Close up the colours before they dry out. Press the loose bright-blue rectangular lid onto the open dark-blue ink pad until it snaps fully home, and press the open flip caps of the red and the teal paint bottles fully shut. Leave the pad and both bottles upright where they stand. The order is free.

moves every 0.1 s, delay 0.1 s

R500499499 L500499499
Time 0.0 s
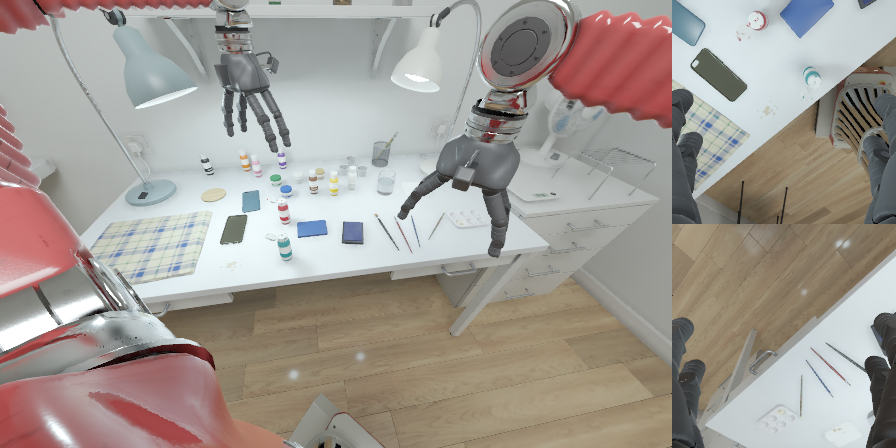C541 R544563320500600500419500559126t518426647i518574647m482574647r482426647e597516258 L452547375500600500581500441126t518574647i518426647m482426647r482574647e394495318

L503507501500503500500t500496500i500504500m500504500r500496500
L508519504500507500500t500493500i500508500m500508500r500492500
L513533506500512500500t500490500i500510500m500510500r500490500
R499498500 L517543508500515500500t500490500i500510500m500510500r500490500
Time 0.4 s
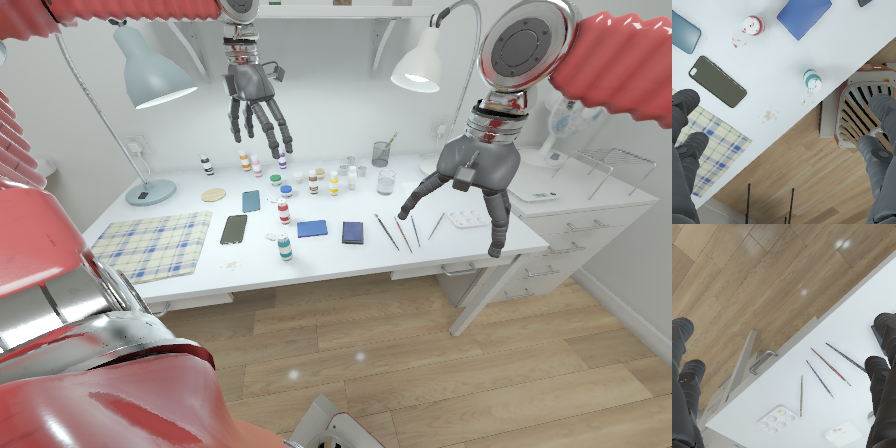C541 R544564320500600500419500559126t518426647i518574647m482574647r482426647e597517258 L455555377500600500575500434117t518567647i518434647m482434647r482566647e396497321

L519548509500517500500t500491500i500510500m500510500r500490500
L520548510500518499500t500494500i500510500m500510500r500490500
L521549510501518499500t500495500i500504500m500504500r500496500
L521549510501517499500t500494500i500504500m500504500r500496500
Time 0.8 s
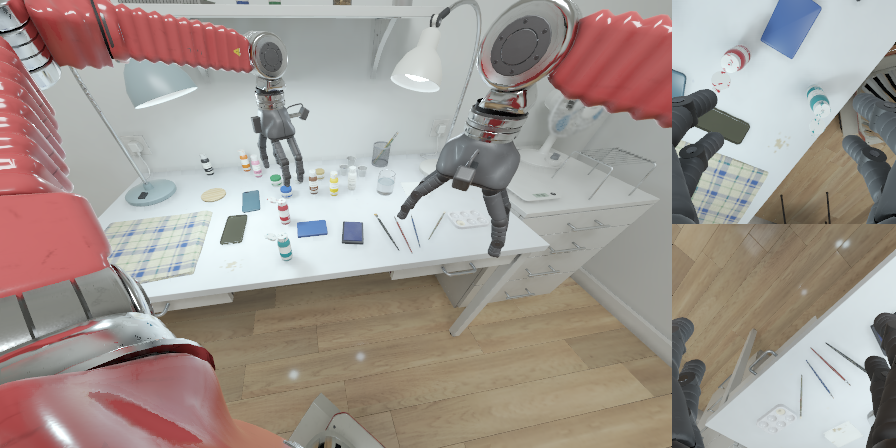C541 R543563320500600500419500559126t518426647i518574647m482574647r482426647e596516258 L464576381499600499556500417096t518557647i518445647m482445647r482555647e403501329

L520549509501518499500t500500501i500508500m500508500r500492500
L520549510501518499500t500485501i500531498m500531498r500469498
L520549510500517499500t500501500i500501500m500501500r500499500
L520549510500517499500t500500499
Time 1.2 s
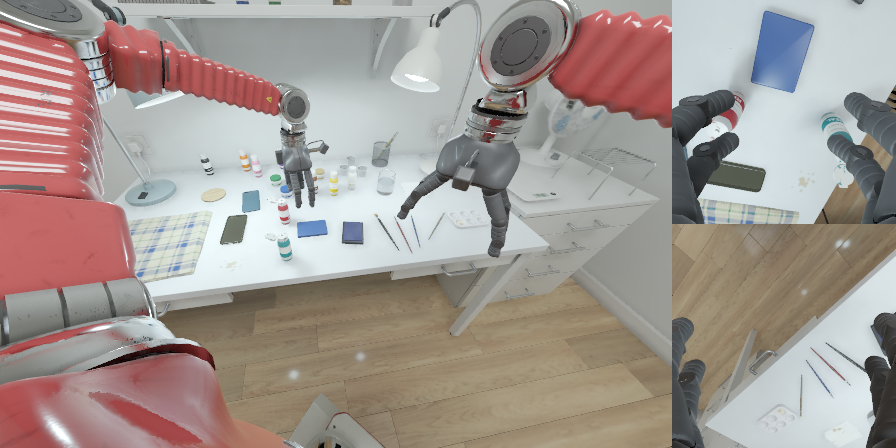C541 R543563320500600500419500559126t518426647i518574647m482574647r482426647e596516258 L472598386500600499533500405068t518547648i518463647m482463647r482537647e414507338

L517541508501515499500t500500499i500490500m500490500r500511500
L513531506501512499500t500500499i500494499m500494499r500506499
L508518504501508499500
L503507501
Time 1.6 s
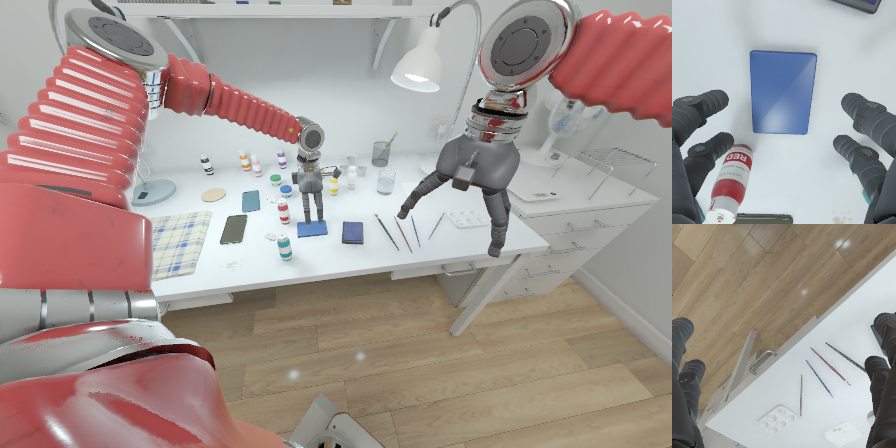C541 R543563320500600500419500559126t518426647i518574647m482574647r482426647e596516258 L478612388500600500515500401085t518551647i518450647m482450647r482550647e422513343

hold
hold
hold
L500498500
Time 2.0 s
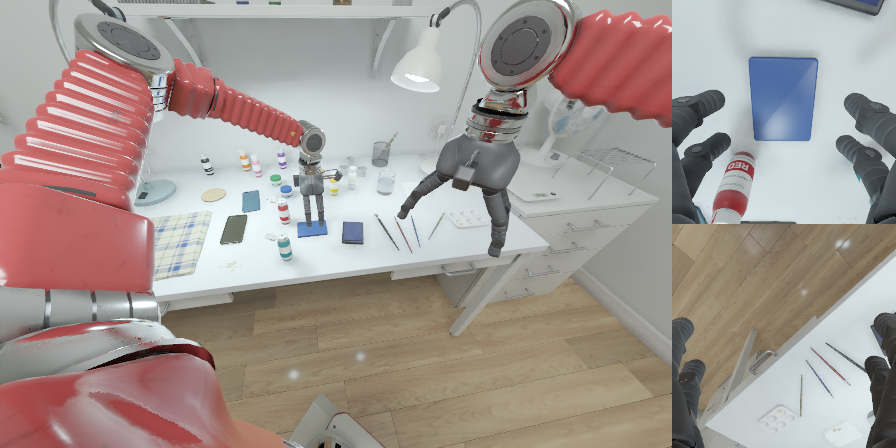C541 R543563320500600500419500559126t518426647i518574647m482574647r482426647e596516258 L478612388500600500515500401086t518551647i518449646m482449646r482551646e422513343

L499501500
L496510499
L494520499500499501500
L493526499
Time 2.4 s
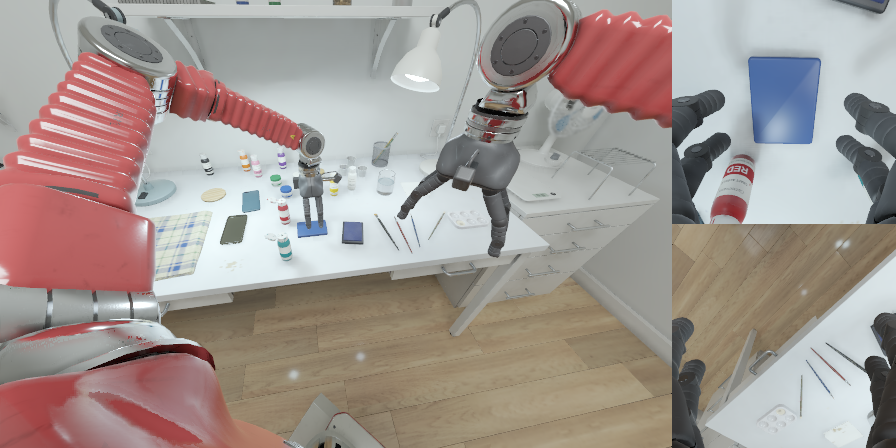C541 R543563320500600500419500559126t518426647i518574647m482574647r482426647e596516258 L477617389500600500515500401086t518551647i518449646m482449646r482551646e423515344

L495525499
L496522498
L498515499
hold
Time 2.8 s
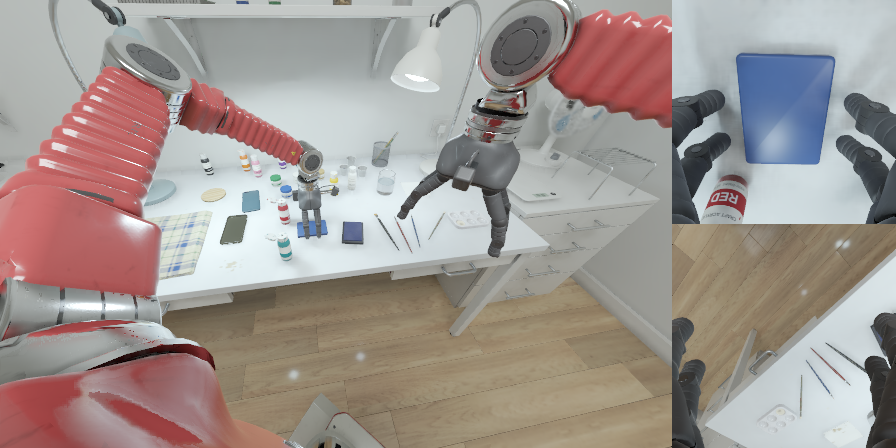C541 R543563320500600500419500559126t518426647i518574647m482574647r482426647e596516258 L476627388499600500516500401086t518551647i518449646m482449646r482551646e425519346

L500500500
hold
L500499499t500495500i500503500m500503500r500497500
Lt500492500i500506500m500506500r500494500
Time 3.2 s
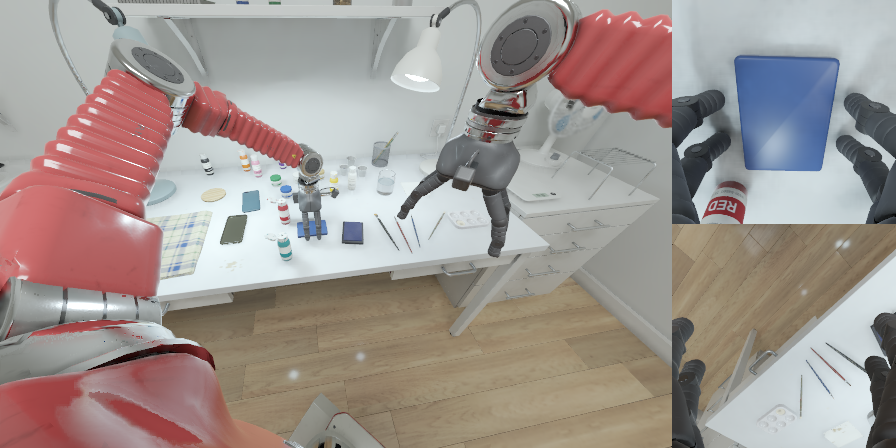C541 R543563320500600500419500559126t518426647i518574647m482574647r482426647e596516258 L476627388500600500516500401085t518550647i518449646m482449646r482551646e425519346

Lt500494500
Lt500498500i500506500m500506500r500494500
Li500506500m500505500r500494500
Li500506500m500505500r500495500
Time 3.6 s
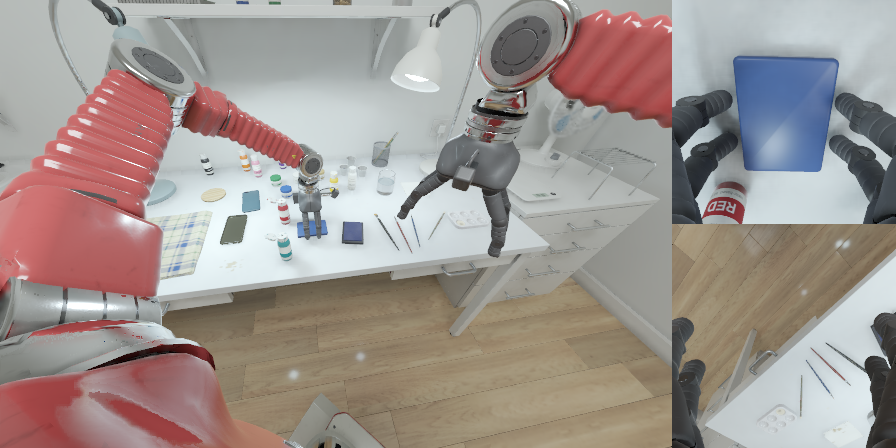C541 R543563320500600500419500559126t518426647i518574647m482574647r482426647e596516258 L476627388500600500516500401073t518545647i518456646m482457646r482544646e425519346

Lt500498500i500505500m500505500r500495500
Lt500495500i500505500m500505500r500499500
Li500500501m500500501
Lt500499500i500502500m500502500r500498500
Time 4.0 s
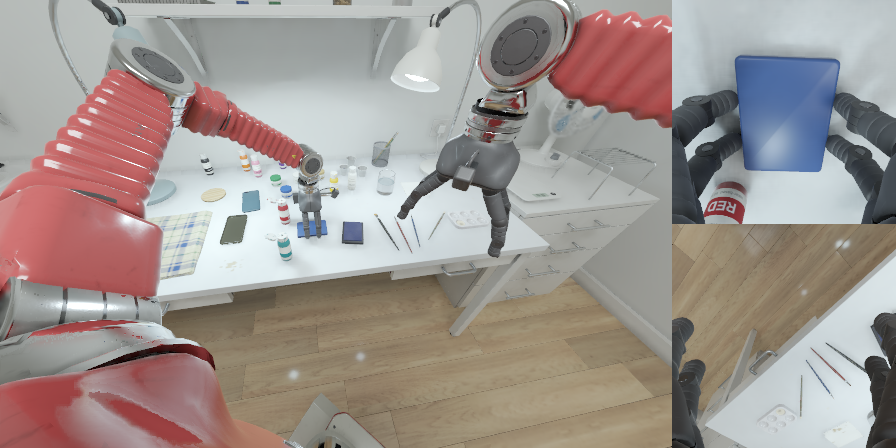C541 R543563320500600500419500559126t518426647i518574647m482574647r482426647e596516258 L476627388500600500516500401068t518543647i518459646m482459647r482543646e425519346

Lt500485498i500523496m500523496r500476496
Lt500471494i500543487m500543487r500458488
Lt500463489i500552479m500552479r500448480
hold
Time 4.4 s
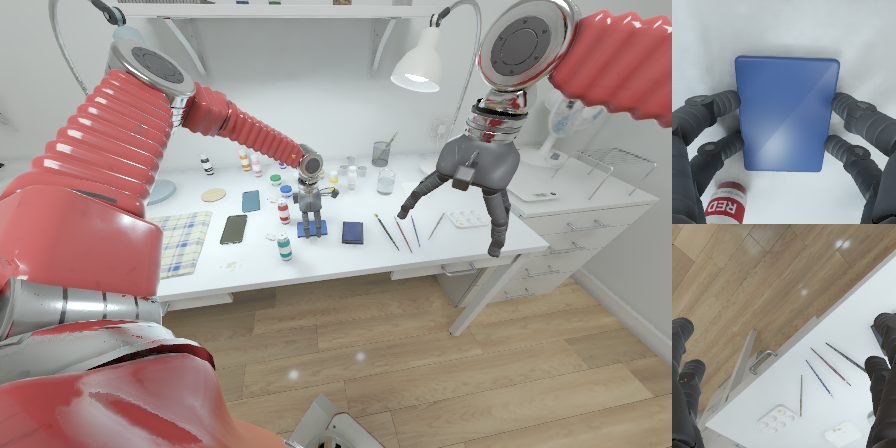C541 R543563320500600500419500559126t518426647i518574647m482574647r482426647e596516258 L476627388500600500516500401063t518541647i518461646m482461646r482540646e425519346

hold
hold
hold
L499497499
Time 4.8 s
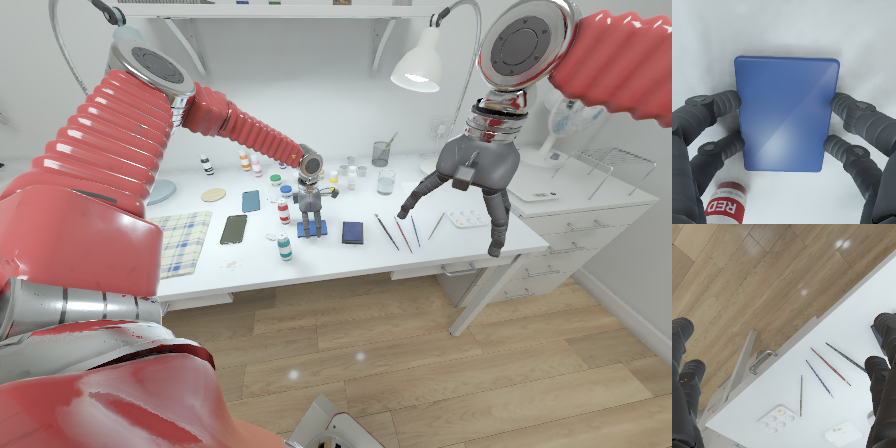C541 R543563320500600500419500559126t518426647i518574647m482574647r482426647e596516258 L476627388500600500516500401063t518540646i518461646m482461646r482540646e425519346

hold
hold
hold
L500488499500495500500
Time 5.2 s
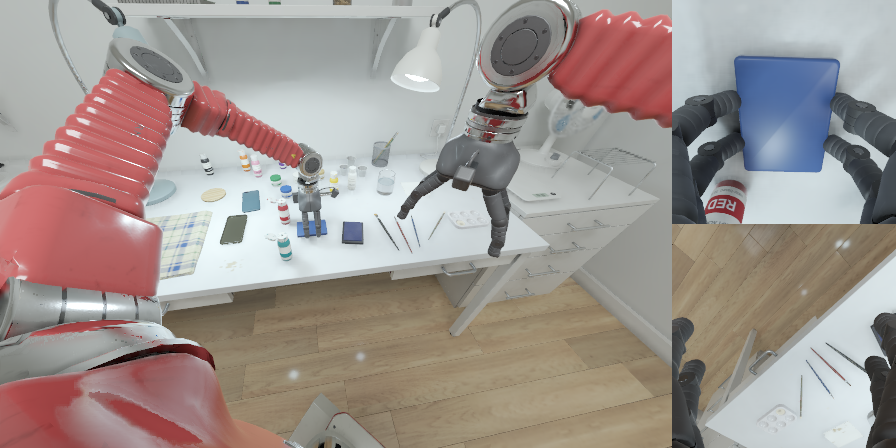C541 R543563320500600500419500559126t518426647i518574647m482574647r482426647e596516258 L476627388500600500516500401063t518540646i518461646m482461646r482540646e424519346

L500478499500490500500
L503473499500486500500
L507476498500484500500
L513484498500482500500
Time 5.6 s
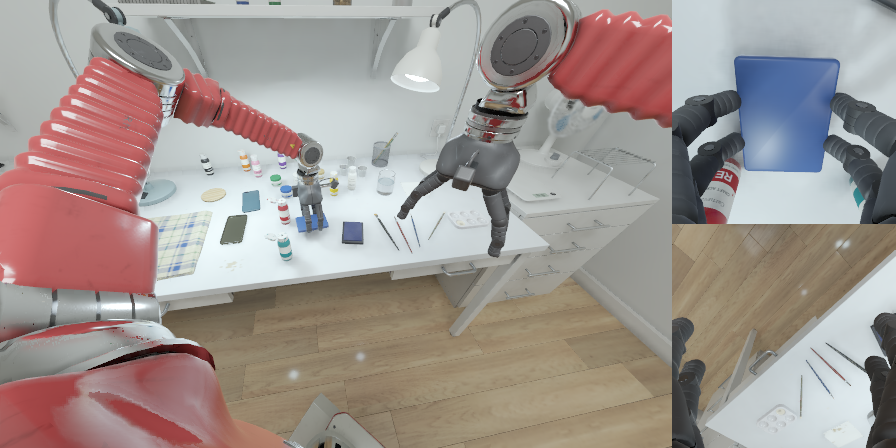C541 R543563320500600500419500559126t518426647i518574647m482574647r482426647e596516258 L477618388500600500534500406063t518540646i518461646m482461646r482540646e424514344

L517494497500482500500
L519499496500482500500
L519499496500483500500e516499503
L520499496500482500500
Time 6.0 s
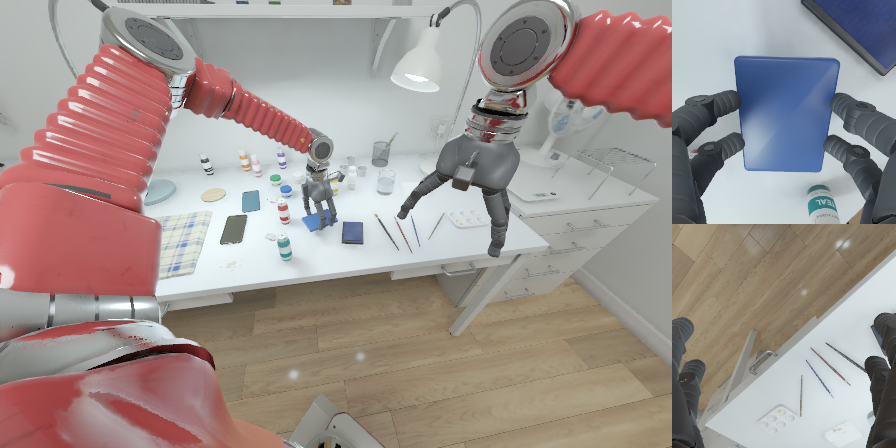C541 R543563320500600500419500559126t518426647i518574647m482574647r482426647e596516258 L485617387499600500557500418063t518540646i518461646m482461646r482540646e431512345

L519499496500482500500
R500499499 L519499496501482500500
L520498496501482499500
L520499497500482499500e515502502
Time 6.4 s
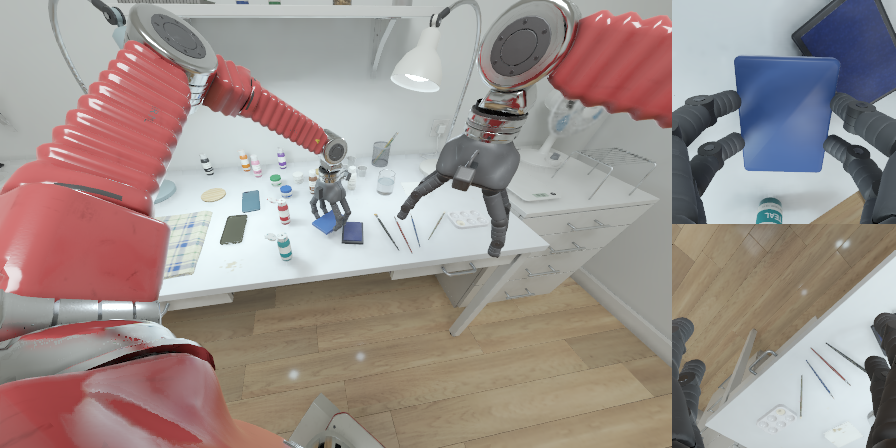C541 R544564320500600500419500559126t518426647i518574647m482574647r482426647e596516258 L493617385500600500577501436063t518540646i518461646m482461646r482540646e439511346

L520499497500482500500e513506503
L519499496500483500500e513506503
L519498496500482500500e512505502
L519499496500482500500e512506502
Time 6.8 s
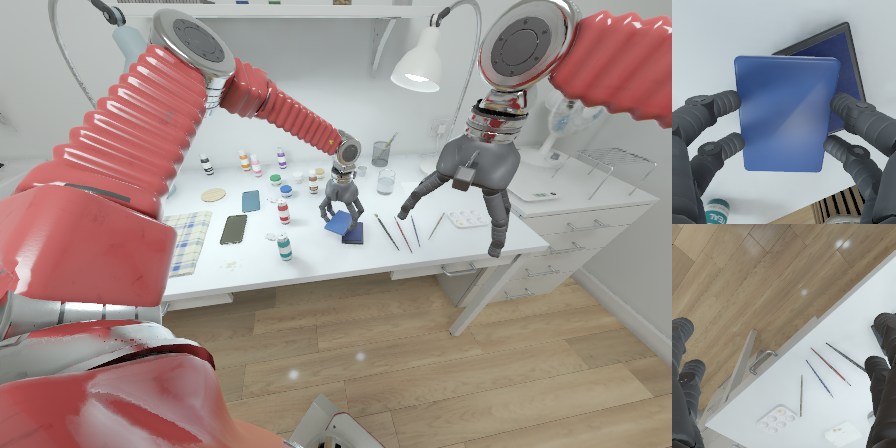C541 R544563320500600500419500559126t518426647i518574647m482574647r482426647e596516258 L502617384499600500591500459063t518540646i518461646m482461646r482540646e444513347

L519500497500482500500e514504501
L517502497501482499500e512506502
L513504497501483500500e507510503
L506506498500486500500e504510503
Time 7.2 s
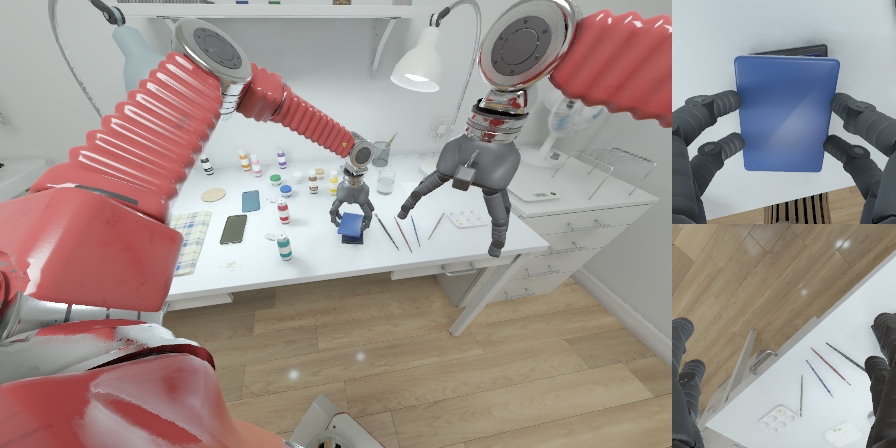C541 R543563320500600500419500559126t518426647i518574647m482574647r482426647e596516258 L509618383500600500598500481063t518540646i518461646m482461646r482540646e448514347

L501507499500490500500e505504501
Le502501500
L500500499
L500499499500500499500
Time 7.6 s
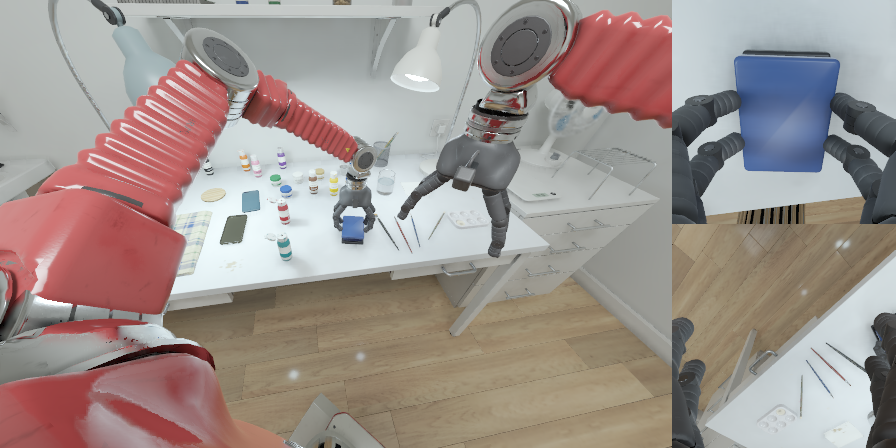C541 R544563320500600500419500559126t518426647i518574647m482574647r482426647e596516258 L510621383499600500600501493063t518540646i518461646m482461646r482540646e450517348

hold
L499499499500500500500
L499504500
L499509500
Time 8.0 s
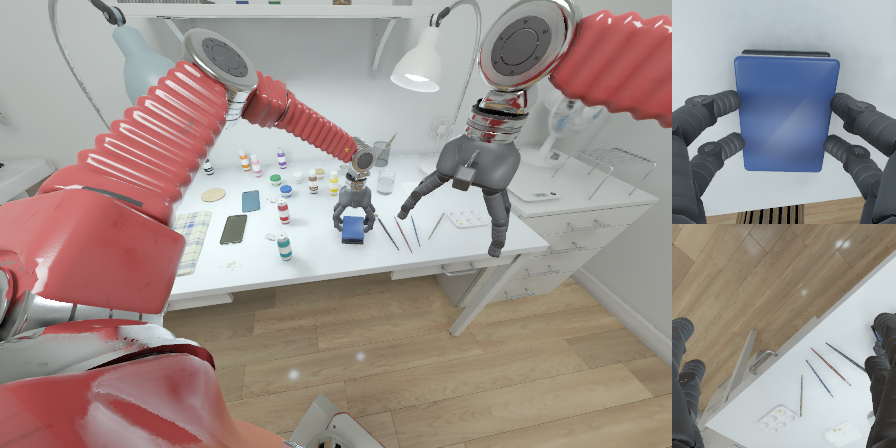C541 R544563320500600500419500559126t518426647i518574647m482574647r482426647e596516258 L510622383500600500600500493063t518540646i518461646m482461646r482540646e450517348

L500511500
L500510500
L500511499500499500500
L499515499
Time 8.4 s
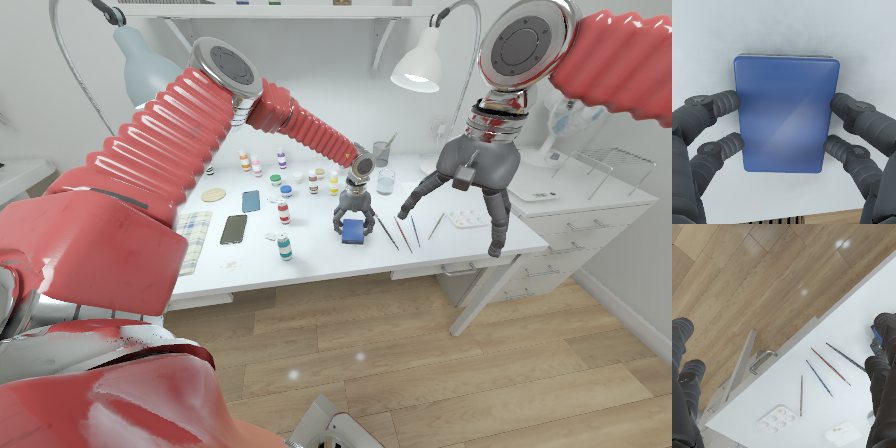C541 R544563320500600500419500559126t518426647i518574647m482574647r482426647e597517259 L510625384500600501600500493063t518540646i518461646m482461646r482540646e452520349

L499515499
L499513499
L499508499
L499502499
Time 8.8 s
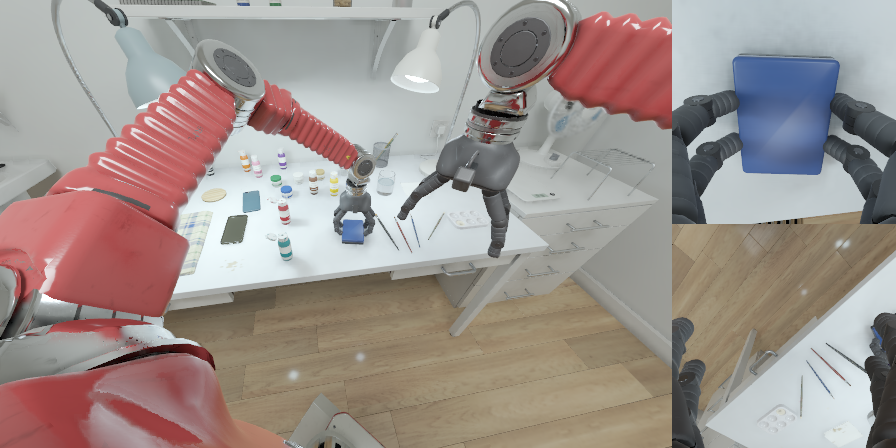C541 R544563320500600500419500559126t518426647i518574647m482574647r482426647e597517259 L510625384500600501600500494063t518540646i518461646m482460646r482539646e452520349

L499497499
L499494499
L499493499
hold
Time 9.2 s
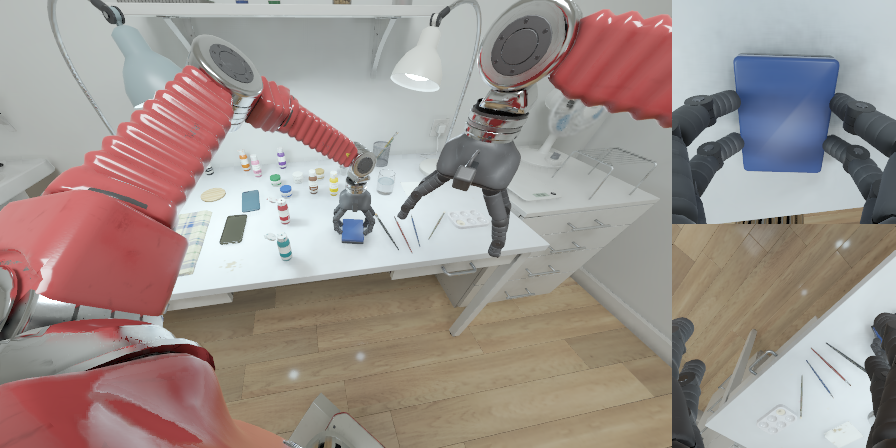C541 R544563320500600500419500559126t518426647i518574647m482574647r482426647e596516258 L510624383499600500600501494063t518540646i518461646m482461646r482540646e451518348

hold
hold
L500501500
L500503500t500473493i500540487m500540487r500460488
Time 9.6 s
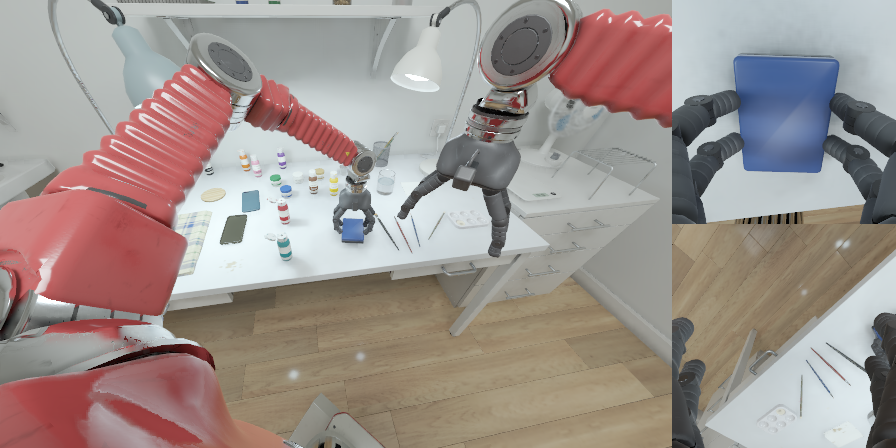C541 R543563320500600500419500559126t518426647i518574647m482574647r482426647e596516258 L510624383500600500600500494063t518540646i518461646m482461646r482540646e451518348

Lt500491499i500515498m500515498r500486498
Lt500501500i500500501m500500501r500500501
Lr500501500
L499499499i500499500m500499500
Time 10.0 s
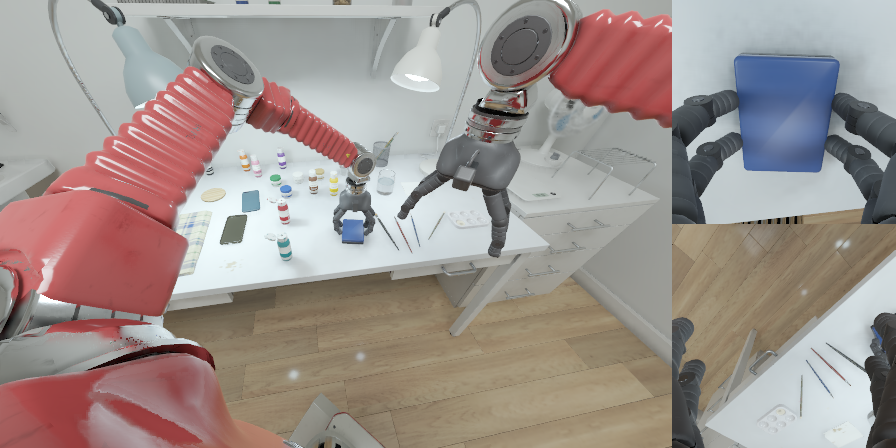C541 R543563320500600500419500559126t518426647i518574647m482574647r482426647e596516258 L510624383499600500600500494067t518542646i518459647m482459647r482542646e452519348

Lt500499500
Lt500502500i500498499m500498499r500501500
Lt500506500i500494500m500494500r500506500
Lt500509500i500491500m500491500r500509500
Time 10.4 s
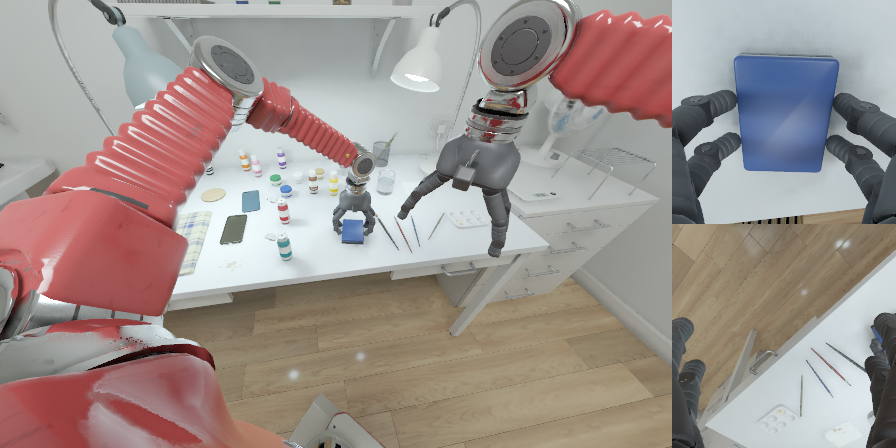C541 R544563320500600500419500559126t518426647i518574647m482574647r482426647e596516258 L510625383499600500600501494072t518545646i518456646m482456646r482544646e451519348

Lt500505500i500494500m500494500r500506500
hold
hold
hold
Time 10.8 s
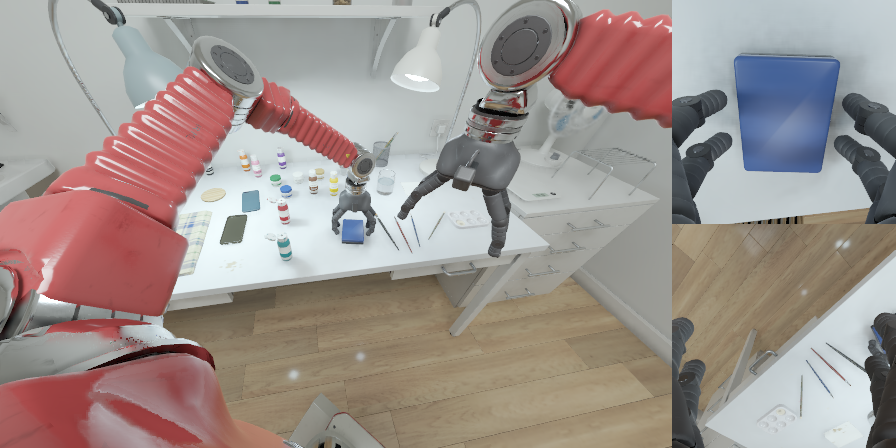C541 R544563320500600500419500559126t518426647i518574647m482574647r482426647e596516258 L510625383500600500600500494083t518550646i518451647m482450647r482550646e451519348

hold
L500486499t500495500i500504500m500504500r500496500
L498473499t500491500i500507500m500507500r500492500
L492463495501497498500t500489500i500510500m500510500r500489500
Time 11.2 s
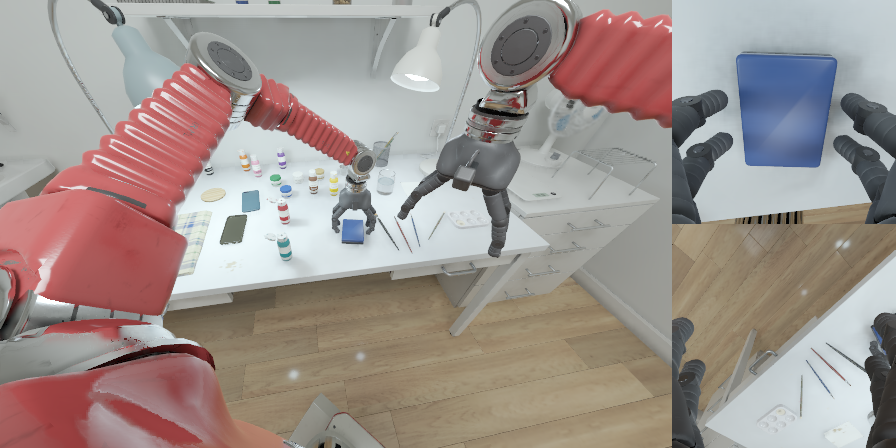C541 R543563320500600500419500559126t518426647i518574647m482574647r482426647e596516258 L510621383500600500600500494079t518547646i518452646m482452647r482548646e451518348

L483462490501495497500t500491500i500511500m500511500r500489500
L471468484502493496500t500492500i500512500m500511500r500489500
L462478478502491496500t500492500i500512500m500512500r500488500e448482487
L457482474501490495500t500490500i500511500m500511500r500489500
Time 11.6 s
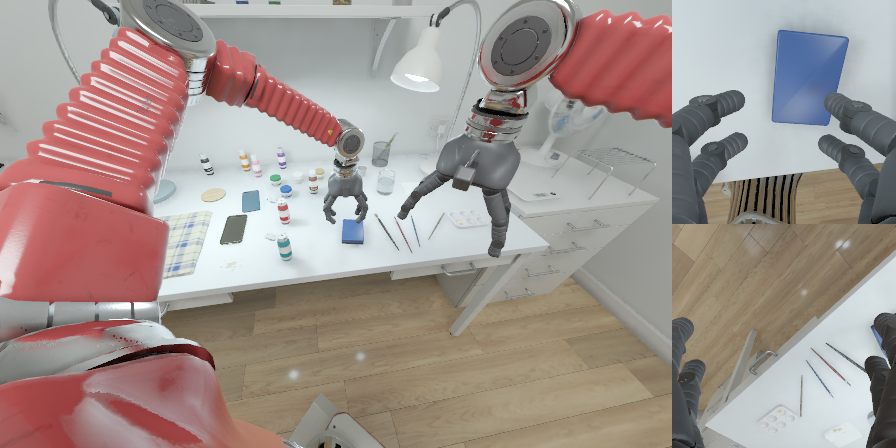C541 R543563320500600500419500559126t518426647i518574647m482574647r482426647e596516258 L499607377505600503600495504051t518534646i518467647m482466647r482533646e432506343

L457483474501491495500t500496500i500505500m500505500r500495500
L457483474501491495500t500496500i500504500m500505500r500496500
L458484475501491496500t500496500i500506499m500506499r500494499
L463486478500492497500t500485496i500521493m500522493r500479493
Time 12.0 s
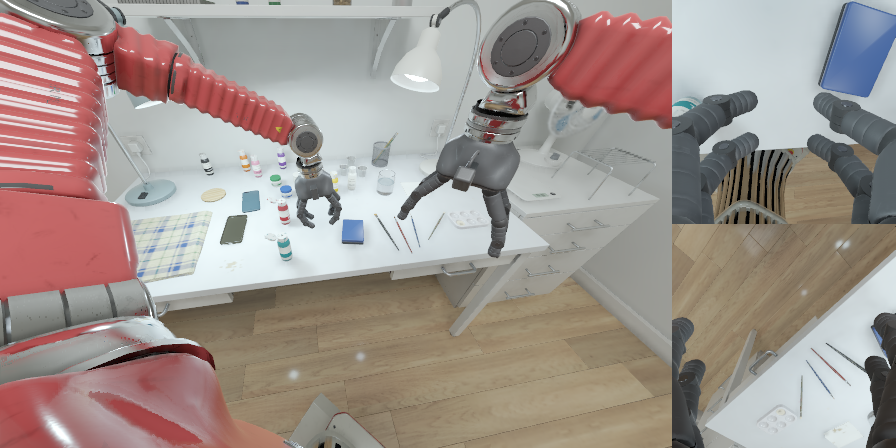C541 R544564320500600500419500559126t518426647i518574647m482574647r482426647e596517258 L481600367512599506598487517036t518527646i518474646m482474646r482525646e407504333

L468488481500494497500t500499500i500500501m500501500r500500501e450522477
L471489483500494497500t500503501i500494502m500494502r500506502e452531477
L475491486500495498500e462530480
L480491489500496499500m500495501e473519482
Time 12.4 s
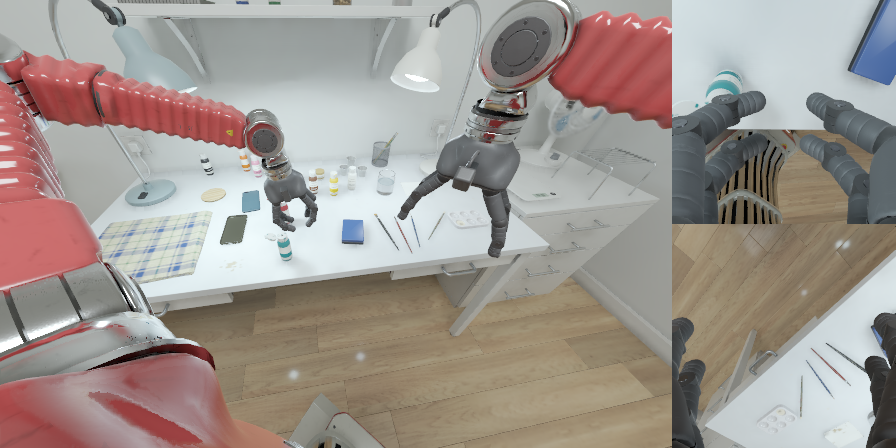C541 R544563320500600500419500559126t518426647i518574647m482574647r482426647e597517258 L470597360517598508595481525031t518524646i518477646m482477646r482523646e390512325

L483492491500497499500e483503483
L483493490500497499500e488488481
L480493489500496499500e492474477
L475496486500494497500e495461469
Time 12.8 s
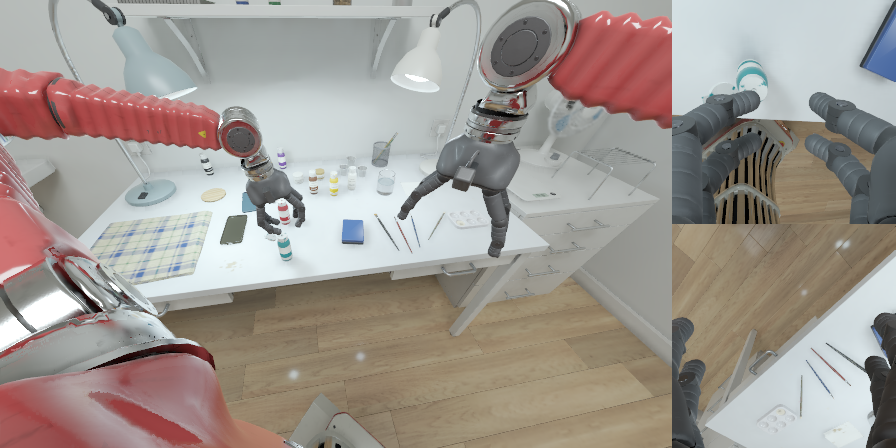C541 R544564320500600500419500559126t518426647i518574647m482574647r482426647e597517258 L462594355519598509593479530035t518525646i518475647m482474647r482525646e380512315

L472499484500492496500e494460463
L474504484500492495500e494472467
L484513490499494496500
L493515496499496498500
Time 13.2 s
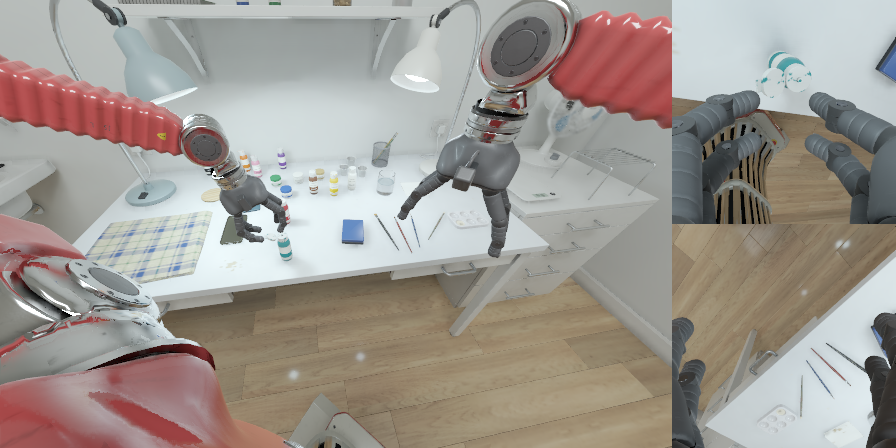C541 R544563320500600500419500559126t518426647i518574647m482574647r482426647e597517259 L453596350525596511588473540035t518525646i518475647m482474647r482525646e378501303

L498509499500498499500
hold
hold
hold
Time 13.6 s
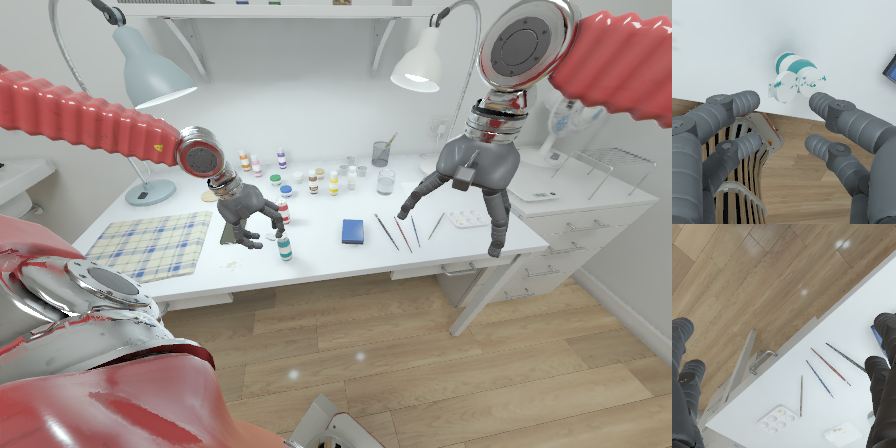C541 R544563320500600500419500559126t518426647i518574647m482574647r482426647e597517258 L452598349526596512587472541035t518525646i518475647m482474647r482525646e378501303

hold
L500499500
L500499500
L500499501
hold
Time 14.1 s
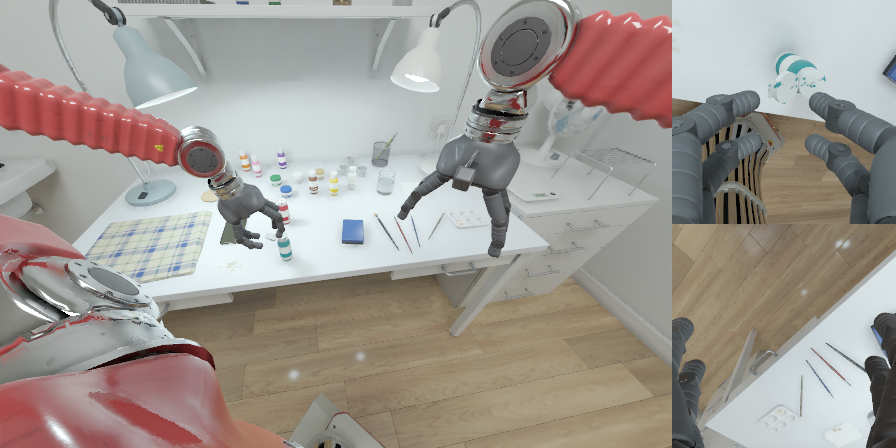C541 R544563320500600500419500559126t518426647i518574647m482574647r482426647e597516258 L452599350526596512587472541035t518525646i518475647m482474647r482525646e378501303

hold
hold
L500505500501500499500
L501512500501500498500
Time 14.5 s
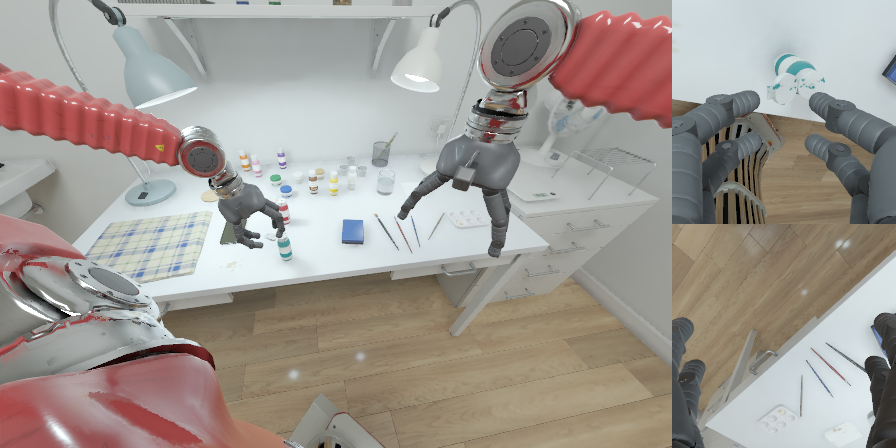C541 R544563320500600500419500559126t518426647i518574647m482574647r482426647e597516258 L452600350526596512587471541035t518525646i518475647m482474647r482525646e378502304

L504513501501500497500
L505510502
L507506503
L508503504500499501500
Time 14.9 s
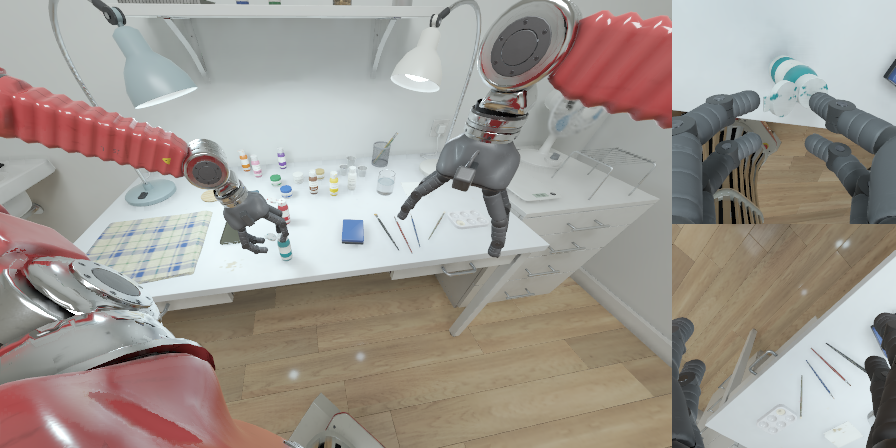C541 R544563320500600500419500559126t518426647i518574647m482574647r482426647e597516258 L455604351528595513586469541035t518525646i518475647m482474647r482525646e378505307

L506503503498500505500
L503503501496500509500
L502501500494500513500
L503497501493500515500e506537526
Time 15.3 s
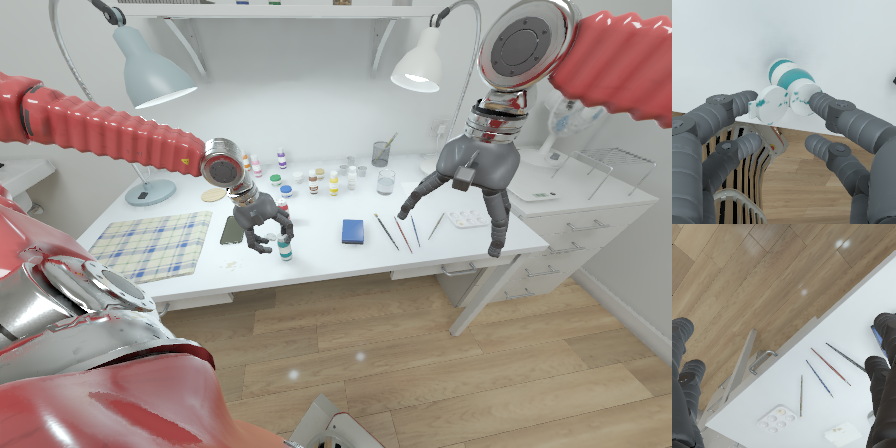C541 R544563320500600500419500559126t518426647i518574647m482574647r482426647e597516258 L456606352519598509588479542035t518526646i518475647m482474647r482525646e379510312

L503497500494500513500
L500497500495500510500
L499498500496500509500
L500498500496500508500
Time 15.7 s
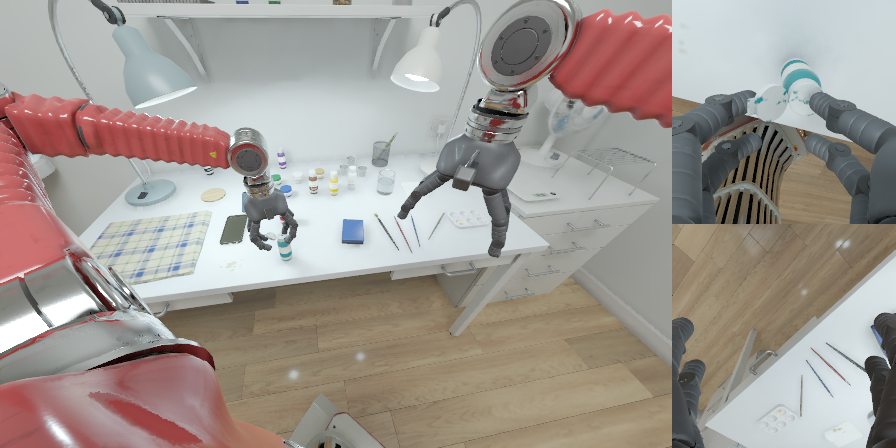C541 R544563320500600500419500559126t518426647i518574647m482574647r482426647e597516258 L457604352501600501590499543036t518526646i518474647m482474647r482525646e383523322

L501498500495500510500i500501499
L502497501493500514500
L504496501494500512500t500500501
L503494500498500502500
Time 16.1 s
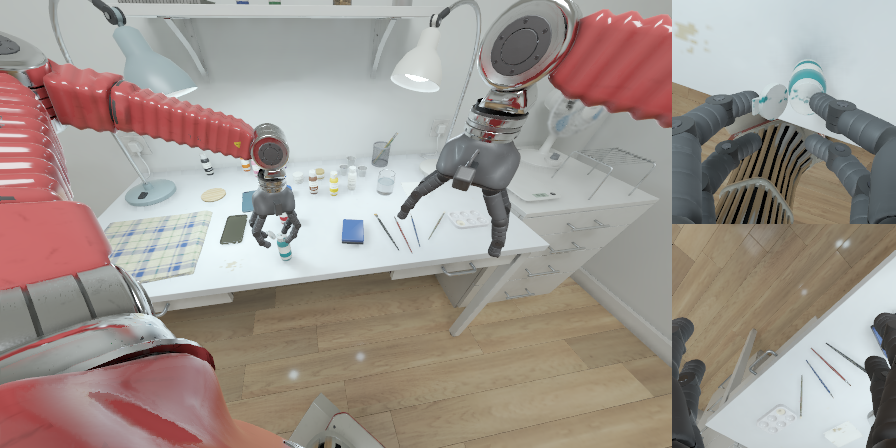C541 R543563320500600500419500559126t518426647i518574647m482574647r482426647e596516258 L457603352486599494589515542035t518525646i518475646m482474647r482525646e393514328

L503492501502500494500
L507492503501500496500
L512495505499500503500
L516497507497500507500t500500499
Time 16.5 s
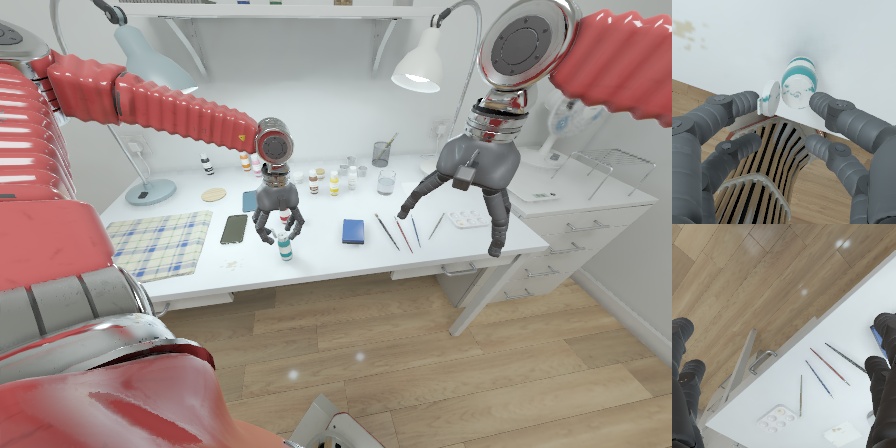C541 R544563320500600500419500559126t518426647i518574647m482574647r482426647e597516258 L461601354487599494589515543035t518526647i518475646m482474647r482525646e399509331

L515500507496500508500
L513503506497500507500i500500501
L512505505498500505500
L509507503
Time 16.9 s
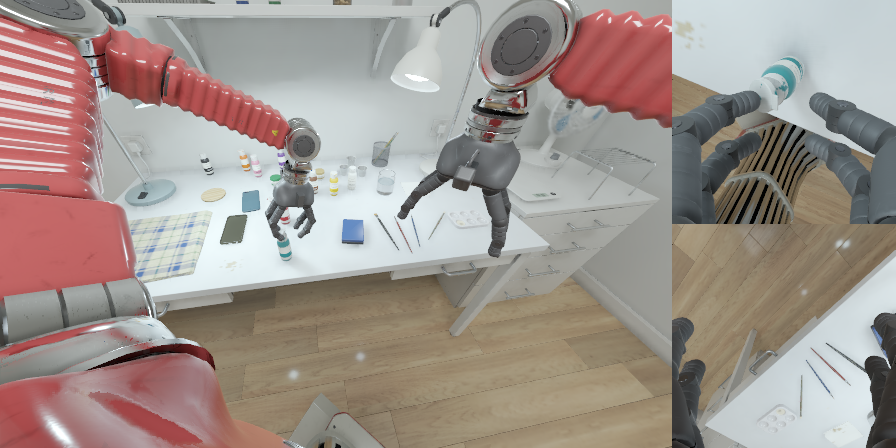C541 R543563320500600500419500559126t518426647i518574647m482574647r482426647e596516258 L466602357476597489587526542035t518526646i518475647m482474647r482525646e414504337

L505509502
L501509500
L500511500
L498514499i500503500
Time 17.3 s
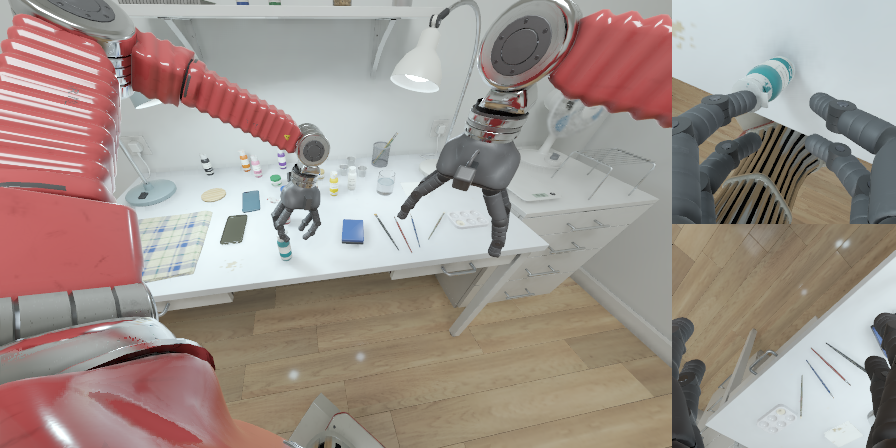C541 R544563320500600500419500559126t518426647i518574647m482574647r482426647e596516259 L468604358475596489587527542038t518526646i518472646m482474647r482525646e417504339

L497515499i500504501
L497514499i500506502
Li500507503
Li500509503
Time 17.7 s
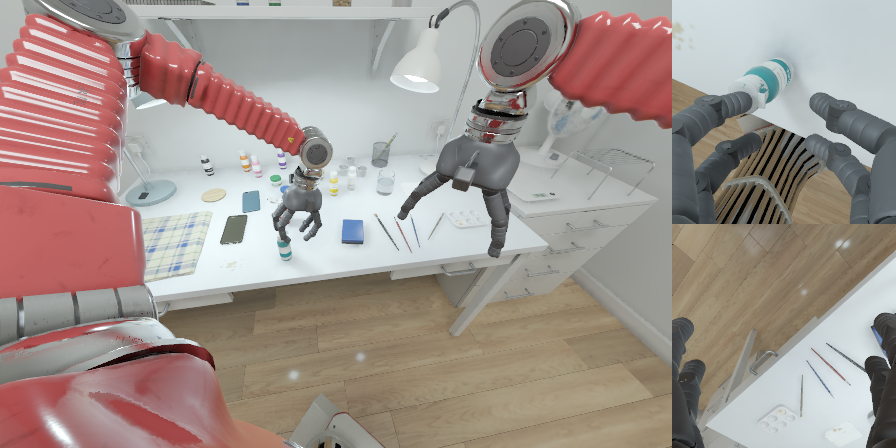C541 R544563320500600500419500559126t518426647i518574647m482574647r482426647e596517259 L469606358473596490586528542041t518526646i518469644m482474647r482525646e420504340

Li500510504
L496508499i500511504
L497497499i500512504
L494489503500501495500i500513502
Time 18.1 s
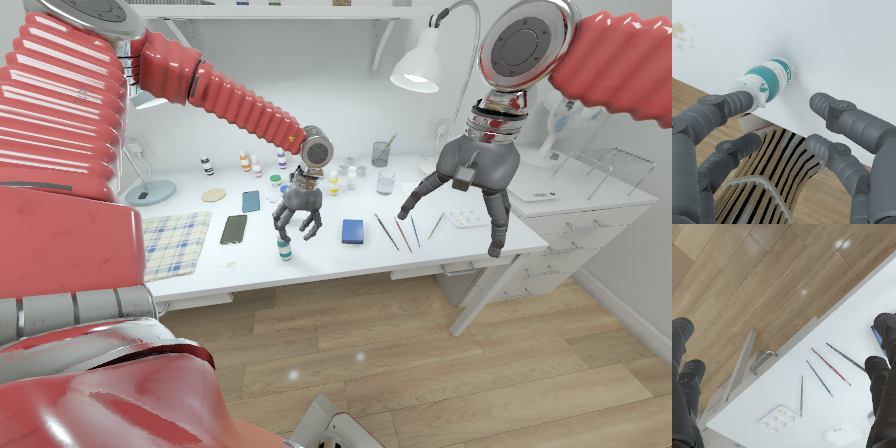C541 R543563320500600500419500559126t518426647i518574647m482574647r482426647e596517259 L468604358473596489586529542038t518526646i518472648m482474647r482525646e419503339

L489484514504503492500
L482484524508505489500i500503499
L476489532510507488500i500495499
L474494536512508488500i500493499
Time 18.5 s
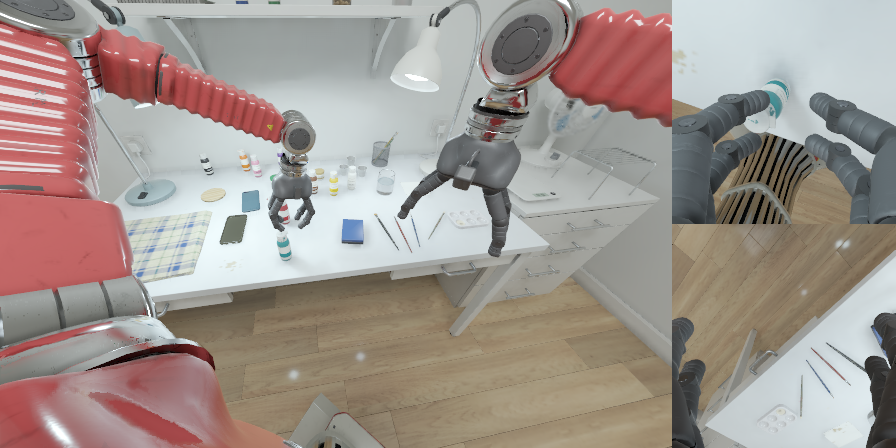C541 R544563320500600500419500559126t518426647i518574647m482574647r482426647e597516258 L462599367486599499592513537029t518526646i518480647m482474647r482525646e404507333

L474496538513508488500
L475496536513508489500
L476496531511507491500
L479497527510506493500e471549485
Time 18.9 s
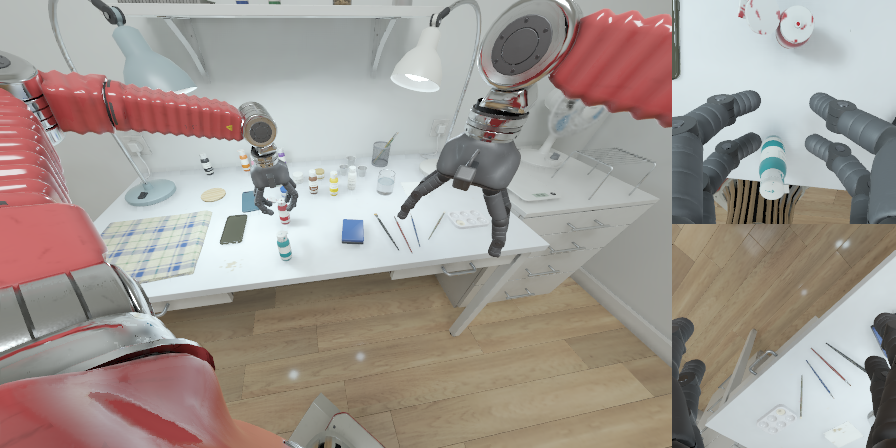C541 R544563320500600500419500559126t518426647i518574647m482574647r482426647e597516258 L452598383504598517596492527035t518526646i518475647m482474647r482525646e386522325

L483497524509505494500e477564487
L487498520508505495500e487573490
L488499517507504496500e494566490
L488498516507503496500
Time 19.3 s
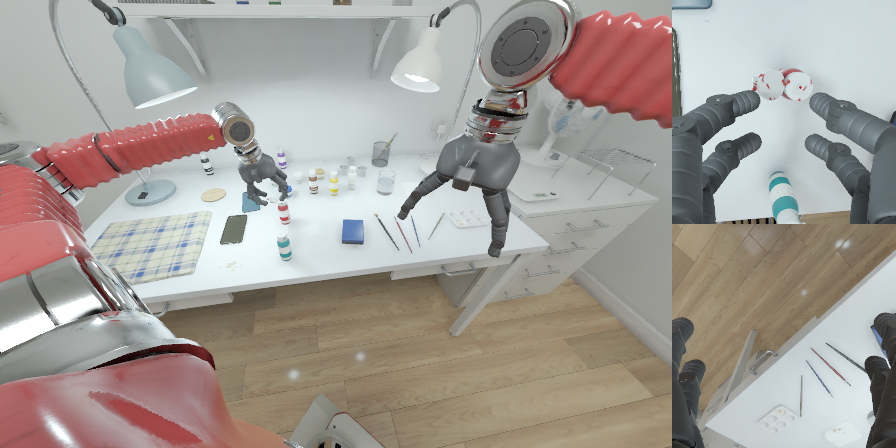C541 R544564320500600500419500559126t518426647i518574647m482574647r482426647e597517258 L447598392514595528596481518035t518526646i518475647m482474647r482525646e379551320

L487498516506503496500
L487498517507503496500
L488498516507503496500
L493499509
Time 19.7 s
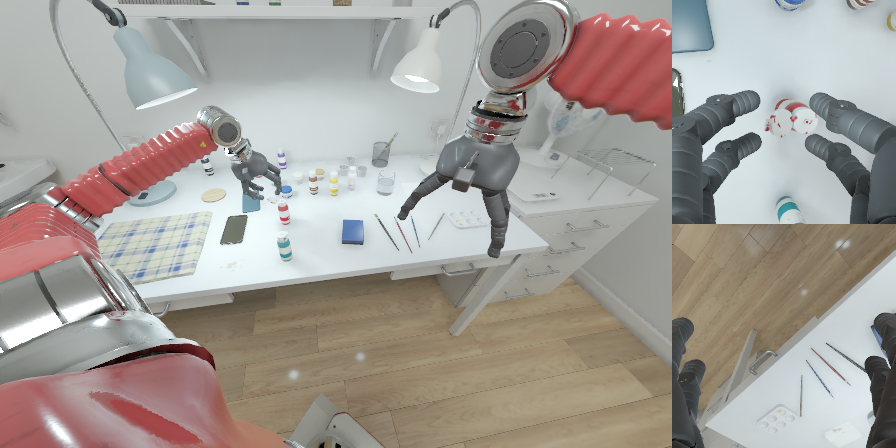C541 R544564320500600500419500559126t518426647i518574647m482574647r482426647e597517258 L442598399520592535596474513035t518526646i518475647m482474647r482525646e379560317

hold
hold
L500498499
hold
hold
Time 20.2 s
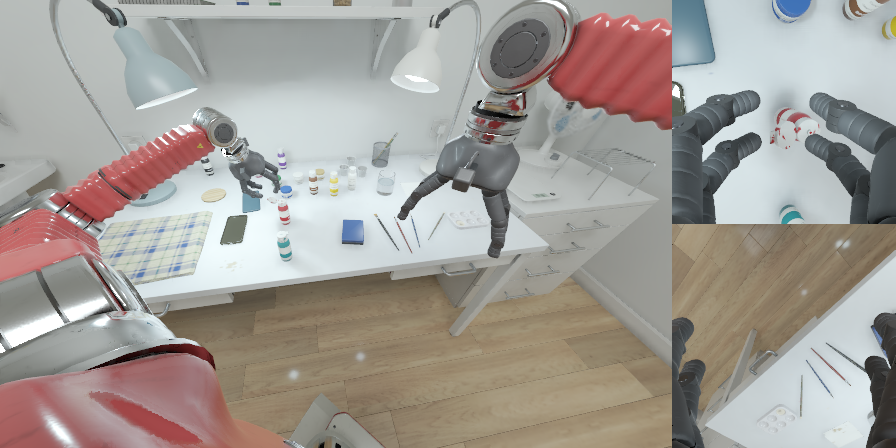C541 R544564320500600500419500559126t518426647i518574647m482574647r482426647e597517258 L441597401522591537596473511035t518526646i518475647m482474647r482525646e379562316

hold
L499498498
hold
hold
L500500500
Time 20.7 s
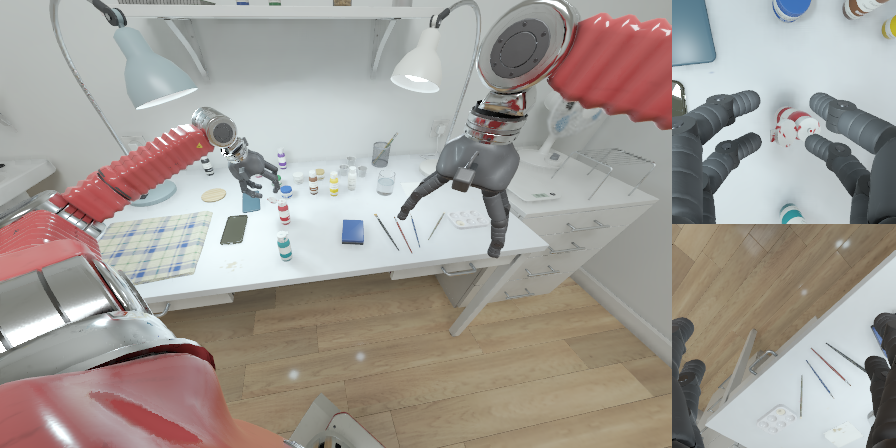C541 R544564320500600500419500559126t518426647i518574647m482574647r482426647e597517258 L441597400522591537596473511035t518526646i518475647m482474647r482525646e379563316

L501506500501500498500
L503512500501499497500
L505514500501499497500
L507511501501499497500
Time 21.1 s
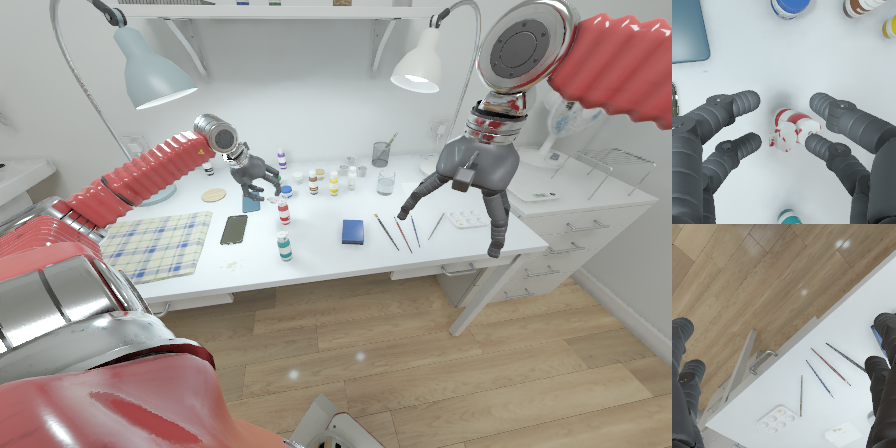C541 R544564320500600500419500559126t518426647i518574647m482574647r482426647e597517258 L442601401524590537595470512035t518526646i518475647m482474647r482525646e379565315

L509506500
L509503500500500501500
L508502501499500506500
L505503501499500510500
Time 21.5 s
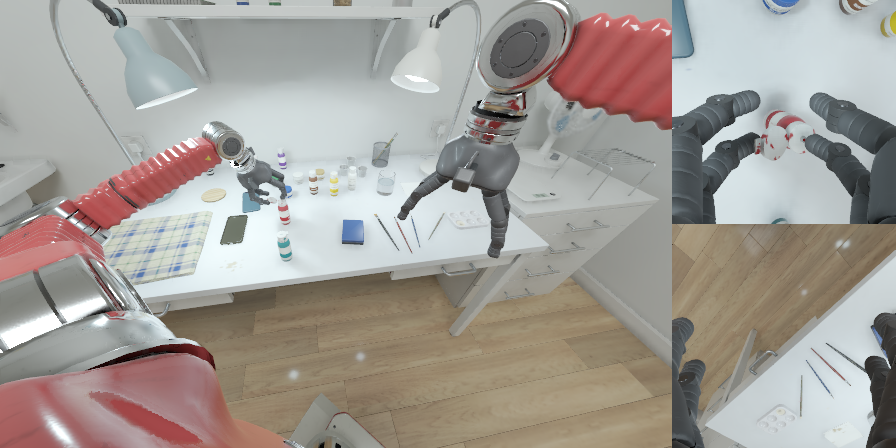C541 R544564320500600500419500559126t518426647i518574647m482574647r482426647e597517258 L446605401522590537595472512035t518526646i518475647m482474647r482525646e380563318

L501501500499500511500e507485514
L500499499498500512500e513506513
L501499500498500512500e518517514
L503499500498500514500
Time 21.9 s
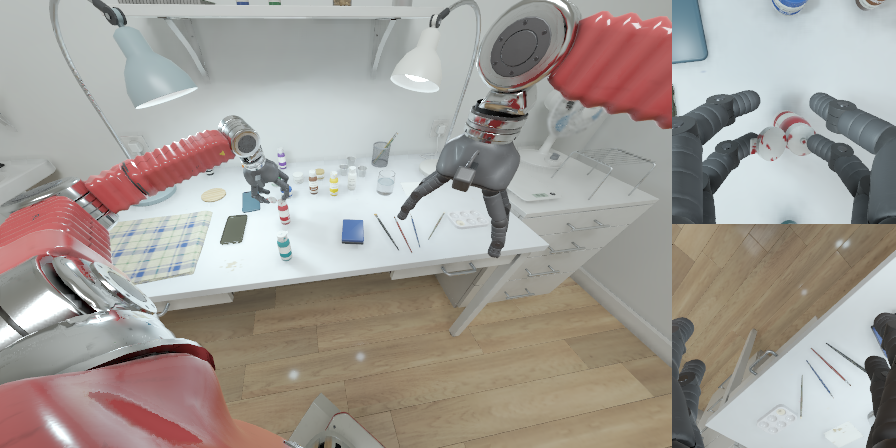C541 R544563320500600500419500559126t518426647i518574647m482574647r482426647e597517258 L446604401509593536598486513035t518526646i518475647m482474647r482527646e383559322

L504499499498500517500r500498501
L505498500497500519500
L505498500497500520500m500501500r500498501
L504497500e519502513
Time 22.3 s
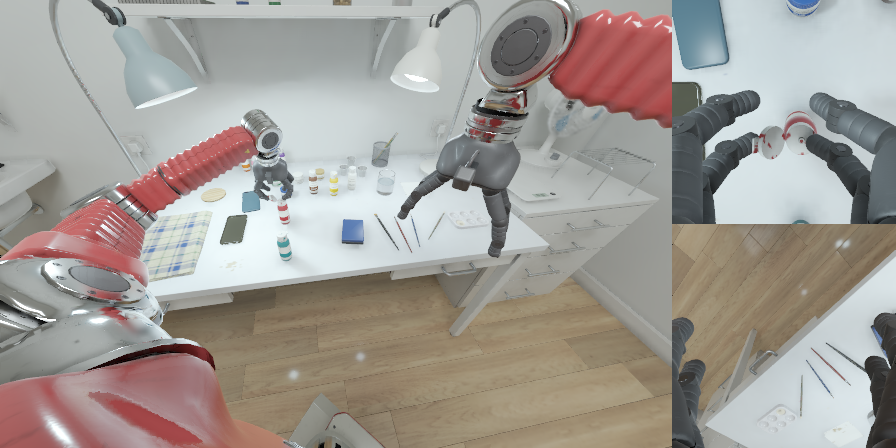C541 R543563320500600500419500559126t518426647i518574647m482574647r482426647e596516258 L448602402483593532598513513035t518526646i518475647m482474647r482525646e396567331

L502495499500500500500r500499501e498491502
L503493499501500495500
L510493500500500499500r500501500
L516495501500500504500
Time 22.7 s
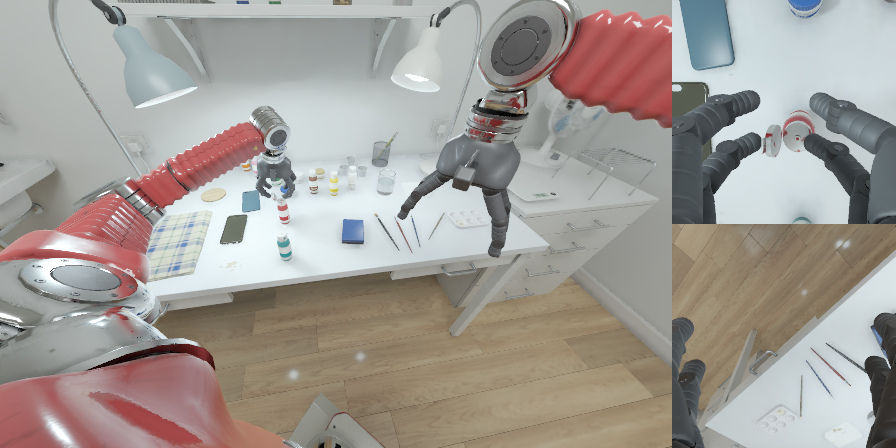C541 R544563320500600500419500559126t518426647i518574647m482574647r482426647e597516258 L450600402484593532598513513035t518526646i518475647m482475647r482525647e398566333

L518498502499500506500
L516500501499500507500e522502512
L515502501499500507500e518496511
L512505501500500505500e513496508
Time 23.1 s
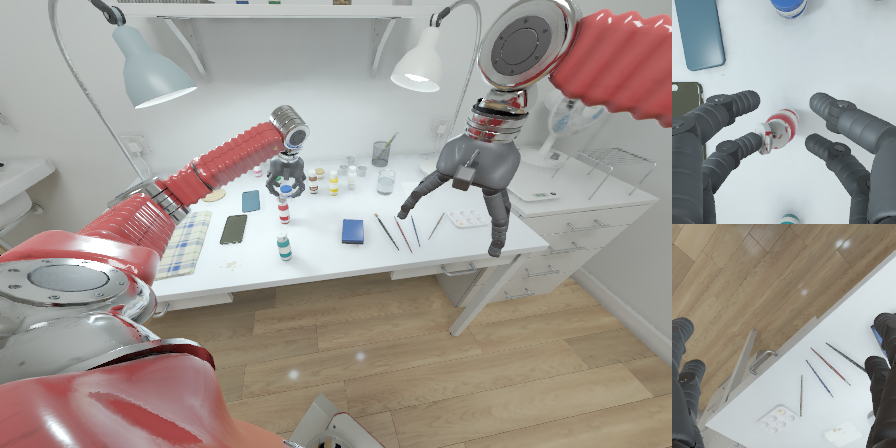C541 R544563320500600500419500559126t518426647i518574647m482574647r482426647e596516258 L457600402475592531597523513035t518526646i518475647m482475647r482525647e407567338

L509508501e507498504
L504509501e502499501
L501509501e499498500
L500513501e497500499
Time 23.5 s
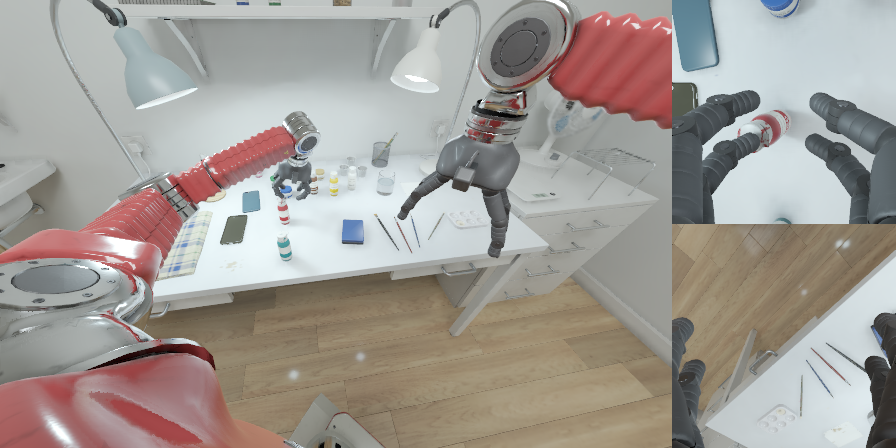C541 R544564320500600500419500559126t518426647i518574647m482574647r482426647e597517259 L459603404472591531596525513035t518526646i518475647m482473646r482525647e409566340

L499516502
L499516502
L499515501m500504503
hold
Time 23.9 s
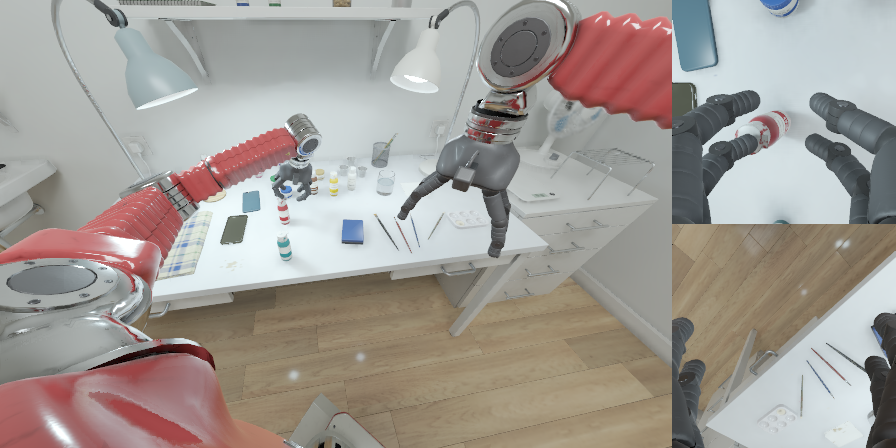C541 R544563320500600500419500559126t518426647i518574647m482574647r482426647e596517259 L459604404471591531596526513035t518526646i518475647m482471644r482525647e410566341

Lm500505504
Lm500506504
L499509501m500507504
L499500500t500501501i500499500m500506504r500501500
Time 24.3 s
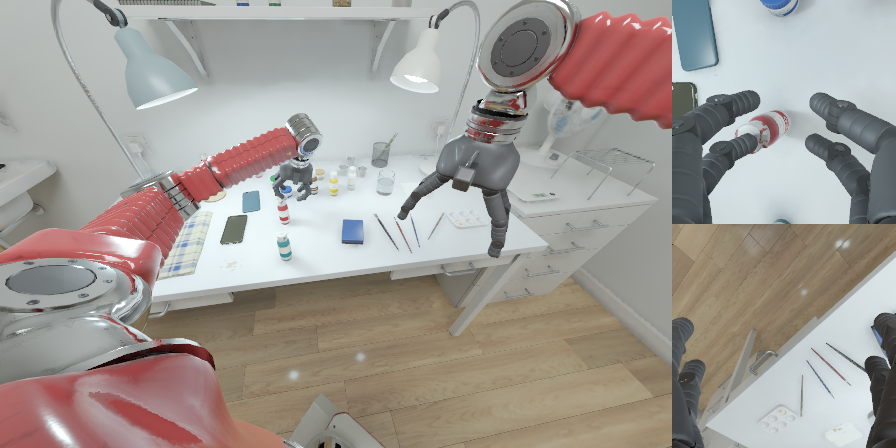C541 R544563320500600500419500559126t518426647i518574647m482574647r482426647e596517259 L459603404471591531596527513035t518526646i518475647m482472645r482525647e410566341

L499488498t500505501i500495500m500502503r500505500e493492499
L499476496t500508500i500492500m500497501r500508500e493484501
L499465487t500510500i500489500m500489499r500510500e490477501
L498465476t500510500i500489500m500487498r500510500e486473499
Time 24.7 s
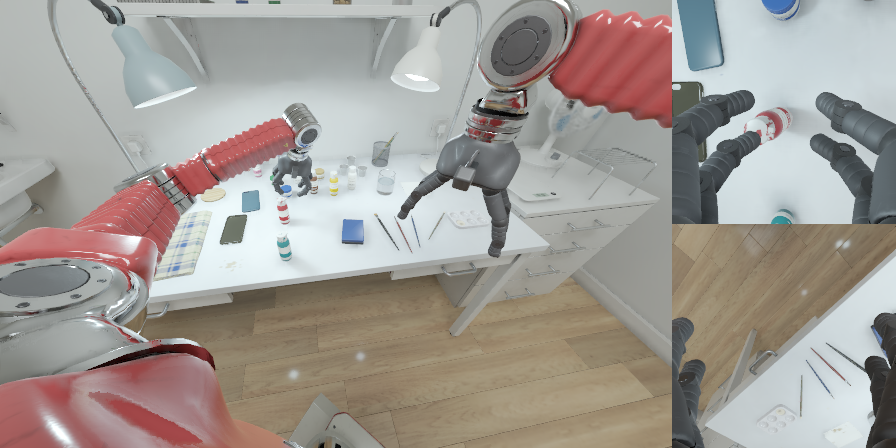C541 R544563320500600500419500559126t518426647i518574647m482574647r482426647e596516258 L460595401472591531596525513050t518534647i518467647m482470649r482533647e408560341

L497468470m500490498e484472497
L496469468e483474495
L496474471e486479495
L497481478e493487497
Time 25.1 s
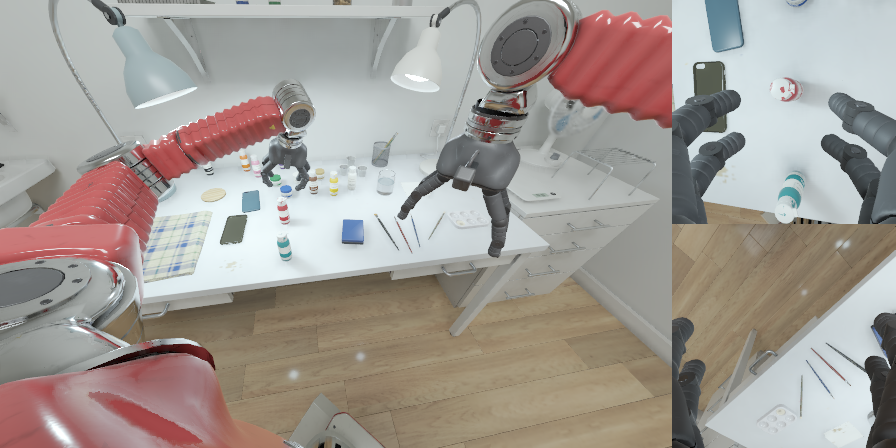C541 R544563320500600500419500559126t518426647i518574647m482574647r482426647e596516258 L459584390473591532596524513064t518540647i518460647m482461647r482539647e402551339

L499489488e497494499
L500495495
hold
hold
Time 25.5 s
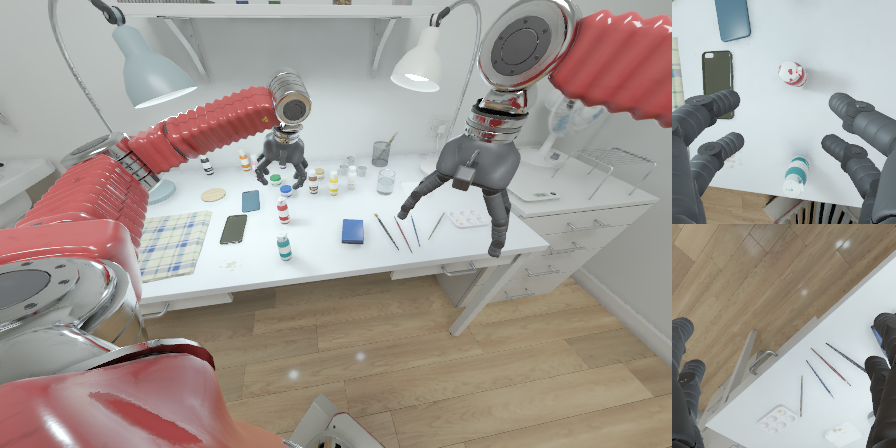C541 R543563320500600500419500559126t518426647i518574647m482574647r482426647e596516258 L458580385473591531596524513064t518540647i518460647m482460647r482539647e400547338

L499499500
hold
hold
hold
hold
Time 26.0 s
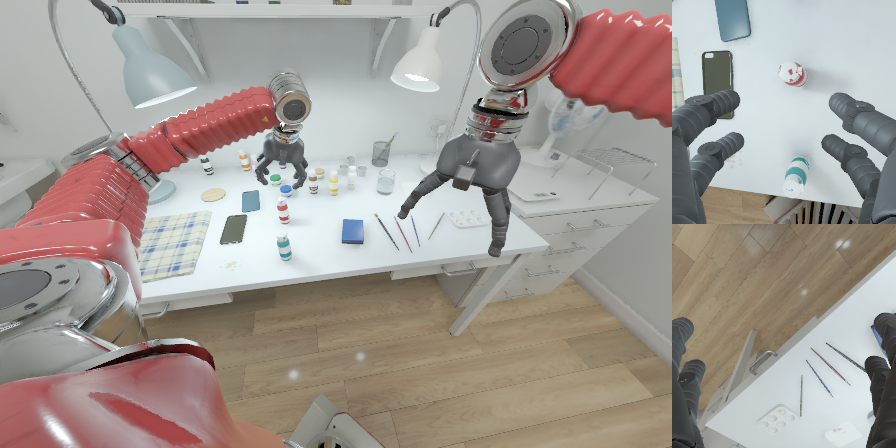C541 R544563320500600500419500559126t518426647i518574647m482574647r482426647e596516258 L458580385473591531596524513064t518540647i518460647m482460647r482539647e400547338

hold
hold
hold
hold
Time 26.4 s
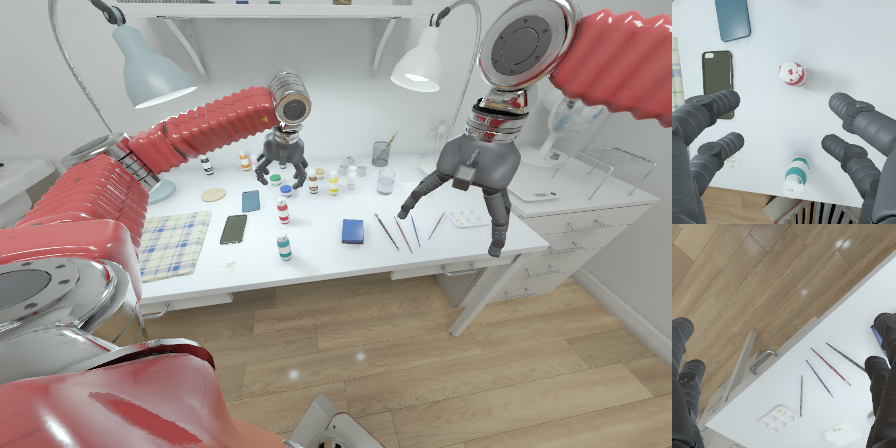C541 R544563320500600500419500559126t518426647i518574647m482574647r482426647e596516258 L458580385473591531596524513064t518540647i518460647m482460647r482539647e400547338

hold
hold
hold
hold
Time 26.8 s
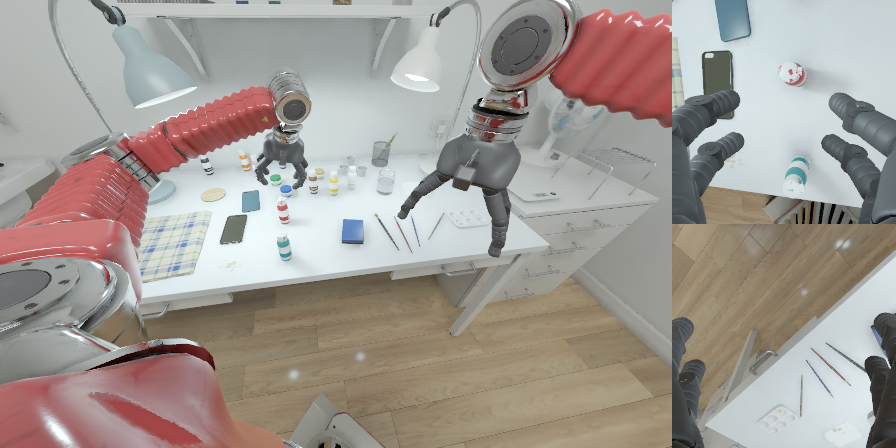C541 R544563320500600500419500559126t518426647i518574647m482574647r482426647e596516258 L458580385473591531596524513064t518540647i518460647m482460647r482539647e400547338

done
